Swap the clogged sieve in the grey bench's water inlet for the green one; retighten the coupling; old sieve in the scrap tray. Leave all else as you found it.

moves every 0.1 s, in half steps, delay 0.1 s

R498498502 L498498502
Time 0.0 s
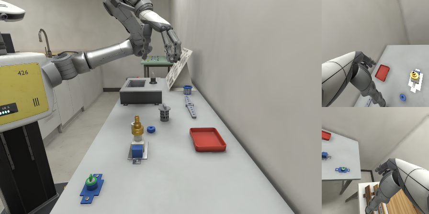C521 R408522321500600500583500444104t509490633i525612635m507613635r489613631e321503290 L495517408500600500417500556104t509510633i525388635m506387635r489387631e471509501

B501498504
B503491513
B505483526
B508475540
B511468551
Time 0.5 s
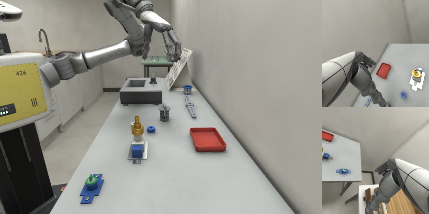C521 R413522321500600500586500449104t509490633i525612635m507613635r489613631e326503286 L496517413500600500414500552104t509510633i525388635m507387635r489387631e468509503

B514462560
R498500498 B516457567
B517454573
B518453575
B518453575
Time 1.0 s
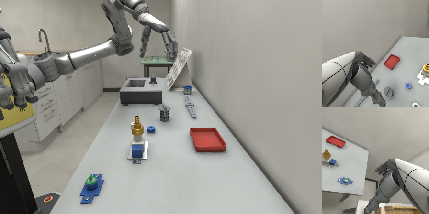C521 R436522321500600500596500471104t509490633i525612635m507613635r489613631e358503267 L493517430500600500404500529104t509510633i525388635m506387635r489387631e446509511

B517455572
B515458567
B513463559
B511469549
B509476538
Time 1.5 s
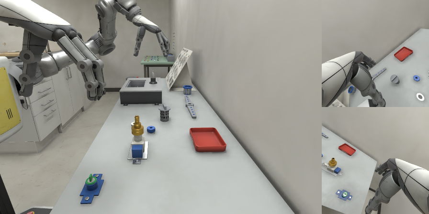C521 R458522327500600500600500496104t509490633i525612635m507613635r489613631e397503255 L487517447500600500400500505104t509510633i525388635m506387635r489387631e419509514

B506484526
B502493512
hold
hold
hold
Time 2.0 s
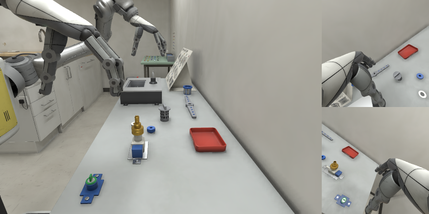C521 R463522330500600500600500502104t509490633i525612635m507613635r489613631e411503254 L484517451500600500400500498104t509510633i525388635m506387635r489387631e411509514

hold
hold
hold
Rr499483501
Rr499454491
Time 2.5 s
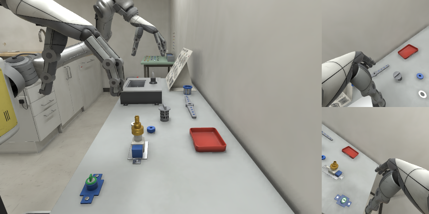C521 R464522330500600500600500502104t509490633i525612635m507613635r489613631e410503254 L485517451500600500400500498104t509510633i525388635m507387635r489387631e411509514

Ri501500500r500434460
Rr501451443
Rr502480453
Rr501498478
hold
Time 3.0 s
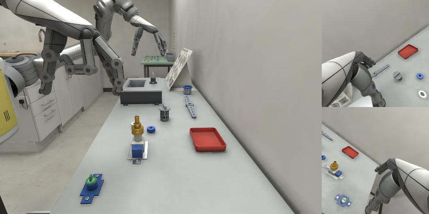C521 R464522330500600500600500502104t509490633i526612635m507613635r489543575e410503254 L485517451500600500400500498104t509510633i525388635m506387635r489387631e411509514

Rr500500498
Li499500500m500504500
Li497500500m499525496r499517501
Li494500500m499554477r499546491
Li493500500m500556458r500566460
Lm501534454r501549444
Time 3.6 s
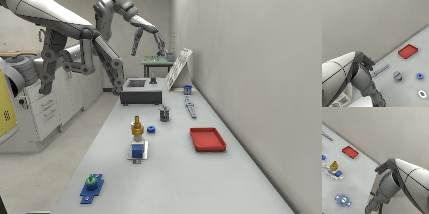C521 R464522330500600500600500502104t509490633i526612635m507613635r489543571e410503254 L485517451500600500400500498092t509510633i522388635m506417629r488408631e411509514

Lm501513472r502520453
hold
Lm500502494r500500493
R498498500500502500500t500503501i500499501m500499500 L496498500t500497501i499501501r500500498
R501504514500534500500t501506501i500495501m500495500e524480528 L486508503t501494501i499505501
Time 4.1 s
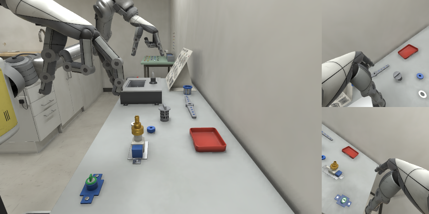C521 R464522330500600500600500502104t509490633i526612635m507613635r489543571e410503254 L485517451500600500400500498073t509510633i517389635m506453584r489456572e411509514

R506510532500574500500t501509501i500492501m500492500e539436566 L472522506500502500500t502491501i500508501
R511512547498600500500t502510500i500491500m500490500e539394600 L459538513500504500500t502490500i500509500
R512512553498614500500t502509499m500490500e535380626 L447550518500506500500t501491500i500510500
R512514551498620500500t501509500m500489500e528382646 L443552516498506500500t502491500i500510500
R513514547496620498500t501509500i500497499m500489500e517396655 L445548512498506500500t502491500i500510500
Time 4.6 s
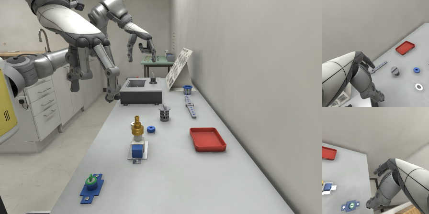C521 R466525339498600501579502438082t511503634i526600637m507601635r489543571e418484273 L477525453500600501400500501054t511497634i516401636m506453580r489456572e404512520

R515514543496618498500t502510500i500494499m500489500e509414662 L450544507t502490500i500511500
R515514541498618498500t502510500i500491500m500489500e514450649 L456538505500504502500t502490500i500510500
R515512543500618498500t501503500i500490500m500495500e534496622 L462530505500504502500t502491500i500510500
R515516543500616500500t500503500i500490500m500496500e537518606 L470526504t501491500i500511500
R513520543500616500500t500502500i500496500e529520596 L478520502500502500500t501493500i500511500
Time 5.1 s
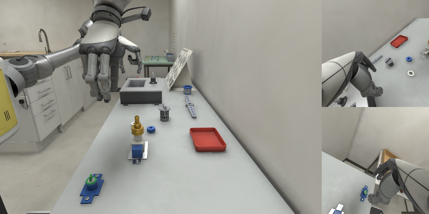C521 R470529352500600500478500403056t513516634i526591636m507585635r489543571e423467312 L464537457500600500400500505032t513483634i516417636m506453580r489456572e391515528

R513518543500616500500t500499500m500499500e525524576 L482514501t501493500i500511500
R513516543502616500500t500505500i500497500m500497500r500500499e535540538 L486504499500502500500t501492500i500507500
R513518543502616500500t500499500i500499500m501500500r500500499e545560489 Lt501490500i500507500
R513522541502616500500t500503500i500498500m500499500r500500499e543564455 L500498496t500497500i500505499
R513522541504618500500t500499500m500501500r500500501e530550438 Lt501485496i503519494m500499498r500500498
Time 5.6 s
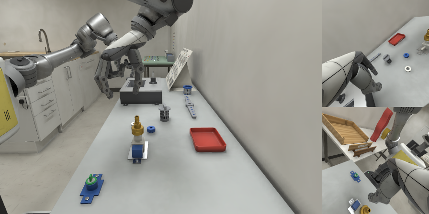C521 R475534365501600498403500476049t513518634i526584636m507582635r489543571e431475326 L460540457500600500400500506012t515471634i517431636m507454580r489456572e386515530

R511522541504618500500m500501500r500500501e515534425 Lt500499500i500501500m500499500r500501500
R509524539504618500500e496512418 Lt500498500r500500501
R506532534506618500500e478492417 Lt500496499i500501500m500500501r499500500
R506538528506618498500e472490414 Lt500500501i499497501r500499500
R503538518506608498500e469488422
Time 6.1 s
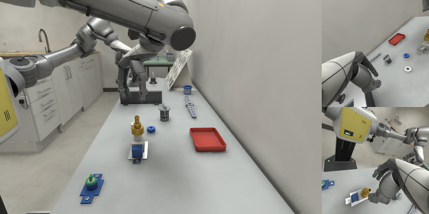C521 R479541377499600497436502577050t513518634i526584636m507584635r489543571e432479308 L461540457500600500400500507003t516464633i517438635m507453580r489457571e386515530

R501536510506596498500e464478442 Li499494501
R498530504504576496500e469478462
R494524500504556496500e480490471 Lr500501500
R494512498504532498500e493502478
hold
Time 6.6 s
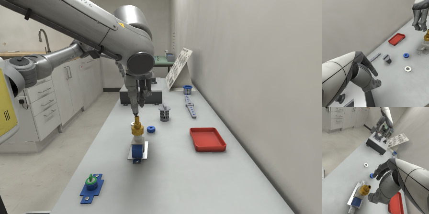C521 R480550380499600499512501599050t513517634i526584636m507584635r489543571e424473296 L461540457500600500400500506005t516465635i517435635m507453580r489456571e386515530

hold
R496500498
R496498498500500498500
hold
R498498498 L496496498
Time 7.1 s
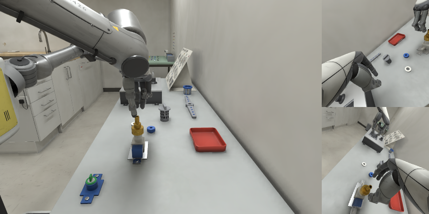C521 R480551380500600500517500599050t513517634i526584636m507584635r489543571e423474294 L461540457500600500400500507005t516465635i517435635m507453580r489457571e386515530

L494496496
L496496496
hold
hold
R496516498
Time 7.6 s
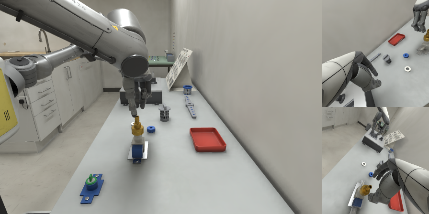C521 R480551380500600500517500599050t513517634i526584636m507584635r489543571e423474294 L460540457500600500400500506005t516465635i517435635m507453580r489457571e386514530

R496534498
R496544498 L498498498
R496546498
R498546498
R498542498t500502500i500498500m500498500
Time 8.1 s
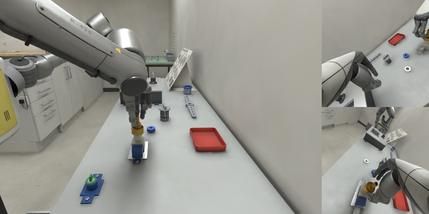C521 R479561380500600500517500599050t513517634i526584636m507584635r489543571e426478294 L460540457500600500400500507005t516465635i517435635m507453580r489457571e386514530

R498534498t501505500i500494500m500495500
R498522498t501508500i500491500m500491500
R496510498t502510500i500489500m500490500
R496502498t502510500i500494500m500495500
Rt501503500i500495500m500499500
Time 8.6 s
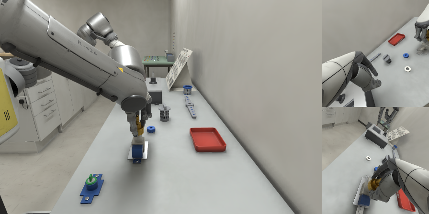C521 R479568380500600500517500599032t514526634i526573636m507575636r489543571e429482294 L460540457500600500400500507005t516465635i517435635m507453580r489457571e386514530

Rt501515496i499491498m499491497r500500499
Rt503531488i498483494m499483493r500500497
Rt503529490i498485495
Rt503529490i498484495m500484494r500500497
Rt502528491r500500497
R498496496t503531489i497484495m500483494r500500497
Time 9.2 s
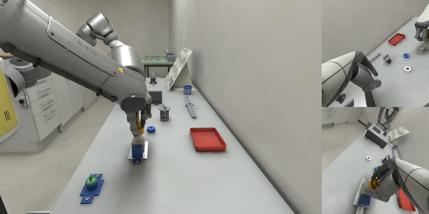C521 R479568380500600500517500599028t515528634i527571635m507573635r489543568e429482294 L460540457500600500400500506005t516465635i517435635m507453580r489457571e386514530

R496494496t503532489i496483495r500500497
Rt503532488m499482493r500501497
Rt503529490i497484495m499483494r500501497
Rt502526491i498485495m499485494r500501497
Rt502524493i498486496m499486495
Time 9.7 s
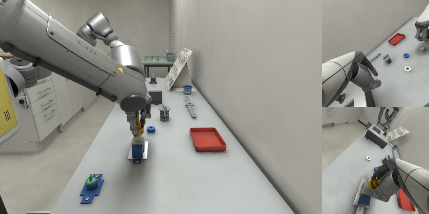C521 R479568380500600500517500599028t515528634i526571636m507574636r489544563e429482293 L460540457500600500400500506005t516465635i517435635m507453580r489457571e386514530

R498496498500474500500t501521494i498488496m499487495r500501498
R498496498500426500500t501520494
R500496496500392500500t501520495i499489497m500488496r500502499
R500496498500382500500t501520494
R500496498500382500500t501524493i498487496m500487495e553556597
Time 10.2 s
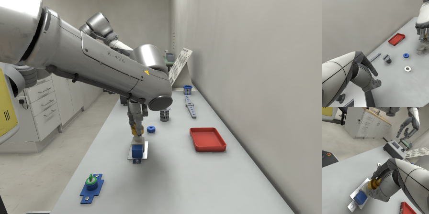C521 R480568380500600500459500591028t515528634i526571636m506573636r489546560e436491296 L460540457500600500400500506005t516465635i517435635m507453580r489457571e386514530

R500496498498382500500t501524493
R500496500498382500500t501524493m500486495
R500496500498382500500t501524493i498486496
R498498500498382500500t501524493e508514616
R498496500496380498500t501524493
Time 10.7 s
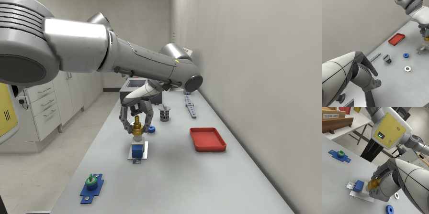C521 R480568380500600502400500504028t515528634i526571636m507573636r489547560e445503322 L460540457500600500400500506005t516465635i517435635m507453580r489457571e386514530

R498496500496380498500t501524493
R498496500498382498500t501524493i497487496
R496496498498382498500t501524493m499487495
R496496498498380496500t501523493e473444522
R496496498498380498500t501524493i498488496
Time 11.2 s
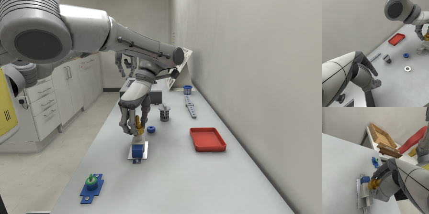C521 R480568380500600501452501412028t515527634i526570636m506572635r489547560e442496339 L460540457500600500400500507005t516465635i517435635m507453580r489457571e386514530

R496496498498380498500t501525492
R496496498500380498500t501526492i498487496e475444464 L498498496500500500500
R496496498500380498500t501526492m500487495 L498498496
R496496496500380498500t501527492i498486496
R496496496500380500500t501527492
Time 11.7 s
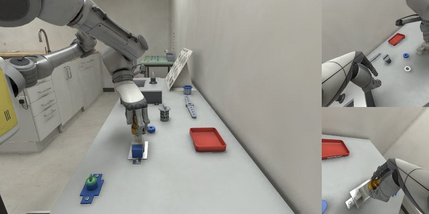C521 R480568380500600500558500419028t515527634i526571635m506572635r489547560e435481331 L460540457500600500400500507005t516465635i517435635m507453580r489457571e386514530

R496496496502382500500t500514497i499493498m500493498e485490397
R496496496502380500500t500500499i499500500m499500500
R496496494502406498500t500499500i500501500m500501500
R496496494502454498500
R498498498502514500500t500500501i500500499m500501500
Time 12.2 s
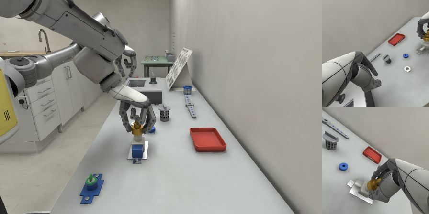C521 R480568380500600499600500501032t514525634i526573636m506573636r489547560e431479305 L460540457500600500400500507005t516465635i517435635m507453580r489457571e386514530

R496500502502574500500t500499500m500502500e507486576
R496498502500608500500t499496500i499504500m500505500
R498498500500618500500t499495499i499508500m500505500r500498505e514502615
R498500496500620500500t500498500
R498500496498620500500i500503500m501502500r500499506
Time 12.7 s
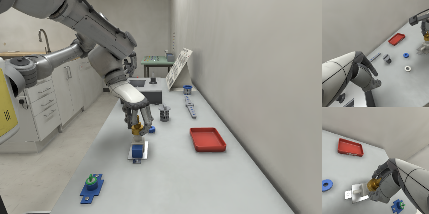C521 R480568380500600501572501430042t514521634i526579636m506579636r489546563e433478322 L460540457500600500400500506005t516465635i517435635m507453580r489457571e386514530

R498500498498620500500r500499506
R498500498498620500500i500499500r500499505
R498500498498620500500i500499500r500499504
R498500498500618500500e528564528
R498500498500618500500
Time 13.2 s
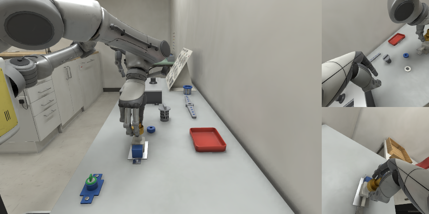C521 R480568380500600500468500405042t514521634i526580636m507580636r489544571e440490339 L460540457500600500400500506005t516465635i517435635m507453580r489457571e386514530

R500500496500620500500
R500500496500620500500
R500500496502620500500e516534447
R498500494502620500500
R498498494502620502500
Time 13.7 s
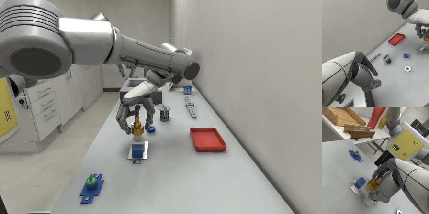C521 R480568380501600499401501486042t514521634i526580636m507580636r489544571e445502332 L460540457500600500400500507005t516465635i517435635m507453580r489457571e386514530

R498498496502620502500e491488396
R498498496502620500500
R498496498504622500500
R498496498504620500500
R498496496504622498500t501504500i500496500m500496500e448444417
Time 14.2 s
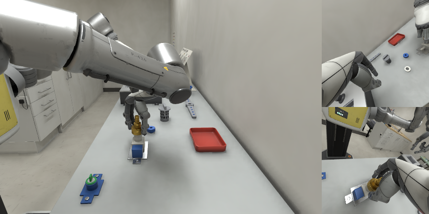C521 R480568380500600498444501583042t514522634i526580636m507580636r489544571e441497306 L460540457500600500400500507005t516465635i517435635m507453580r489457571e386514530

R498498496504622498500t501506500i500495500m500494500
R496496496504594498500i500495500
R498496496504546498500t501505500i500494500m500494500
R500498498t501508498i499496499m500495498
R500500498502502500500t502525492i498489497m499487495r500500497
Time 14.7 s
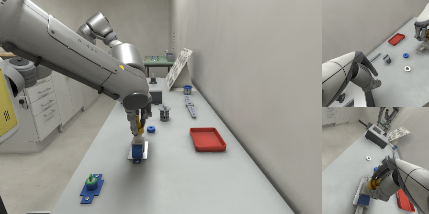C521 R480568380500600499517501599031t515526635i526574636m507575636r489544571e429482293 L460540457500600500400500506005t516465635i517435635m507453580r489457571e386514530

Rt504539484i498482494m499482491
R498498498500474500500t503534487i498484495m499484493r500500497
R498498498500426500500t503534487i498483494m499483493r500500497
R498498498500392500500t502529490i497485496m499485495r500500497
R498498500500382500500t502529490r500500497
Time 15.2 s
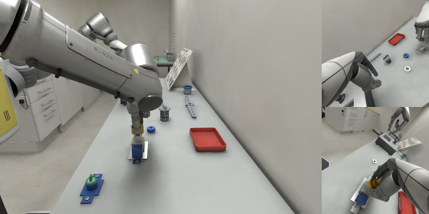C521 R480568380500600500481500598027t515529634i526573635m506573635r489544567e433488294 L460540457500600500400500506005t516465635i517435635m507453580r489457571e386514530

R498498500500380500500t502526491i498486496m500486495r500501497e551554599
R498498500500382500500t501523493i499488497m501488496r500501497
R498498500498382500500t501520494i499489497m501489496r500501497
R498498500498380500500t500518495i498490497m500490496r500501497
R496498498496380498500t500516496i498491498m500491497e508514614
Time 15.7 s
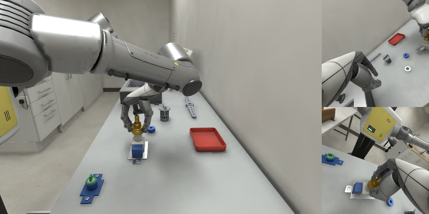C521 R480568380500600501404500526028t515529634i526573635m507574636r489545562e445502317 L460540457500600500400500506005t516465635i517435635m507453580r489457571e386514530

R496498498496380498500t500516496r500501499
R496498498496382498500t500520494i499490497m500490496
R498498498498382498500t501521494e482468561
R498498498498380498500t501521494
R498498498496380498500t501524493i498489497m500489496
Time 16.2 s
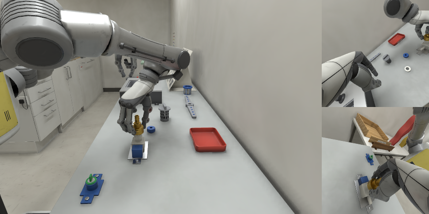C521 R480568380500600502434501425028t515528634i526572635m507573635r489546561e443499337 L460540457500600500400500507005t516465635i517435635m507453580r489457571e386514530

R498498498498380498500t501527492i498488497m500488496
R498498496498382498500t501527491m500487495e473440480
R498498496500380498500t501527491
R498498496500380498500t501527492
R500498496500380498500t501526492m499488496
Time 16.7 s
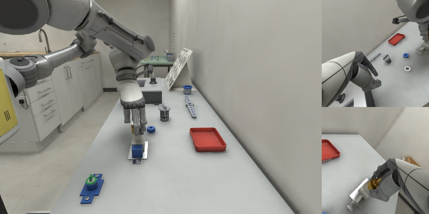C521 R480568380499600501539501408028t515528634i526572635m507573635r489546561e437484334 L460540457500600500400500507005t516465635i517435635m507453580r489457571e386515530

R500498496500382498500t501526492e482472415
R498498496502382500500t500514497i499494499m500494498
R498498496502382500500t500501500i500501500m501500500
R498498496502408498500t500499500m501501500
R498498496502454498500i500501500
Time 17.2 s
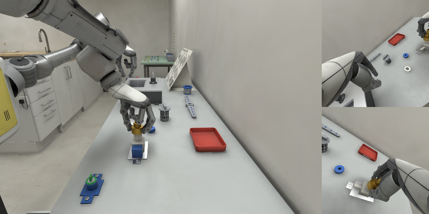C521 R480567380499600500600501492031t515526635i526573635m507573635r489546561e432479309 L460540457500600500400500507005t516465635i517435635m507453580r489457571e386514530

R498498498502514500500i500501500m500501500e499494516
R498498500502574500500t500500499i500501500m500502500
R498498502500608500500t499496500i500505500m500505500
R498498500498618500500t499495500i500506500m500505500r500498505
R498500498498620500500i500504500r500497507e517520607
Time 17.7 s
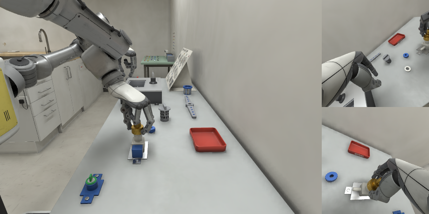C521 R480567380499600501586501448038t514523634i526577635m507577635r489546561e433478316 L460540457500600500400500506005t516465635i517435635m507453580r489457571e386514530

R498500498498620500500t500499500r500497507
R498498498498620500500r500499506
R498500498498620500500t500501500
R498500498498620500500
R498500498500620500500e526562528
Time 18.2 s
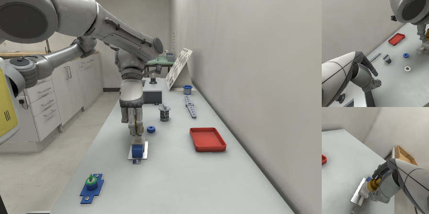C521 R480567380500600500491500400042t514521634i526580635m507580635r489543571e438487337 L460540457500600500400500506005t516465635i517435635m507453580r489457571e386515530

R498500498500620500500
R498500496500620500500
R498500496500620500500
R500500496500620500500
R500500496502618500500e511518429
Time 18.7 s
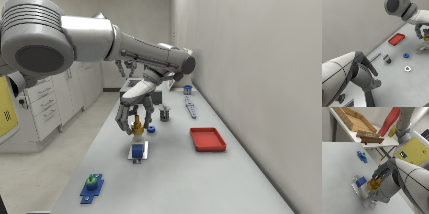C521 R480567380501600499406501465042t514522634i526580635m507580635r489543571e445501335 L460540457500600500400500507005t516465635i517435635m507453580r489457571e386515530

R498498496502620502500
R496496496502622502500
R498498496504620500500e478476387
R498496496504620500500
R498496496504620500500
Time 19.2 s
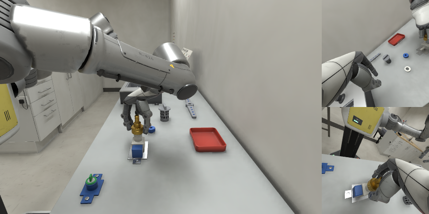C521 R480568380500600498427502568042t514522634i526580635m507580635r489543571e443499311 L460540457500600500400500507005t516465635i517435635m507453580r489457571e386514530

R498496496504622500500t501504500i500496500m499496500
R498496496504622500500t501505500i500495500m499495500e444432442
R498494498504594498500t501505500i500495500m500495500
R498494498504546498500t501504500i500495500m500495500
R498498498t500501500i500495500m500496500
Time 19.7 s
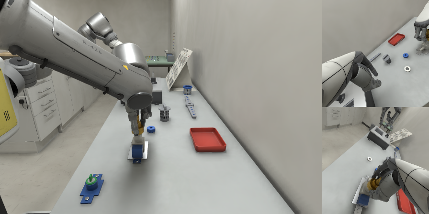C521 R480567380500600499515501599033t514526634i526575635m507575636r489543571e430484294 L460540457500600500400500506005t516465635i517435635m507453580r489457571e386514530

Rt501518495i499492498m500492497r500501499
Rt504535487i497485495m499485493r500500497
R498498498500474500500t504538485i497483494m499483492r500500497
R498498498500426500500t503534487i497484495m499484493r500500497
R500498500500394500500t503534487i498482494m500483493r500500497
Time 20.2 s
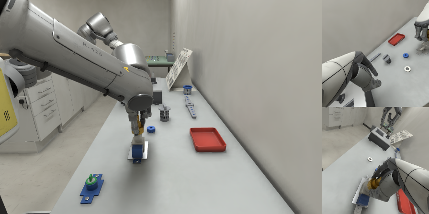C521 R480568380500600500501500600028t515529634i526573635m506573635r489543568e430485293 L460540457500600500400500507005t516465635i517435635m507453580r489457571e386514530

R500498500500382500500t503531489i498483495m500484494r500500497
R498498500500380500500t502528491i498485496m500486495r500501497
R496498500500380500500t502524492i498487496m500487495r500501497e542544613
R496498500498380500500t501521494i498489497m501489496r500501497
R496498500498380500500t501519495m501490496r500501497
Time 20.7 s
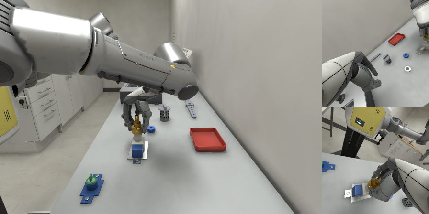C521 R480567380501600501412500547028t515529634i526573635m506573635r489544563e443500310 L460540457500600500400500506005t516465635i517435635m507453580r489457571e386514530

R496498498498380500500t501518495i498490497
R496498498498380498500t501518495i498491498r500501499
R498498498496382498500t501520494i498490497r500502499e488482583
R498498498496382498500t501524493i498488497m499488496
R498498498496380498500t502526491i498487496m499487495
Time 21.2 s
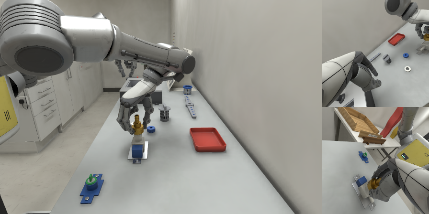C521 R480567380500600501419501442028t515528634i525573635m507573635r489547560e445501335 L460540457500600500400500507005t516465635i517435635m507453580r489457571e386514530

R498498498498380498500t502528491i498486496
R498498496498380498500t502528491m500487495e474442500
R498498496498380498500t501528490
R498498496498382500500t501528491
R498498496498382500500t501527491e478454445
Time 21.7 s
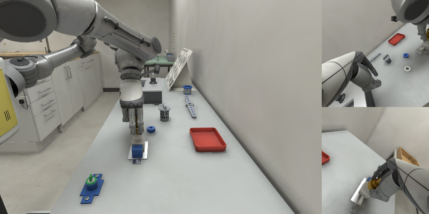C521 R480567380500600501518501402028t515528634i525572635m506572635r489547560e438487336 L460540457500600500400500506005t516465635i517435635m507453580r489457571e386515530

R498498496500382498500t501526492i499488497
R498498496500382498500t501525492m501489496
R498498496500382500500t500513497i499494499m500494498
R500498496502382500500t500499500i499500500m499500500e486508387
R498498496502408500500i499500500m499500500
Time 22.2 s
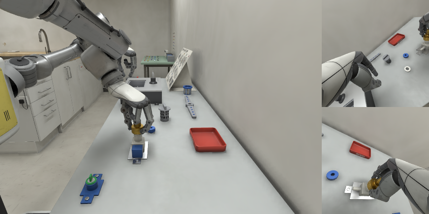C521 R480567380499600499596500473029t515528634i526573635m506573635r489547560e433479315 L460540457500600500400500507005t516465635i517435635m507453580r489457571e386515530

R498498496502454498500i500501500m500501500
R498498498502514500500t500500499
R498498500502574500500i500501500m500502500
R498498502500608500500t499496500i500505500m500505500e516490609
R498500500500620500500t499495501i500506500m500506500r500498505 L498498500
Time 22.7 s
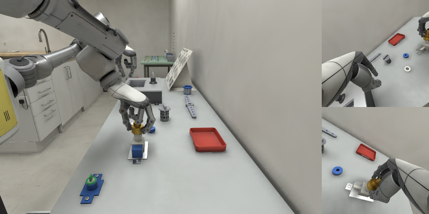C521 R480567380500600501595500468033t514525633i526575635m506574635r489547560e432479309 L460540457500600500400500506005t516465635i517435635m507453580r489457571e386515530

R498498498498620500500i500504500m501504500
R498500496498620500500t500499500i500501500r500499506e521534595
R498500498498622500500r500499506
R498498500498620500500t500501500r500499505
R498500498500618500500r500498504
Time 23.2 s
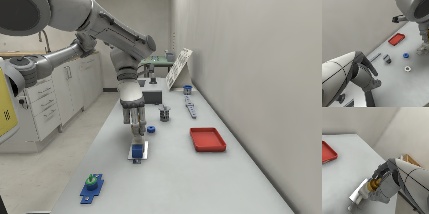C521 R480567380500600500513500401042t514521634i526580635m507579635r489545568e437484334 L460540457500600500400500507005t516465635i517435635m507453580r489457571e386514530

R498500498500620500500r500499502
R498500496500622502500e525564510
R498500498500620502500
R498498498500618500500
R498498496500620500500
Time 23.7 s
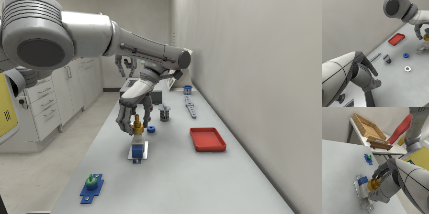C521 R480567380501600500417500444042t514521634i526580635m507579635r489543571e444499338 L460540457500600500400500506005t516465635i517435635m507453580r489457571e386514530

R498498496502622500500
R498498496502620502500e500504408
R498498496504620502500
R498498496504622500500
R498496496504620500500
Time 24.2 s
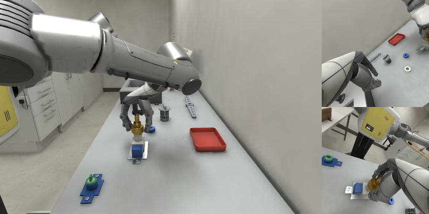C521 R480568380501600498414502550042t514521634i526580635m507579635r489543571e445502316 L460540457500600500400500507005t516465635i517435635m507453580r489457571e386514530

R498494498504620500500e457456401
R498494498504620500500t501504500i500496500m500496500
R496496498504620500500t501506500i500495500m500495500
R496496498506594500500i500495500m500495500
R498494496504548500500t501505500i500495500m500495500
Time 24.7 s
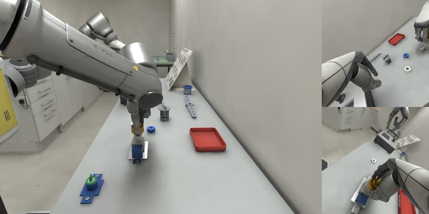C521 R480568380499600498505502600034t514525634i526576635m507575635r489543571e433488294 L460540457500600500400500507005t516465635i517435635m507453580r489457571e385514530

Rt501508498i500496499m500496498
Rt502525492i498488497m500488495r500500498
R500498498t504539483i497481493m499481491r500500497
R498498498502474498500t505544480i497478492m499478490r500500497
R498496500500426498500t505544479i497477492m499477490r500500497
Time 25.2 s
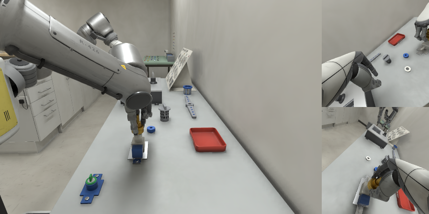C521 R480567380499600499514501599028t515530634i526573635m506573635r489543569e430484292 L460540457500600500400500507005t516465635i517435635m507453580r489457571e386514530

R500496500500394500500t505545478i497476491m499476489r500500497e553568544
R500496500500384502500t505542480i497477492m499477490r500500497
R498496500500382502500t504539483i497479493m500479491r500501497
R498498502500380500500t503535485i497480494m501481492r500501497
R496498500500380500500t503532487i496482494m500482492r500501497
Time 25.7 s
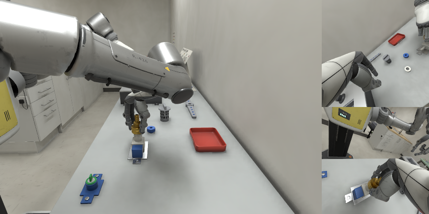C521 R480567380500600500425500566027t515530634i527573635m506573635r489544564e441499304 L460540457500600500400500506005t516465635i517435635m507453580r489457571e386514530

R496498500498382500500t502530489i496484495m499483493r500501497e518524623
R496498500498382500500t502528490i497485496m500484494
R496498500496382498500t502527491i498485496m501485495r500501499
R496498498496380498500t502528491r500502499
R496498498496382498500t502528490m500485494
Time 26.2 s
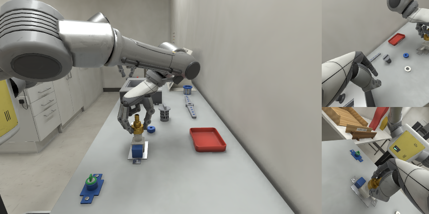C521 R480567380500600501408501462028t515529634i526573635m507573635r489546561e446503331 L460540457500600500400500506005t516465635i517435635m507453580r489457571e386514530

R496498498498382498500t502528490i498486496e471440550
R496498498498382498500t502528490i498487496m499487494
R496498496498380498500t502529490m499486494e470436508
R498498496498380500500t502530490i497486496
R498498496498382498500t502531488m500485494
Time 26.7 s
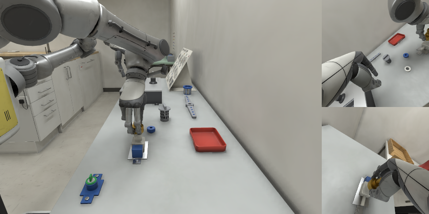C521 R480567380500600501494501400027t515529634i526572635m506572635r489547560e439488339 L460540457500600500400500507005t516465635i517435635m507453580r489457571e386514530

R498498496500382498500t502532488i497485495
R498496496500382500500t502532488
R498496496500382500500t502532488
R498498496500382498500t502533488
R498498496502382498500t502533488
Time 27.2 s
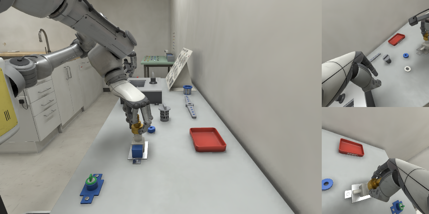C521 R480567380499600500587501450027t515529634i526572635m506572635r489547560e433478322 L460540457500600500400500507005t516465635i517435635m507453580r489457571e386514530

R498494496502384500500t502532488
R498488496502388500500t502532489e488536385
R500484496504408498500t502532489
R500486496504450498500t502532489
Rt502531489
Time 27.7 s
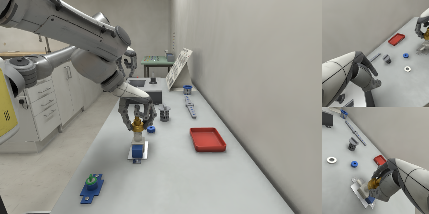C521 R480565380500600499591500541027t515529634i526572635m506573635r489547560e430484293 L460540457500600500400500507005t516465635i517435635m507453580r489457571e386515530

Rt501531489
Rt501530489i498486496
Rt501530489m500486494
Rt501530489
R496500498t501530490
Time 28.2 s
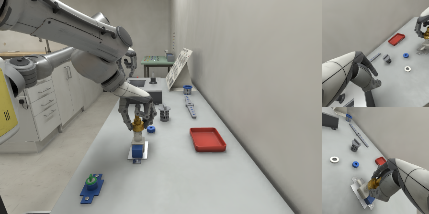C521 R480565380500600500590500544027t515529634i526572635m506573635r489547560e430485291 L460540457500600500400500507005t516465635i517435635m507453580r489457571e386514530

Rt501530490
Rt501530490
Rt501530490
Rt501530490
Rt501529490
R498484498t501529490m500486495
R498466498t501529490 L498498496
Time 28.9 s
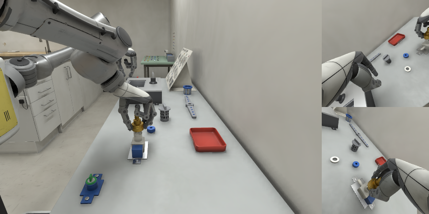C521 R480565380500600500590500544028t515529634i526572635m506573635r489547560e430485291 L460540457500600500400500507005t516465635i517435635m507453580r489457571e386514530

R499442492t501530490 L501498484
R503426482t500529490 L506498466
R515436455500502500500t500529490 L512498441500498500500
R529462422500504502500t500529490e474506450 L517498423
R537486403500508502500t500529490e474516442 L522498410500498500500
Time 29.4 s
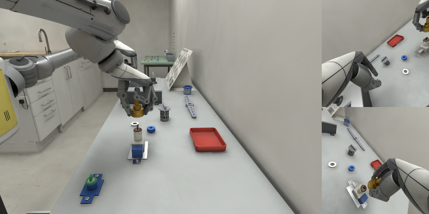C521 R481551376500600500590500543028t515529634i526572635m506573635r489547560e425482286 L462540450500600500400500506005t516465635i517435635m507453580r489457571e394516527

R539498399500510500500t500529490e476522444 L523500402500496500500
R537502399500510500500t500529490e478524445 L523500400
R537500401500510500500t500529490e478524449 L521498400
R536502405500510498500t500529490e479524457 L521498400500498498500
R534502409500510498500t500529490e481524463 L521500402500496498500
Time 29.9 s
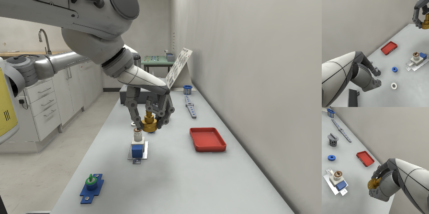C521 R492550349499600500594501535028t515529634i526572635m506573635r489547560e418487270 L468540425499600500400499504005t516465635i517435635m507453580r489457571e420517508

R529502420500508500500t500529490e486522471 L521500402e562484412
R524500434500506500500t500529490 L523500402500498500500e548466413
R517500451498504500500t500529490 L524498404e542472413
R512498465498504500500t500529490 L522498404498498498500e542488409
R507498481t500529490 L520510414498496498500e537504419
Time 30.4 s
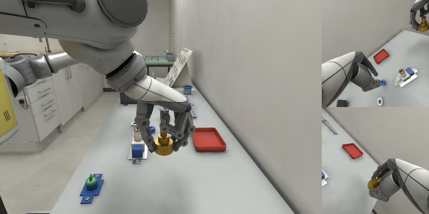C521 R500551329499600500596501529028t515529634i526572635m506573635r489547560e413492262 L475540397499600501400499501005t516465635i517435635m507453580r489457571e436511484

Rt500529490 L517524427
R498498502500500498500t499529490 L511538451
R496496504t499529490 L504546474498498498500
Rt499529490 L501542492
Rt499529490 L500534500
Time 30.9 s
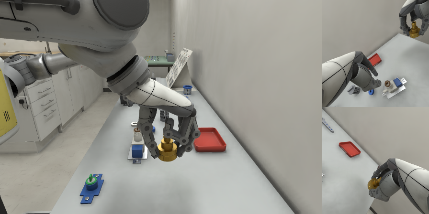C521 R501551326500600500596500528028t515529634i526572635m506573635r489547560e412493261 L479548380499600501400499498005t516465635i517435635m507453580r489457571e443514467

Rt499529490 L498518500
Rt499529490 L498506500
Rt499529490 L496500502
Rt499529490
Rt499529490
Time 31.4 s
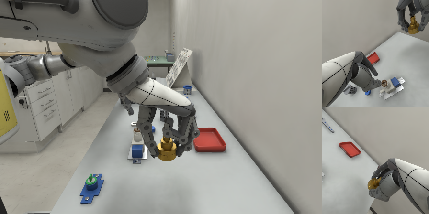C521 R501551326500600500596500528028t515529634i526572635m506573635r489547560e412493261 L480553379500600500400500498005t516465635i517435635m507453580r489457571e443518467

Rt499529490
Rt499529490
R498496506t499529490 L498498506
Rt499529490
Rt499529490
Rt499529490 L498498502
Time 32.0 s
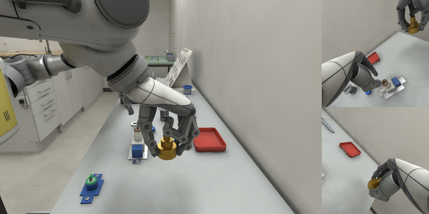C521 R501551327500600500596500528028t515529634i526572635m506573635r489547560e412492261 L480553380500600500400500498005t516465635i517435635m507453580r489457571e443518468

R498498502t499529490
Rt499529490 L498500502
Rt498529490 L498510502
Rt498529490 L498524504
Rt498529490 L500532504
Rt498529490 L500536502
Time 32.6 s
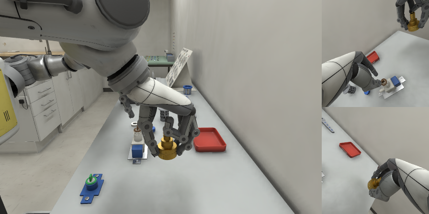C521 R501551327500600500596500528028t515529634i526572635m506573635r489547560e412492261 L480557380500600500400500498005t516465635i517435635m507453580r489457571e443519468

Rt498529490 L498534502
Rt498529490 L496530502
Rt498529490 L496524502
Rt498529490 L498516502t500497500i500501500e500506502
Rt498529490 L498508502t501494500i500504500
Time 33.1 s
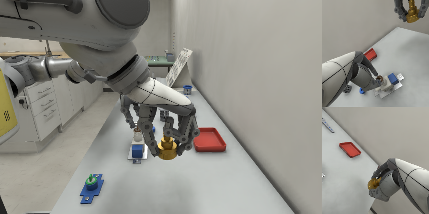C521 R501551327500600500596500528028t515529634i526572635m506573635r489547560e412492261 L480565380500600500400500498005t516465635i517435635m507453580r489457571e444525469

Rt498529490 L498502502t501494500
Rt498529490 Lt501494500i501505500
Rt498529490 Lt501494500i501505500
Rt498529490 Lt500499499i500505500
Rt498529490 L498502502t501493497i501505498
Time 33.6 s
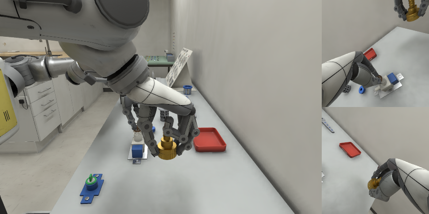C521 R501551327500600500596500528028t515529634i526572635m506573635r489547560e412492261 L480566380500600500400500498000t517459636i517439636m507453580r489457571e444525469

Rt498529490 Lt501487495i502511495m500500497r500500497
Rt498529490 Lt502480493i503516493
Rt498529490 L498500502t502480493i503517493m500500497r500500497
Rt498529490 L498486500t502481493m500500497r500500497
Rt497529490 L498470502t502481493m500500497r500500497
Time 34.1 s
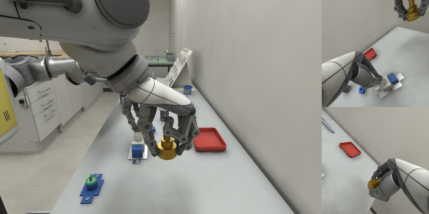C521 R501551327500600500596500528028t515529634i526572635m506573635r489547560e413492261 L480566380500600500400500498000t517460635i517439636m507453577r489457568e444525469

Rt497529490 L506450504t502486495i502512495m500500497r500500497
Rt497529490 L521436507500504500500t501490497i501508497m500500497r500499497
Rt497529490 L551452513500508500500t501490497m500500497r500499497
Rt497529490 L580480521500510498500t501491497m500500497
Rt497529490 L598498525500512498500t501489497i502510497m500500497r500499498
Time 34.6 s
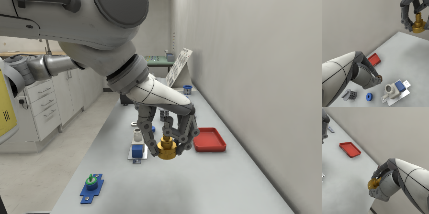C521 R501551327500600500596500528028t515529634i526572635m506573635r489547560e412492261 L488554382499600500400499502000t517459635i517439636m507452572r489456563e443519469

Rt497529490 L600502525500512498500t501487496i502512496m500500497e502510498
Rt497529490 L600502525498512498500t501485495i502513495m500499497r500499499e503506492
Rt497529490 L598502523498512498500t501484494i502515494r500499499
Rt497529490 L598502525500512498500t502482493i503517493
Rt497529490 L598506525500512496500t502481493i503518493r500499499
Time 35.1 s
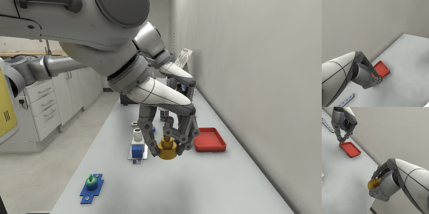C521 R501551327500600500596500528028t515529634i526572635m506573635r489547560e412492261 L516555387498600501401498514000t517459635i517438636m507451568r489454561e444521467

Rt497529490 L590516522498512496500t502482493
Rt497529490 L575530519498512496500t502482493
Rt497529490 L551542515500510496500t502481493
Rt497529490 L529550510500506496500t502482493
Rt497529490 L510546505500504496500t502482493
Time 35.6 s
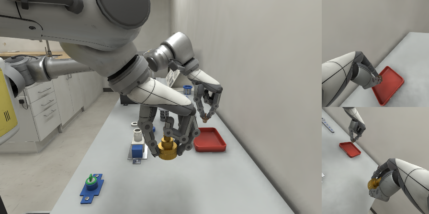C521 R501551327500600500596500528028t515529634i526572635m506573635r489547560e412492261 L536562392499600500403499524000t517459635i517438636m507451568r489454560e446526458

Rt497529490 L500536502500504498500t502484494i503515494e502522498
Rt496529490 L498520502t501489497i502510497e502510496
Rt496529490 Lt501491497i502508497e500502498
Rt496529490 Lt501491497
Rt496529490m501486495 Lt501491497i501509497
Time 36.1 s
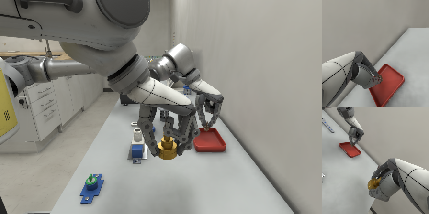C521 R501551327500600500596500528028t515529634i526572635m506573635r489547560e412492261 L537569392500600500404500526000t517459635i518438636m507451568r489454560e447529459

Rt496529490 Lt501491497m500500501r500500501
Rt496529490
Rt496528490 L496506500
Rt496528490m500486495 L496522500
Rt496528490i497486496 L498536502
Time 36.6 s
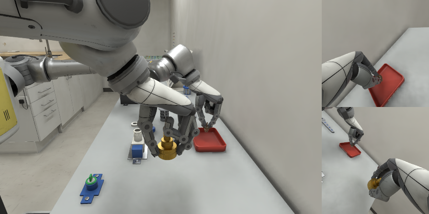C521 R501551327500600500596500528028t515529634i526572635m508573635r489547560e412492261 L537570392500600500404500526000t517459634i518438636m507451569r489454561e447530459

Rt496528490 L498538502
Rt496528490m499487495 L496532502
Rt496528491 L496522502
Rt496528491 L498512502t501493497i501508497m500501501
Rt496528490m499486494 L498504502t500498498i500504498m500500502r500502504
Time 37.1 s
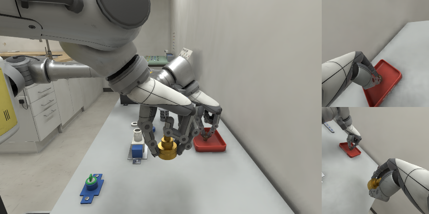C521 R501551327500600500596500528028t515529634i526572635m508573635r489547560e412492261 L537579392500600500403500526000t517459634i518438636m507451569r489454561e447535460

Rt496528490 Lt499503499i499499499m500500505r500503507
Rt496528490 Lt499505500i499496500m500501509r500501507
Rt497530489i497484495m500485494 Lt499505501r500501506
Rt497531488 Lm500501505
Rt497532488 Lm500500502
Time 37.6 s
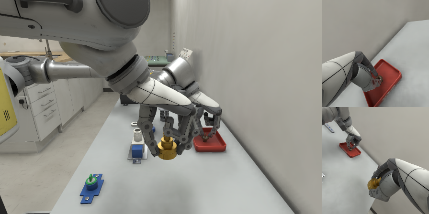C521 R501551327500600500596500528028t515529634i526572635m508573635r489547560e412492261 L537580392500600500403500526004t516464634i517434635m507453578r489456570e447536460

Rt497532488m499485494 L496490502m500500502r500500501
Rt497532488 L496476502
Rt497532488 L496456502
Rt497531489 L496434500
Rt497531489 L490418495
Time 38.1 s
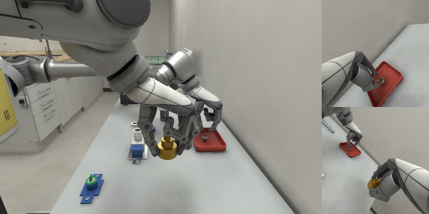C521 R501551327500600500596500528028t515529634i526572635m507573635r489547560e412492261 L537573392500600500403500526006t516465635i517434636m507453580r489457571e447533460

Rt497531489 L473412486500496500500
Rt497531489 L452424473500492500500e498456494
Rt497530489 L431450459500492500500e496468500
Rt497530489i498485495 L416476450500492500500e498484500
R498496502t497530489 L412492444500492502500e500492494
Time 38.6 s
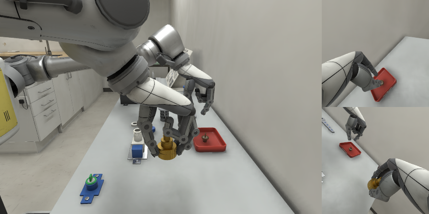C521 R501551327500600500596500528028t515529634i526572635m507573635r489547560e412492261 L525555385501600500402501521005t516465635i517434636m507453580r489457571e446522460

Rt497530489 L410498444500492502500
Rt497530489 L410500444500492502500
Rt497530489 L410500442500492502500
Rt497530489 L408500442500492502500
Rt497530489 L408500444500492502500e504488464
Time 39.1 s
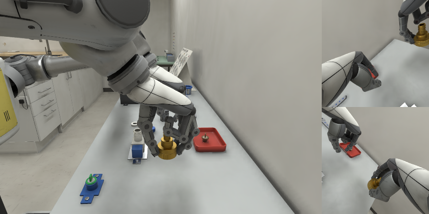C521 R501551327500600500596500528028t515529634i526572635m508573635r489547560e412492261 L502555369501600500401501513005t516465635i517434636m507453580r489457571e446521457

Rt497530489 L408500444500492502500
Rt497530489 L410500442500492502500
Rt497530489 L410500442500492502500
Rt497530489 L410500442500492502500
Rt497530489 L410498442500492502500e496472436
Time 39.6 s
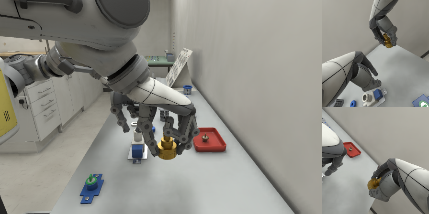C521 R501551327500600500596500528028t515529634i526572635m508573635r489547560e412492261 L478555354501600500400501506005t516465635i517434636m507453580r489457571e447518446

Rt497530489 L412504446502492502500e490454439
Rt497530489 L421512453502492500500e486450443
Rt497530489 L435526462500494500500e487464453
Rt497530489 L458538475
Rt497530489 L477542488500498502500
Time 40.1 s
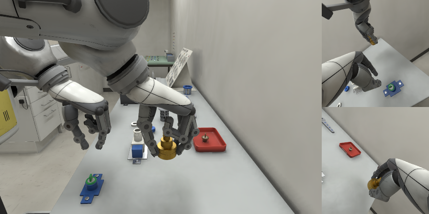C521 R501551327500600500596500528028t515529634i526572635m508573635r489547560e413492261 L458559341501600500400501499005t516465635i517434636m507453580r489457571e444508431

Rt497530489 L490536497
Rt497530489 L494526500
Rt497530489
Rt497530489
Rt497530489
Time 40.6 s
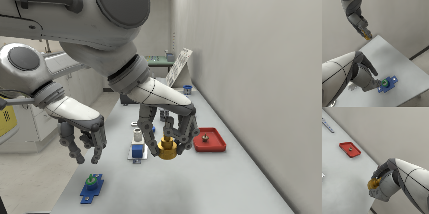C521 R501551327500600500596500528028t515529634i526572635m508573635r489547560e413492262 L456567339500600500400500498005t516465635i517434636m507453580r489457571e445512427

Rt498530489
Rt498530489 L498504504
Rt498530489 L498518504
Rt498530489 L500528504
Rt498530489 L500534502
Rt498530489 L498536502
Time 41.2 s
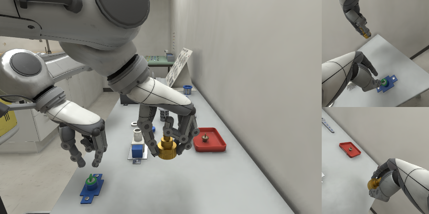C521 R501551327500600500596500528028t515529634i526572635m508573635r489547560e413492262 L456570340500600501400500498005t516465635i517434636m507453580r489457571e445514428

Rt498530489 L496532502
Rt498530489 L498526502
Rt498530489 L498520502
Rt498530489 L498512502t501496500i501503500
Rt498530489 L498506502t501494500i501505500
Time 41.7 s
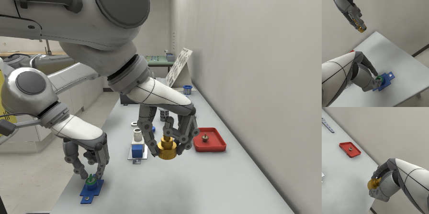C521 R501551327500600500596500528028t515529634i526572635m508573635r489547560e413492262 L456578340500600500400500498005t516465635i517434636m507453580r489457571e446519427

Rt498530489 Lt501494500i501505500e500498500
Rt498530489 Lt501494500i500505500
Rt498530490 Lt501494500i500505500
Rt498530490 Lt500499499
Rt498530489 Lt501493497i501507497m500500499r500500499
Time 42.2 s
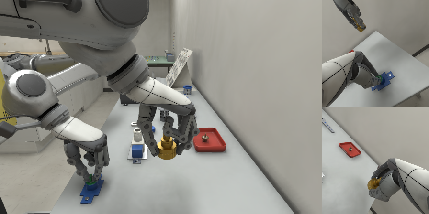C521 R501551327500600500596500528028t515529634i526572635m508573635r489547560e413492261 L456579340500600500400500498000t517459635i517439636m507453580r489457571e446519427

Rt498530489 Lt501486495i502513495m500500497r500500497
Rt498530490 Lt502480493i503517492m500500496
Rt498530489 L496492502t502480493r500500497
Rt498530489 L496478502t502480493m500500497r500500497
Rt498530489 L498454502t501486495i502513495m500500497r500500497
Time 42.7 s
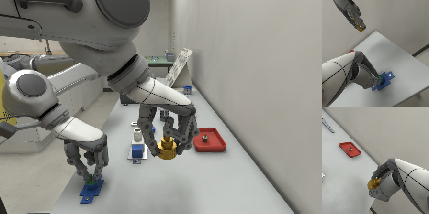C521 R501551327500600500596500528028t515528634i526572635m508573635r489547560e413492262 L456579340500600500400500498000t517460635i517439636m507453577r489457568e446519427

Rt498530489 L498432502t501490497i501509497m500500497r500500497
Rt498530489 L503416510t501490497m500500497r500499497
Rt498530489 L512408525t501490497m500500497r500499497e492450531
Rt498530490 L523418547t501490497m500500497e493454551
Rt498530490 L537446570t501490497m500500497r500499498e497474572
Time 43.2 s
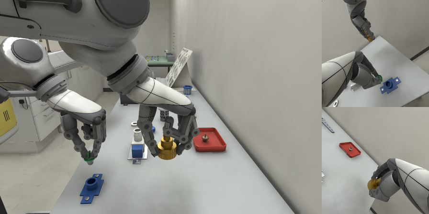C521 R501551327500600500596500528028t515528634i526572635m508573635r489547560e413492261 L457561342500600500400500498000t517460635i517439636m507453572r489456563e444509431

Rt498530490 L548470587
Rt498530490 L552486593t501489497i502510497m500499498r500499499
Rt498530489i497486496 L548496589t501488496i502511496r500499499
Rt498530489 L544498583t501486495i502513495
Rt498530490 L539498573t501485494i502515494m500500499
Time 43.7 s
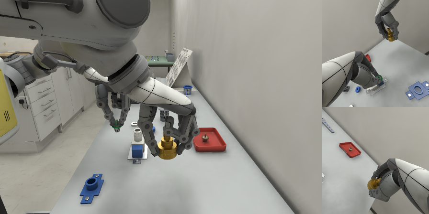C521 R501551327500600500596500528028t515528634i526572635m508573635r489547560e413492261 L470553364500600500400500498000t517459635i517439636m507452569r489454561e444506453

Rt499531489i497485496 L534500564t502483494i503517494
Rt499531489 L528508552t502481493i503518493
Rt499531489i497485495 L519520539t502484494i503516494
Rt498530489 L512526523t502485495i503514495
Rt498530490 L505524510t501491497i502509497r500499499e501512510
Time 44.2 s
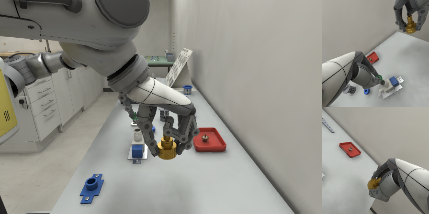C521 R501551327500600500596500528028t515528634i526572635m507573635r489547560e412492261 L479555379500600500400500498000t517459635i517439636m507452568r489454561e442510468

Rt498530490 L498518504t501491497i501509497
Rt498531489 Lt501491497r499500500
Rt498531489 L498500502m500500501r500501501
Rt498530489 L498498502
Rt498530490
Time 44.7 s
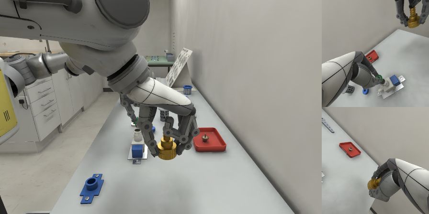C521 R501551327500600500596500528028t515528634i525572635m507573635r489547560e412492261 L480559380500600500400500498000t517459635i517439636m507452568r489454560e442512469

Rt498530489 L496500502
Rt498531489 L498504502
Rt498531489 L498508502
Rt498531489 L496510502
Rt498531489 L496508502
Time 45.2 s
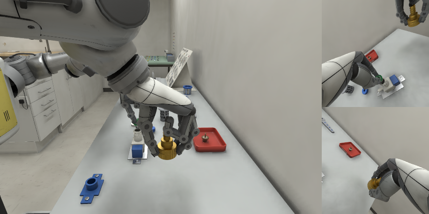C521 R501551327500600500596500528028t515528634i525572635m507573635r489547560e412492261 L480561380500600500400500498000t517459635i517439636m507452569r489454561e442513469

Rt498530489 L498508502
Rt498530489 L498510502
Rt498530489 L498510502
Rt498531489 L498508502
Rt498531489 L498508500
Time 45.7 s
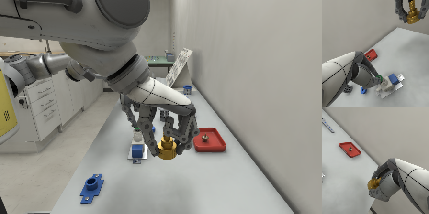C521 R501551327500600500596500528028t515528634i525572635m507573635r489547560e412492261 L480564380500600500400500498000t517459635i517439636m507452569r489454561e442515469

Rt498531489 L496508500
Rt498530489 L498508502
Rt498530489 L498506502
Rt498530489
Rt498531489 Lt501490497i502510497
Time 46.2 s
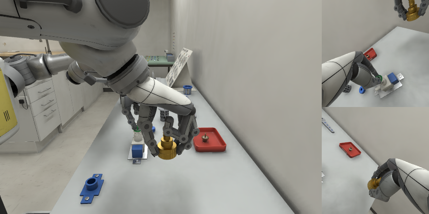C521 R501551327500600500596500528028t515528634i525572635m507573635r489547560e412492261 L480566380500600500400500498000t517459635i517439636m507452569r489454561e443516469

Rt498531489 Lt501488496i502512496
Rt498531489 Lt501486496i502513495m500500499
Rt498530489 Lt501487496i502512495m499500500
Rt498530489 Lt501494497i501506497m500500502r500501504
Rt498530489 Lt500502499i500498499m500501508r500501507
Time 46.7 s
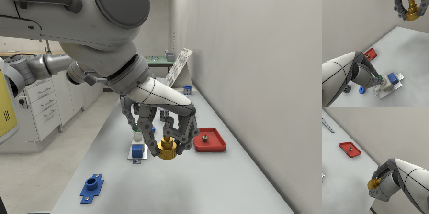C521 R501551327500600500596500528028t515528634i525572635m507573635r489547560e412492261 L480566380500600501400500498000t517460635i517439636m507452569r489454561e443516469

Rt498531489 Lt499505500i499495500m500501510r500500507
Rt498531489 L498490502t499505500i499495500r500501506
Rt498531489 L498472502t499505501i499495501m500501504r500502504
Rt498530489 L498450504t500502500i500498500m500500502
Rt498530489 L496428506i500500501
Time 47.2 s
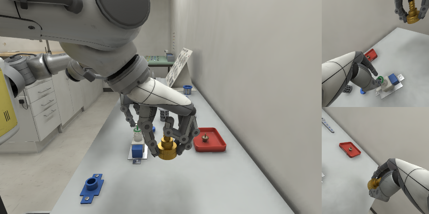C521 R501551327500600500596500528028t515528634i525572635m507573635r489547560e412492261 L480562380500600500400500498006t516465635i517434636m507453579r489457571e442515469

Rt498530489 L491416521t500499500i500501500
Rt498531489 L485418547e473454540
R495496510t498531489 L479436574500502500500e462464567
R488494529500498500500t498531489m499484493 L474462594500504500500
R479494550500496500500t498530489 L471484606
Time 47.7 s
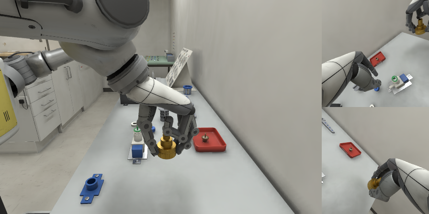C521 R501551328500600501596500528028t515528634i525572635m507573635r489547560e413492262 L477544392501600500400501499005t516465635i517435636m507453580r489457571e436504478

R471494568498494500500t498530489 L471492610500504502500
R466492583498492500500t498531489i498485496 L471494608
R460490593500490500500t498532488e525476542 L469496608500502502500
R459490597500490500500t498532488e525474548 L469496608500504500500
R459490597500490500500t498531489e528478552 L469496608
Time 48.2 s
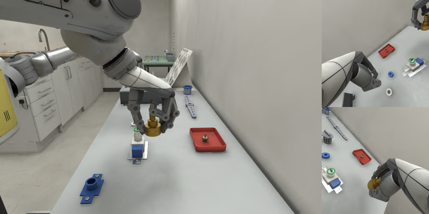C521 R492550349500600500594500535028t515528634i526572635m507573635r489547560e417488269 L470542421500600500400500502005t516464635i517435636m507453580r489457571e419505504

R458492595500490500500t498530489e528482554 L471496604502502502500
R460492593502490500500t498530490i498486496m499485494e528482556 L473494600502504502500
R464496585502490500500t498529490 L474494592
R467510572500492500500t498529490 L477494578500502500500
R474526554500494500500t497528490 L482496561
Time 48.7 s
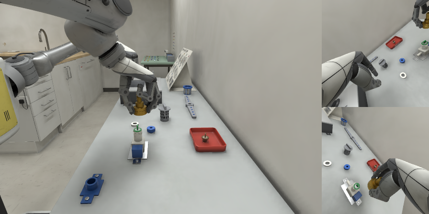C521 R482549374500600500590500543028t515529634i526572635m506573635r489547560e423482283 L463541448501600500400501506005t516464635i517435636m507453580r489457571e393506524

R484536533502494500500t497528490 L487496547500502502500
R493538515502494500500t497528490 L490496531
R496532502t497528490
R496522498500498500500t497528490
Rt497528490 L498498498
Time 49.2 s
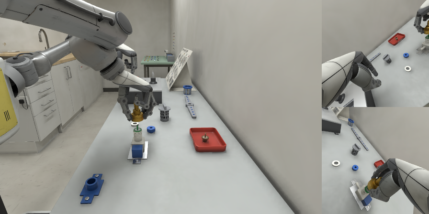C521 R480558381500600500588500547028t515528634i526572635m506573635r489547560e428484289 L461540458500600500400500507005t516464635i517435636m507453580r489457571e380506529

R498500498t497528490
Rt497528490
Rt497528490m500486494
Rt497528490
Rt497528490
R498498494t497529490 L498498494
R497498492t497529490
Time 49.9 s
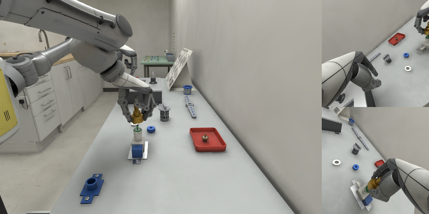C521 R480558381500600500588500547028t515528634i526572635m506573635r489547560e429484289 L461540458500600500400500507005t516464635i517435636m507453580r489457571e380506529

Rt497529490 L498498494
Rt497528490
Rt497528490
Rt497528490
R498500498t497529490
R498504500t497529490
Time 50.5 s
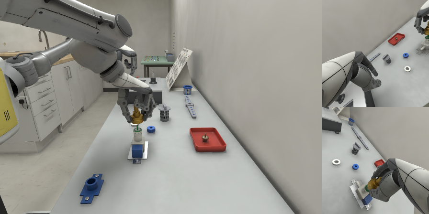C521 R480559380500600500588500547028t515528634i526572635m506573635r489547560e428484289 L461541457500600500400500507005t516464635i517435636m507453580r489457571e381506529

R498508500t497529490
R498508500t497528490e504502506
R498508498t497528490e502500506
R498508498t497528490
R498508498t497529490i497486495
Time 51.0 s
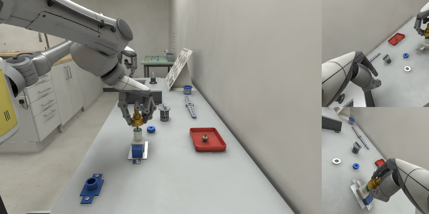C521 R480561380500600500588500547028t515528634i526572635m506573635r489547560e429484290 L461541457500600500400500507005t516464635i517435636m507453580r489457571e381506529

R498508498t497529490
R498508498t497529490
R498508498t497530489i498485495m500485494
R498508498t497532488i498484495
R498508496t497532488m500484493
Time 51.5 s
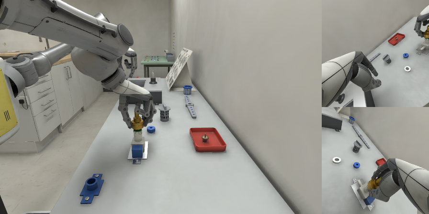C521 R480564380500600500588500547028t515528634i526572635m506573635r489547560e430485290 L461541457500600500400500507005t516464635i517435636m507453580r489457571e381506529

R498508496t497532488
R498506498t497532488
R498506500t497532488
R498508498t497532489m500485494
R498508498t497531489
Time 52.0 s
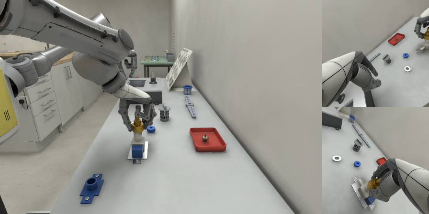C521 R480566380500600500588500547027t515529634i526572635m507573635r489547560e430486290 L460541457500600500400500507005t516464635i517435636m507453580r489457571e381506529

Rt497531489
Rt497531489i497485495
Rt497531489
Rt497530489
R498500498500524500500t497530489m499486494
R498500498500564500500t497530489
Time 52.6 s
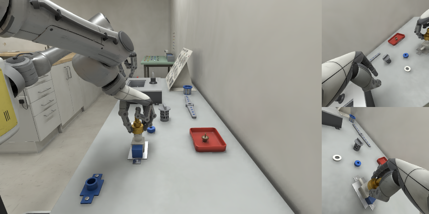C521 R480567380500600500588500547028t515528634i526572635m508573635r489547560e431487290 L460541457500600500400500507005t516464635i517435636m507453580r489457571e381506529

R498500498500594500500t497531489m499485494e507454596
R498500498498610498500t498532488
R500500498498618498500t498532488m499484494
R500500498498620500500t498532488e516500621
R500500496498620500500t498532488
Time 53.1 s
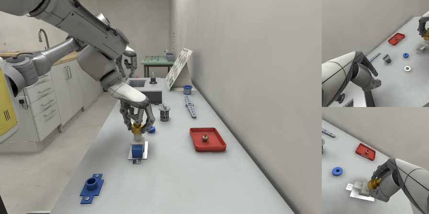C521 R480567380499600501594501465028t515528634i526572635m507573635r489547560e433478313 L460541457500600500400500507005t516464635i517435636m507453580r489457571e381506529

R500500496498620500500t498532488
R498500496498620500500t498532489
R498500496498618500500t498533489m500485494
R498500496498618500500t498532489e526560554
R498500496498620502500t498532489i497486496m499486494
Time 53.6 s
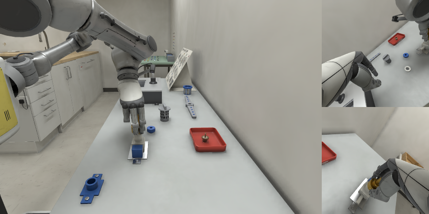C521 R480567380501600501509501400028t515528634i526571635m507572635r489547560e438486336 L461541457500600500400500507005t516464635i517435636m507453580r489457571e382506529

R498502498500620502500t498532489
R498502496500618500500t498531489
R498500496500618500500t497530489e522552476
R498500498502618502500t497530489
R498500496502620502500t498531489m500485494
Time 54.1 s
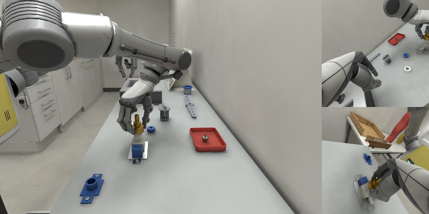C521 R480567380501600499415500448028t515528634i526572635m507572635r489547560e444501337 L461541457500600500400500507005t516464635i517435636m507453580r489457571e381506529

R498500496502620500500t498531489i498484495e504508414
R498500498504620500500t498532489
R498500498504620500500t498531489
R500500496504620502500t497531489i497485495e473472392
R500500496504620500500t497531489
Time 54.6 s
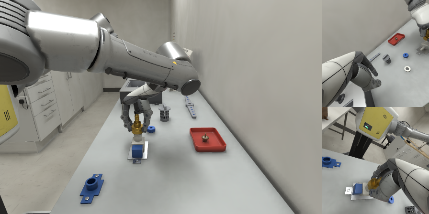C521 R480567380501600498416502554028t515528634i527572635m507573635r489547560e444500313 L460541457500600500400500507005t516464635i517435636m507453580r489457571e381506529

R498500498504620500500t498521494i498490497m500490496
R500500498504620500500t499505499i500498499m500498499
R500500496504606498500t500500499i500501500m500501500
R498500496504562498500t500499500
R500498498504504498500i500501500m500501500
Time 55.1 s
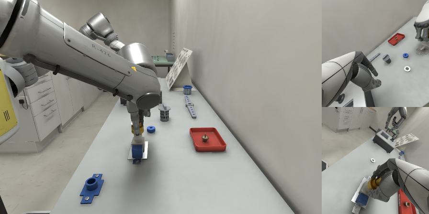C521 R480568380499600499507502600030t515527634i527573635m508574635r489547560e431485293 L460540457500600500400500507005t516464635i517435636m507453580r489457571e381506529

R502500498502444500500i500501500
R500500498500400500500t500498500i500504500m500503500e551566537
R498500498500384500500t499494500i499506500m500506500r500498504
R498498500500380500500t499495500i499506500r500497507
R498498500500380500500t500498500i499503500m499502500r500497507
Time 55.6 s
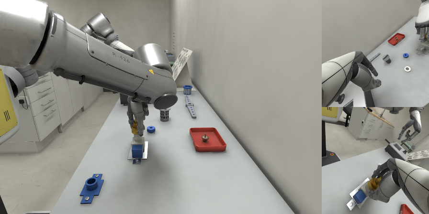C521 R480568380500600499455501589038t514524634i527577635m507578635r489547561e438495299 L461541457500600500400500507005t516464635i517435636m507453580r489457571e381506529

R496498500498380502500i499500500r500499506e534542620
R496498500498382502500r500499504
R496498500498380500500r500500503
R496498500498380498500r500500502e499500606
R496498500496380498500
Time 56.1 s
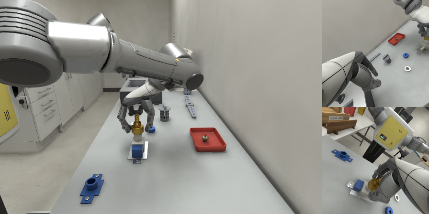C521 R480568380500600501400500498042t514521634i525580635m506580635r489543570e446504326 L461541457500600500400500507005t516464635i517435636m507453580r489457571e381506529

R498496498496380498500
R498496498496382498500
R498496498498382498500e476448526
R498496498498380498500
R498496498498380498500
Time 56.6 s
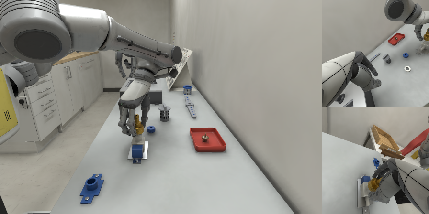C521 R480568380500600501457501410042t514521634i525580635m506580635r489544571e441494339 L461541457500600500400500507005t516464635i517435636m507453580r489457571e381506529

R498496498500380498500
R498496498500380500500e476450449
R498496498500380500500
R496496498500380498500
R496496498502380498500t500502500i500499500m500498500
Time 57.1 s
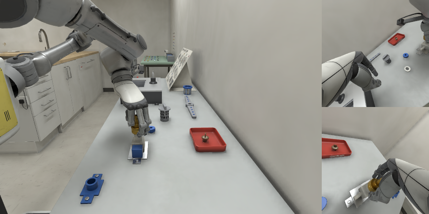C521 R480568380499600500563501422042t514521634i525580635m506580635r489544571e435480327 L460541457500600500400500507005t516464635i517435636m507453580r489457571e381506529

R496496498502380500500t501504500i500496500m500496500e486502389
R498498498502394500500t501504500i500492500m500496500
R498496498502440498500t501504500i500497500m500496500
R498498498502480498500t501504500i500497500m500496500
Rt500499500i500502500m500496500 L498498502
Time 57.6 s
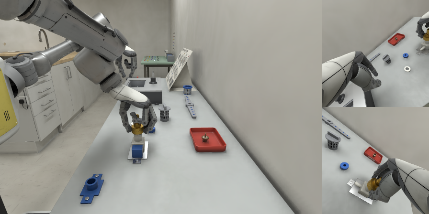C521 R480568380500600499600500503034t514525634i525574635m506575635r489544571e432481303 L460540457500600500400500507005t516464635i517435636m507453580r489457571e381506529

R498498498t501512497i500495499m500496498r500500499
R498498496502516500500t503530490i499486496m500488495r500500497
R498498496502560500500t504534488i498484496m500486494
R498498498500600500500t503529490i498487496m500488495r500500497e513486603
R500498500498616500500t503533488i497485495m499486494r500500497
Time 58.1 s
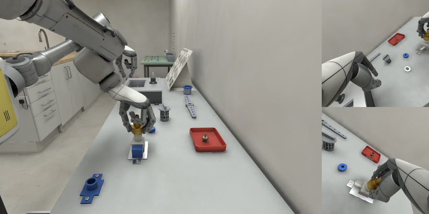C521 R480568380500600501599500485028t515528633i526572635m507572634r489544569e432480307 L461540457500600500400500507005t516464635i517435636m507453580r489457571e381506529

R500498500498620500500t504536486i497483495m499485494r500500497
R500498498498620500500t504539484i497480494m499482493r500500497e519530599
R500498498498620500500t504539484r500501497
R500498498498620500500t504536487i497483495m500485495r500501497
R500498498500618500500t503532489i497485495m501487495r500501497
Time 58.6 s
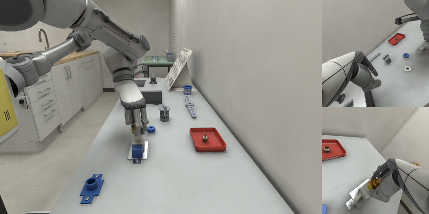C521 R480568380500600500531500405027t515528634i526571635m506571634r489544564e437484333 L461541457500600500400500507005t516464635i517435636m507453580r489457571e381506529

R500498498500618500500t502527492i498488497m501490496
R500500496500618500500t501522494i499489497m500491497r500501498e525562516
R500500496500620500500t501518496i499491498m500493498
R500500496500620500500t501516496i498492498m500494498r500502499
R500500496502620500500t501514497i498493498
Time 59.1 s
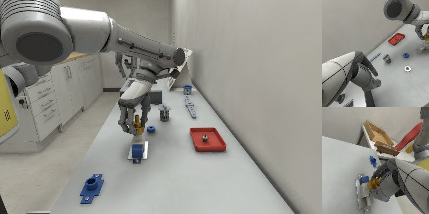C521 R480568380501600499428500430028t515527634i526572635m506572635r489546560e443499339 L461540457500600500400500507005t516464635i517435636m507453580r489457571e381506529

R500500496502618500500t501514497m500494498
R500500496502620500500t501517496i499491498m500493498e504508416
R500500496502620500500t501520495i498490498m500491497
R500498496504620500500t501520494i498489497
R498498494504620500500t501519495e472470388
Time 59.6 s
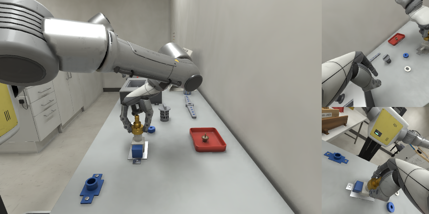C521 R480568380501600498406501533029t515528634i526573635m506572635r489547560e445503319 L461540457500600500400500507005t516464635i517435636m507453580r489457571e381506529

R498498496504620500500t501518495i498490497m500492497
R498498496504622500500t501512497i499493498m500495498
R498498496504622500500t500503500i500499500m500499500
R498498496504606498500t500501500i500501500m500501500
R498498496504560498500t500499500
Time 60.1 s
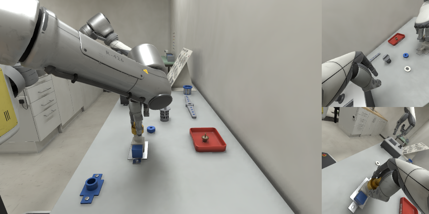C521 R480568380499600499489501599029t515527634i526573635m506572635r489547560e434490294 L461540457500600500400500507005t516464635i517435636m507453580r489457571e381506529

R498498498502504500500i500501500m500501500
R500500498500444500500t500499500i500501500e529542512
R500500498500400500500t500497500i500504500m500503500
R498500498502382500500t499495500i500505500m500506500r500498504
R498498498500380500500t499496500r500497507
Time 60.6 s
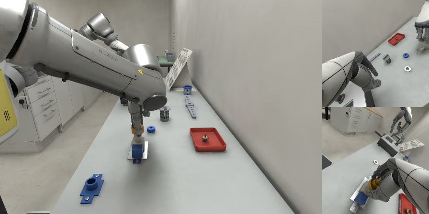C521 R480568380500600499475501597035t514525634i526576635m506575635r489547560e436493295 L461541457500600500400500507005t516464635i517435636m507453580r489457571e381506529

R496498500500380500500t500498500r500497507e544546611
R496498502498380500500r500499506
R498498500498380500500t500501500m501500500r500500504
R498498500496382500500r500500503
R496498500496382498500m500499500
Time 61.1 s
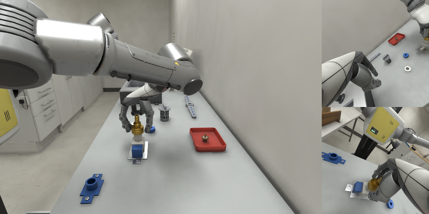C521 R480568380500600501402500520043t514521634i526580635m507580635r489544569e446504320 L461541457500600500400500507005t516464635i517435636m507453580r489457571e381506529

R496498500496380498500e490484589
R496498498496380498500
R496496498498380498500
R498496498498380498500e476446526
R498496498498382498500
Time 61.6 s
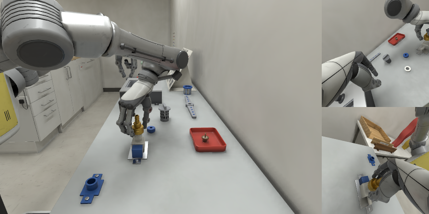C521 R480568380500600501439501421041t514522634i526580635m507579635r489544571e443498338 L461541457500600500400500507005t516464635i517435636m507453580r489457571e381506529

R498496498498380498500
R498496498498380498500
R498496498500382498500
R498496498500382498500e477458433
R498496498500380498500
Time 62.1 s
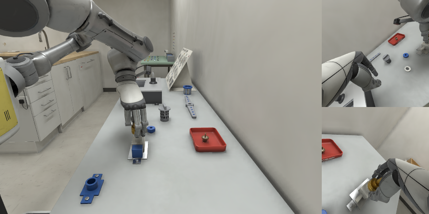C521 R480568380499600500544501410041t514522634i526580635m507579635r489544571e437484331 L461540457500600500400500507005t516464635i517435636m507453580r489457571e381506529

R496496498500380500500
R496496498502380500500e486502387
R498496498504382500500t501504500i499497500m500497500
R498498498504386500500t501506500i499495500m500495500
R498498496504396498500t501506500i500495500m500495500e493550400
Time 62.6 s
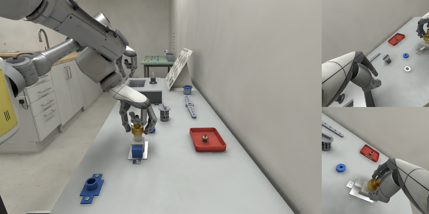C521 R480568380499600499600501500040t514523634i526579635m507579635r489544571e432481304 L461540457500600500400500507005t516464635i517435636m507453580r489457571e381506529

R500496496504436498500t501505500i500495500m500495500
R500496498504476498500t501507498i500496499m500497499
Rt502525492i498488497m500490496r500500498
Rt505539484i498482494m500484493r500500497
R498496500502508500500t504537486i498483495r500500497
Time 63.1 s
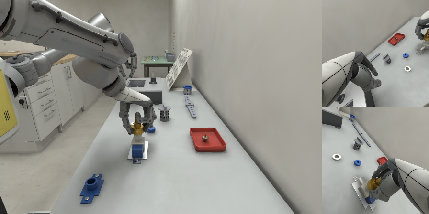C521 R480568380500600500588500548029t515527634i526574635m506572635r489544570e431488290 L461540457500600500400500507005t516464635i517435636m507453580r489457571e381506529

R498496500500546502500t504536486i498482495r500500497
R498498502500586502500t503533488i497484495m499486494r500500497
R498498502498608500500t503529490i497485496m499487495r500500497
R498498502498616498500t502526492i498488497m499490497r500501497e513470625
R500498500498620498500t502523493i498489497m500491497r500501497
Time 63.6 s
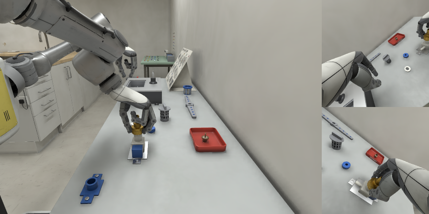C521 R480568380499600501600501496028t515528634i526573635m507572634r489544565e432481304 L460540457500600500400500507005t516464635i517435636m507453580r489457571e381506529

R500498500498620498500t502521494i498491498m500492498r500501497
R502498500498620500500t502520495i498492498m500493498
R502498498498620500500t502519495m500494498r500501498e520536593
R500498498498620500500t502519495
R500498498498620500500t502519495i499493498r500501499
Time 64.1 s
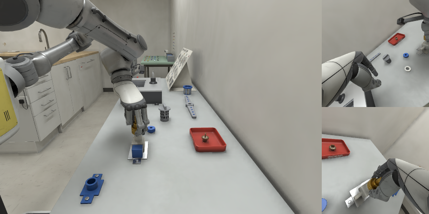C521 R480568380500600501540501408029t515527634i525573635m507572635r489545561e437483331 L461540457500600500400500507005t516464635i517435636m507453580r489457571e381506529

R502498498498620500500t502520495i499492498
R500498498498620500500t502521494i499491498m500493498
R500498496500618500500t502522493m500492497
R500498496500618500500t502522493e521552485
R500498494500620500500t502521494i498490497
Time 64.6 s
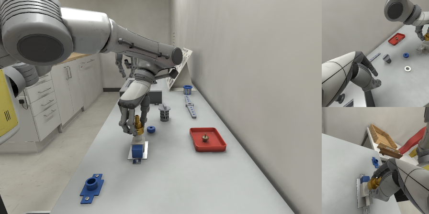C521 R480568381500600500435500424029t515528634i526574635m507572635r489546560e443499338 L461541457500600500400500507005t516464635i517435636m507453580r489457571e381506529

R500498494500620500500t502521494i498489497m500491497
R500498494502620500500t502522494
R498498494502620500500t502523493e497498402
R498498494502620500500t502523493
R498496494502622500500t502523493
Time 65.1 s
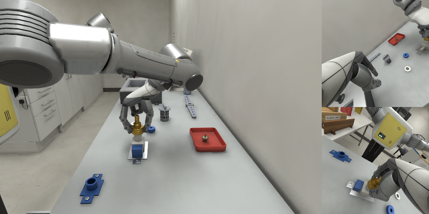C521 R480568380501600499403501524028t515528634i526574635m507572635r489546560e446504321 L461541457500600500400500507005t516464635i517435636m507453580r489457571e381506529

R498496494502622500500t502523493
R496496496502620500500t502520494i499490497m500492497e455454403
R496496496504620500500t501508498i499496499m500496499
R496496496504616498500t500499500i500501500m500501500
R496496496504580500500
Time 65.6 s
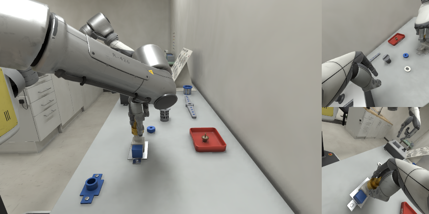C521 R480569380500600498480502598029t515528634i526574635m507572635r489546560e436492295 L461540457500600500400500507005t516464635i517435636m507453580r489457571e381506529

Ri500501500m500501500
R500498498500468498500t500499500i500501500
R500498498500414498500t500498500i500502500m500502500
R500500498500388500500t499494500i500505500m500505500r500499502e556570554
R498500498500380502500t499496500m500506500r500499506
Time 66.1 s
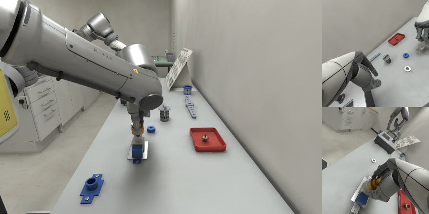C521 R480568380500600499484501599034t514525634i526576635m507575635r489546560e435492293 L461540457500600500400500507005t516464635i517435636m507453580r489457571e381506529

R496498500500380502500m500503500r500497507
R496500502498380500500i499500500r500498507
R496498502498380500500r500499505e527530626
R496500500496380500500i500499500
R496498498496380500500r500500502
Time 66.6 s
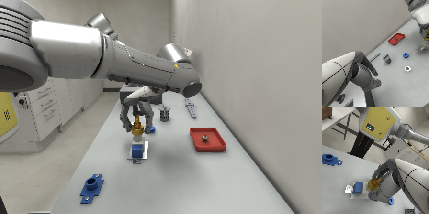C521 R480568380501600501404500529042t514521634i525580635m507580635r489543569e446504318 L461541457500600500400500507005t516464635i517435636m507453580r489457571e381506529

R496498498496380500500
R496496500496382498500e485474577
R496496500498382498500e476452560
R496496498498380498500e469434544
R498496496496380498500
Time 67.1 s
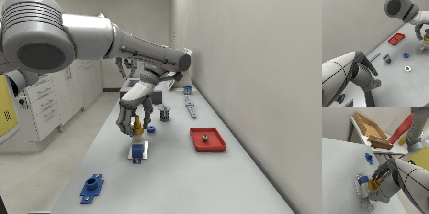C521 R480569380500600502432501427042t514521634i526579635m507580635r489543571e443499338 L461541457500600500400500507005t516464635i517435636m507453580r489457571e381506529

R498496496496380498500
R498496498498380498500
R498496498500380498500
R498496498500380498500
R498496498500380498500
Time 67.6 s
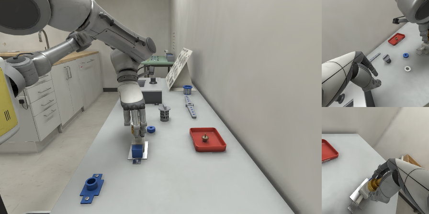C521 R480569380500600500536500407042t514521634i526579635m507580635r489543571e436483333 L461541457500600500400500507005t516464635i517435636m507453580r489457571e381506529

R496496498500382500500t500502500i500499500m500499500
R496496498502380500500t501505500i500496500m500495500
R498498498502384500500t501505500i500495500
R498496496502422498500t501505500i500495500m500495500e491514422
R498498498502468498500t500499500i500495500m500495500
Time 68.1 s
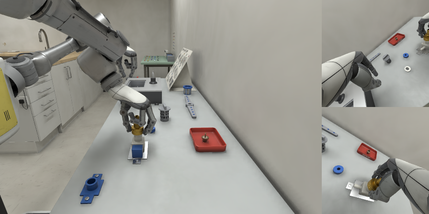C521 R480568380499600499600501490035t514525634i526576635m507576635r489543571e432480307 L461540457500600500400500507005t516464635i517435636m507453580r489457571e381506529

Rt501509498i499496499m500496499
R498498500t503528491i498488496m499489495r500501497
R498498498502502500500t505544481i497481493m499482491r500500497
R498496498502536500500t506547478i497479492m499480490r500500497
R498496498500580500500t506547478i497477492m500479491r500500497
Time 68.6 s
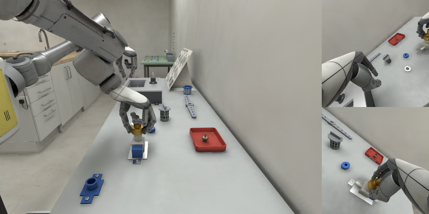C521 R480569380500600500600500504028t515528634i525572635m506572634r489544569e431480303 L461541457500600500400500507005t516464635i517435636m507453580r489457571e381506529

R500496498498606500500t506546478r500500497
R500496498498612500500t506546478r500500497e515504607
R500498498498610500500t505546478i497478492r500501497
R500498498498610498500t505544480i497479493m498480491r500501497
R500498496500612498500t505543481i497480493m498481491r500501497
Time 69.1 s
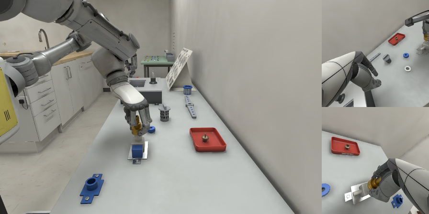C521 R480569380500600500565501424027t515528634i526572635m508572635r489544564e435480327 L461540457500600500400500507005t516464635i517435636m507453580r489457571e381506529

R500498496500610500500t504541482i497481493m499482492
R500498496500610500500t504540483r500501498e521554547
R500498496500612500500t504539484i497482494m500483493
R500498496500610500500t504539484r500502499
R500498496500610500500t504539484
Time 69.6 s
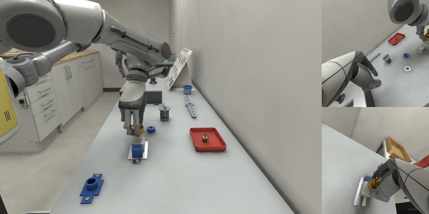C521 R480569380501600500467500406027t515528634i526572635m507572635r489545561e441493339 L461541457500600500400500507005t516464635i517435636m507453580r489457571e381506529

R500498496500612500500t503538484
R498498496502612500500t503538485e519540463
R498498494502610500500t503538485
R498498494502610500500t503539484
R498496496502592502500t503539484
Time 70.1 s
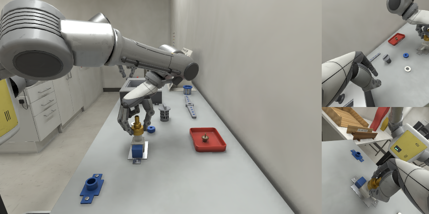C521 R480569380501600499402501480027t515528634i526572635m506572635r489547560e446503331 L461541457500600500400500507005t516464635i517435636m507453580r489457571e381506529

R498496496502566502500t503539484
R498496496502554500500t503539484
R498496496502550500500t503539484e491488455
R498496496502550500500t503539484
R498496496502550500500t503539484
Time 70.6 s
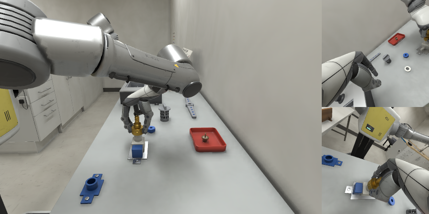C521 R480569380500600499410500544027t515528634i526572635m506572635r489547560e445502316 L461541457500600500400500507005t516464635i517435636m507453580r489457571e381506529

R498496496502550500500t503539484
R498496496502550498500t503539484
R498496496502552498500t502539484
R498496496502552500500t502538484
R498496496502550500500t502538484
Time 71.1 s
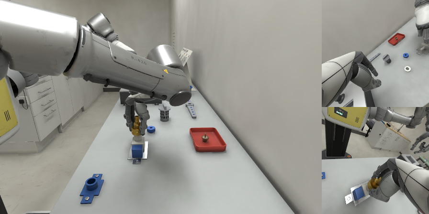C521 R480569380500600499439501580027t515528634i526572635m506572635r489547560e441498303 L461541457500600500400500507005t516464635i517435636m507453580r489457571e381506529

R498496498502550498500t502538485
R500496498502540498500t502538484
R498498498500484500500t502538484
Rt502538484m499481492
Rt502538485
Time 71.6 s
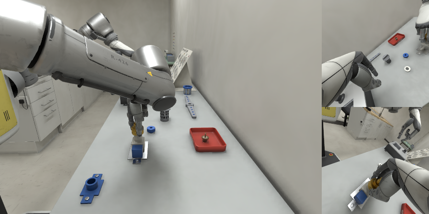C521 R480569380500600499461501592027t515529634i526571635m506573635r489547560e438495297 L460540457500600500400500507005t516464635i517435636m507453580r489457571e381506529

Rt502538485
Rt502538485
Rt500522493i499490497m500489496
Rt500502500i500499500m500499500
R500496498t500499500i500501500m500501500
hold
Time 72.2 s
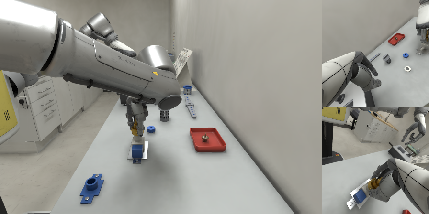C521 R480569380500600499457501590030t515527634i526572635m505573635r489547560e438496298 L461540457500600500400500507005t516464635i517435636m507453580r489457571e381506529

R498490498i500501500m500501500
R498476498t500500499
R498456498t499496500i499504500m500504500
R498438498t499491500i499509500m501508500r500498505
R496422496500496500500t498490500i500511500m501510500r500497507
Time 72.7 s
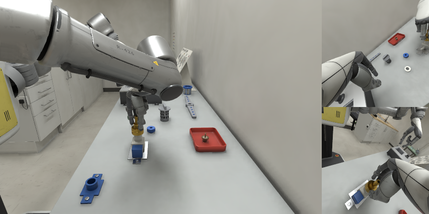C521 R480562380500600499457501590036t514524634i526576635m506577635r489547560e437494298 L461541457500600500400500507005t516464635i517435636m507453580r489457571e381506529

R495410492500492500500t499494500i500507500r500497507
R493410478500488500500i500502500m500503500r500499506
R483424453500484502500e479472489
R475444432500482502500
R472464420500482500500r500500501
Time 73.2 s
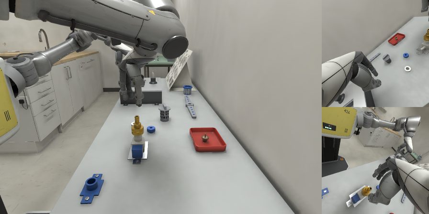C521 R478540373500600500447500585052t513516634i525584635m506585635r489544570e432485297 L461541457500600500400500507005t516464635i517435636m507453580r489457571e381506529

R472482420498482500500
R475490430498484502500
R480492443498488502500
R485494455498490502500
R488496469
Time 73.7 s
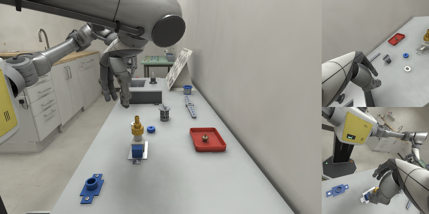C521 R472536355500600500436500577052t513516634i525584635m506585635r489544571e426483285 L461540457500600500400500507005t516464635i517435636m507453580r489457571e381506529

R493498486500498500500
R496498496
hold
hold
hold
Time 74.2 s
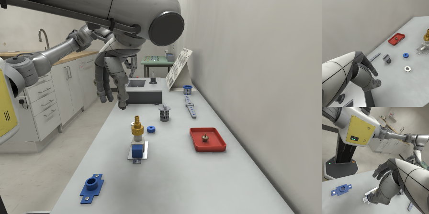C521 R471536353500600499435500576052t513516634i525584635m506585635r489544571e424483283 L461541457500600500400500507005t516464635i517435636m507453580r489457571e381506529

hold
hold
hold
hold
hold
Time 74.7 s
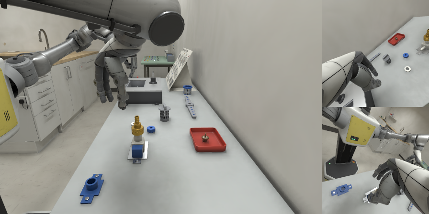C521 R471536353500600499435500576052t513516634i525584635m506585635r489544571e424483283 L461540457500600500400500507005t516464635i517435636m507453580r489457571e381506529

done
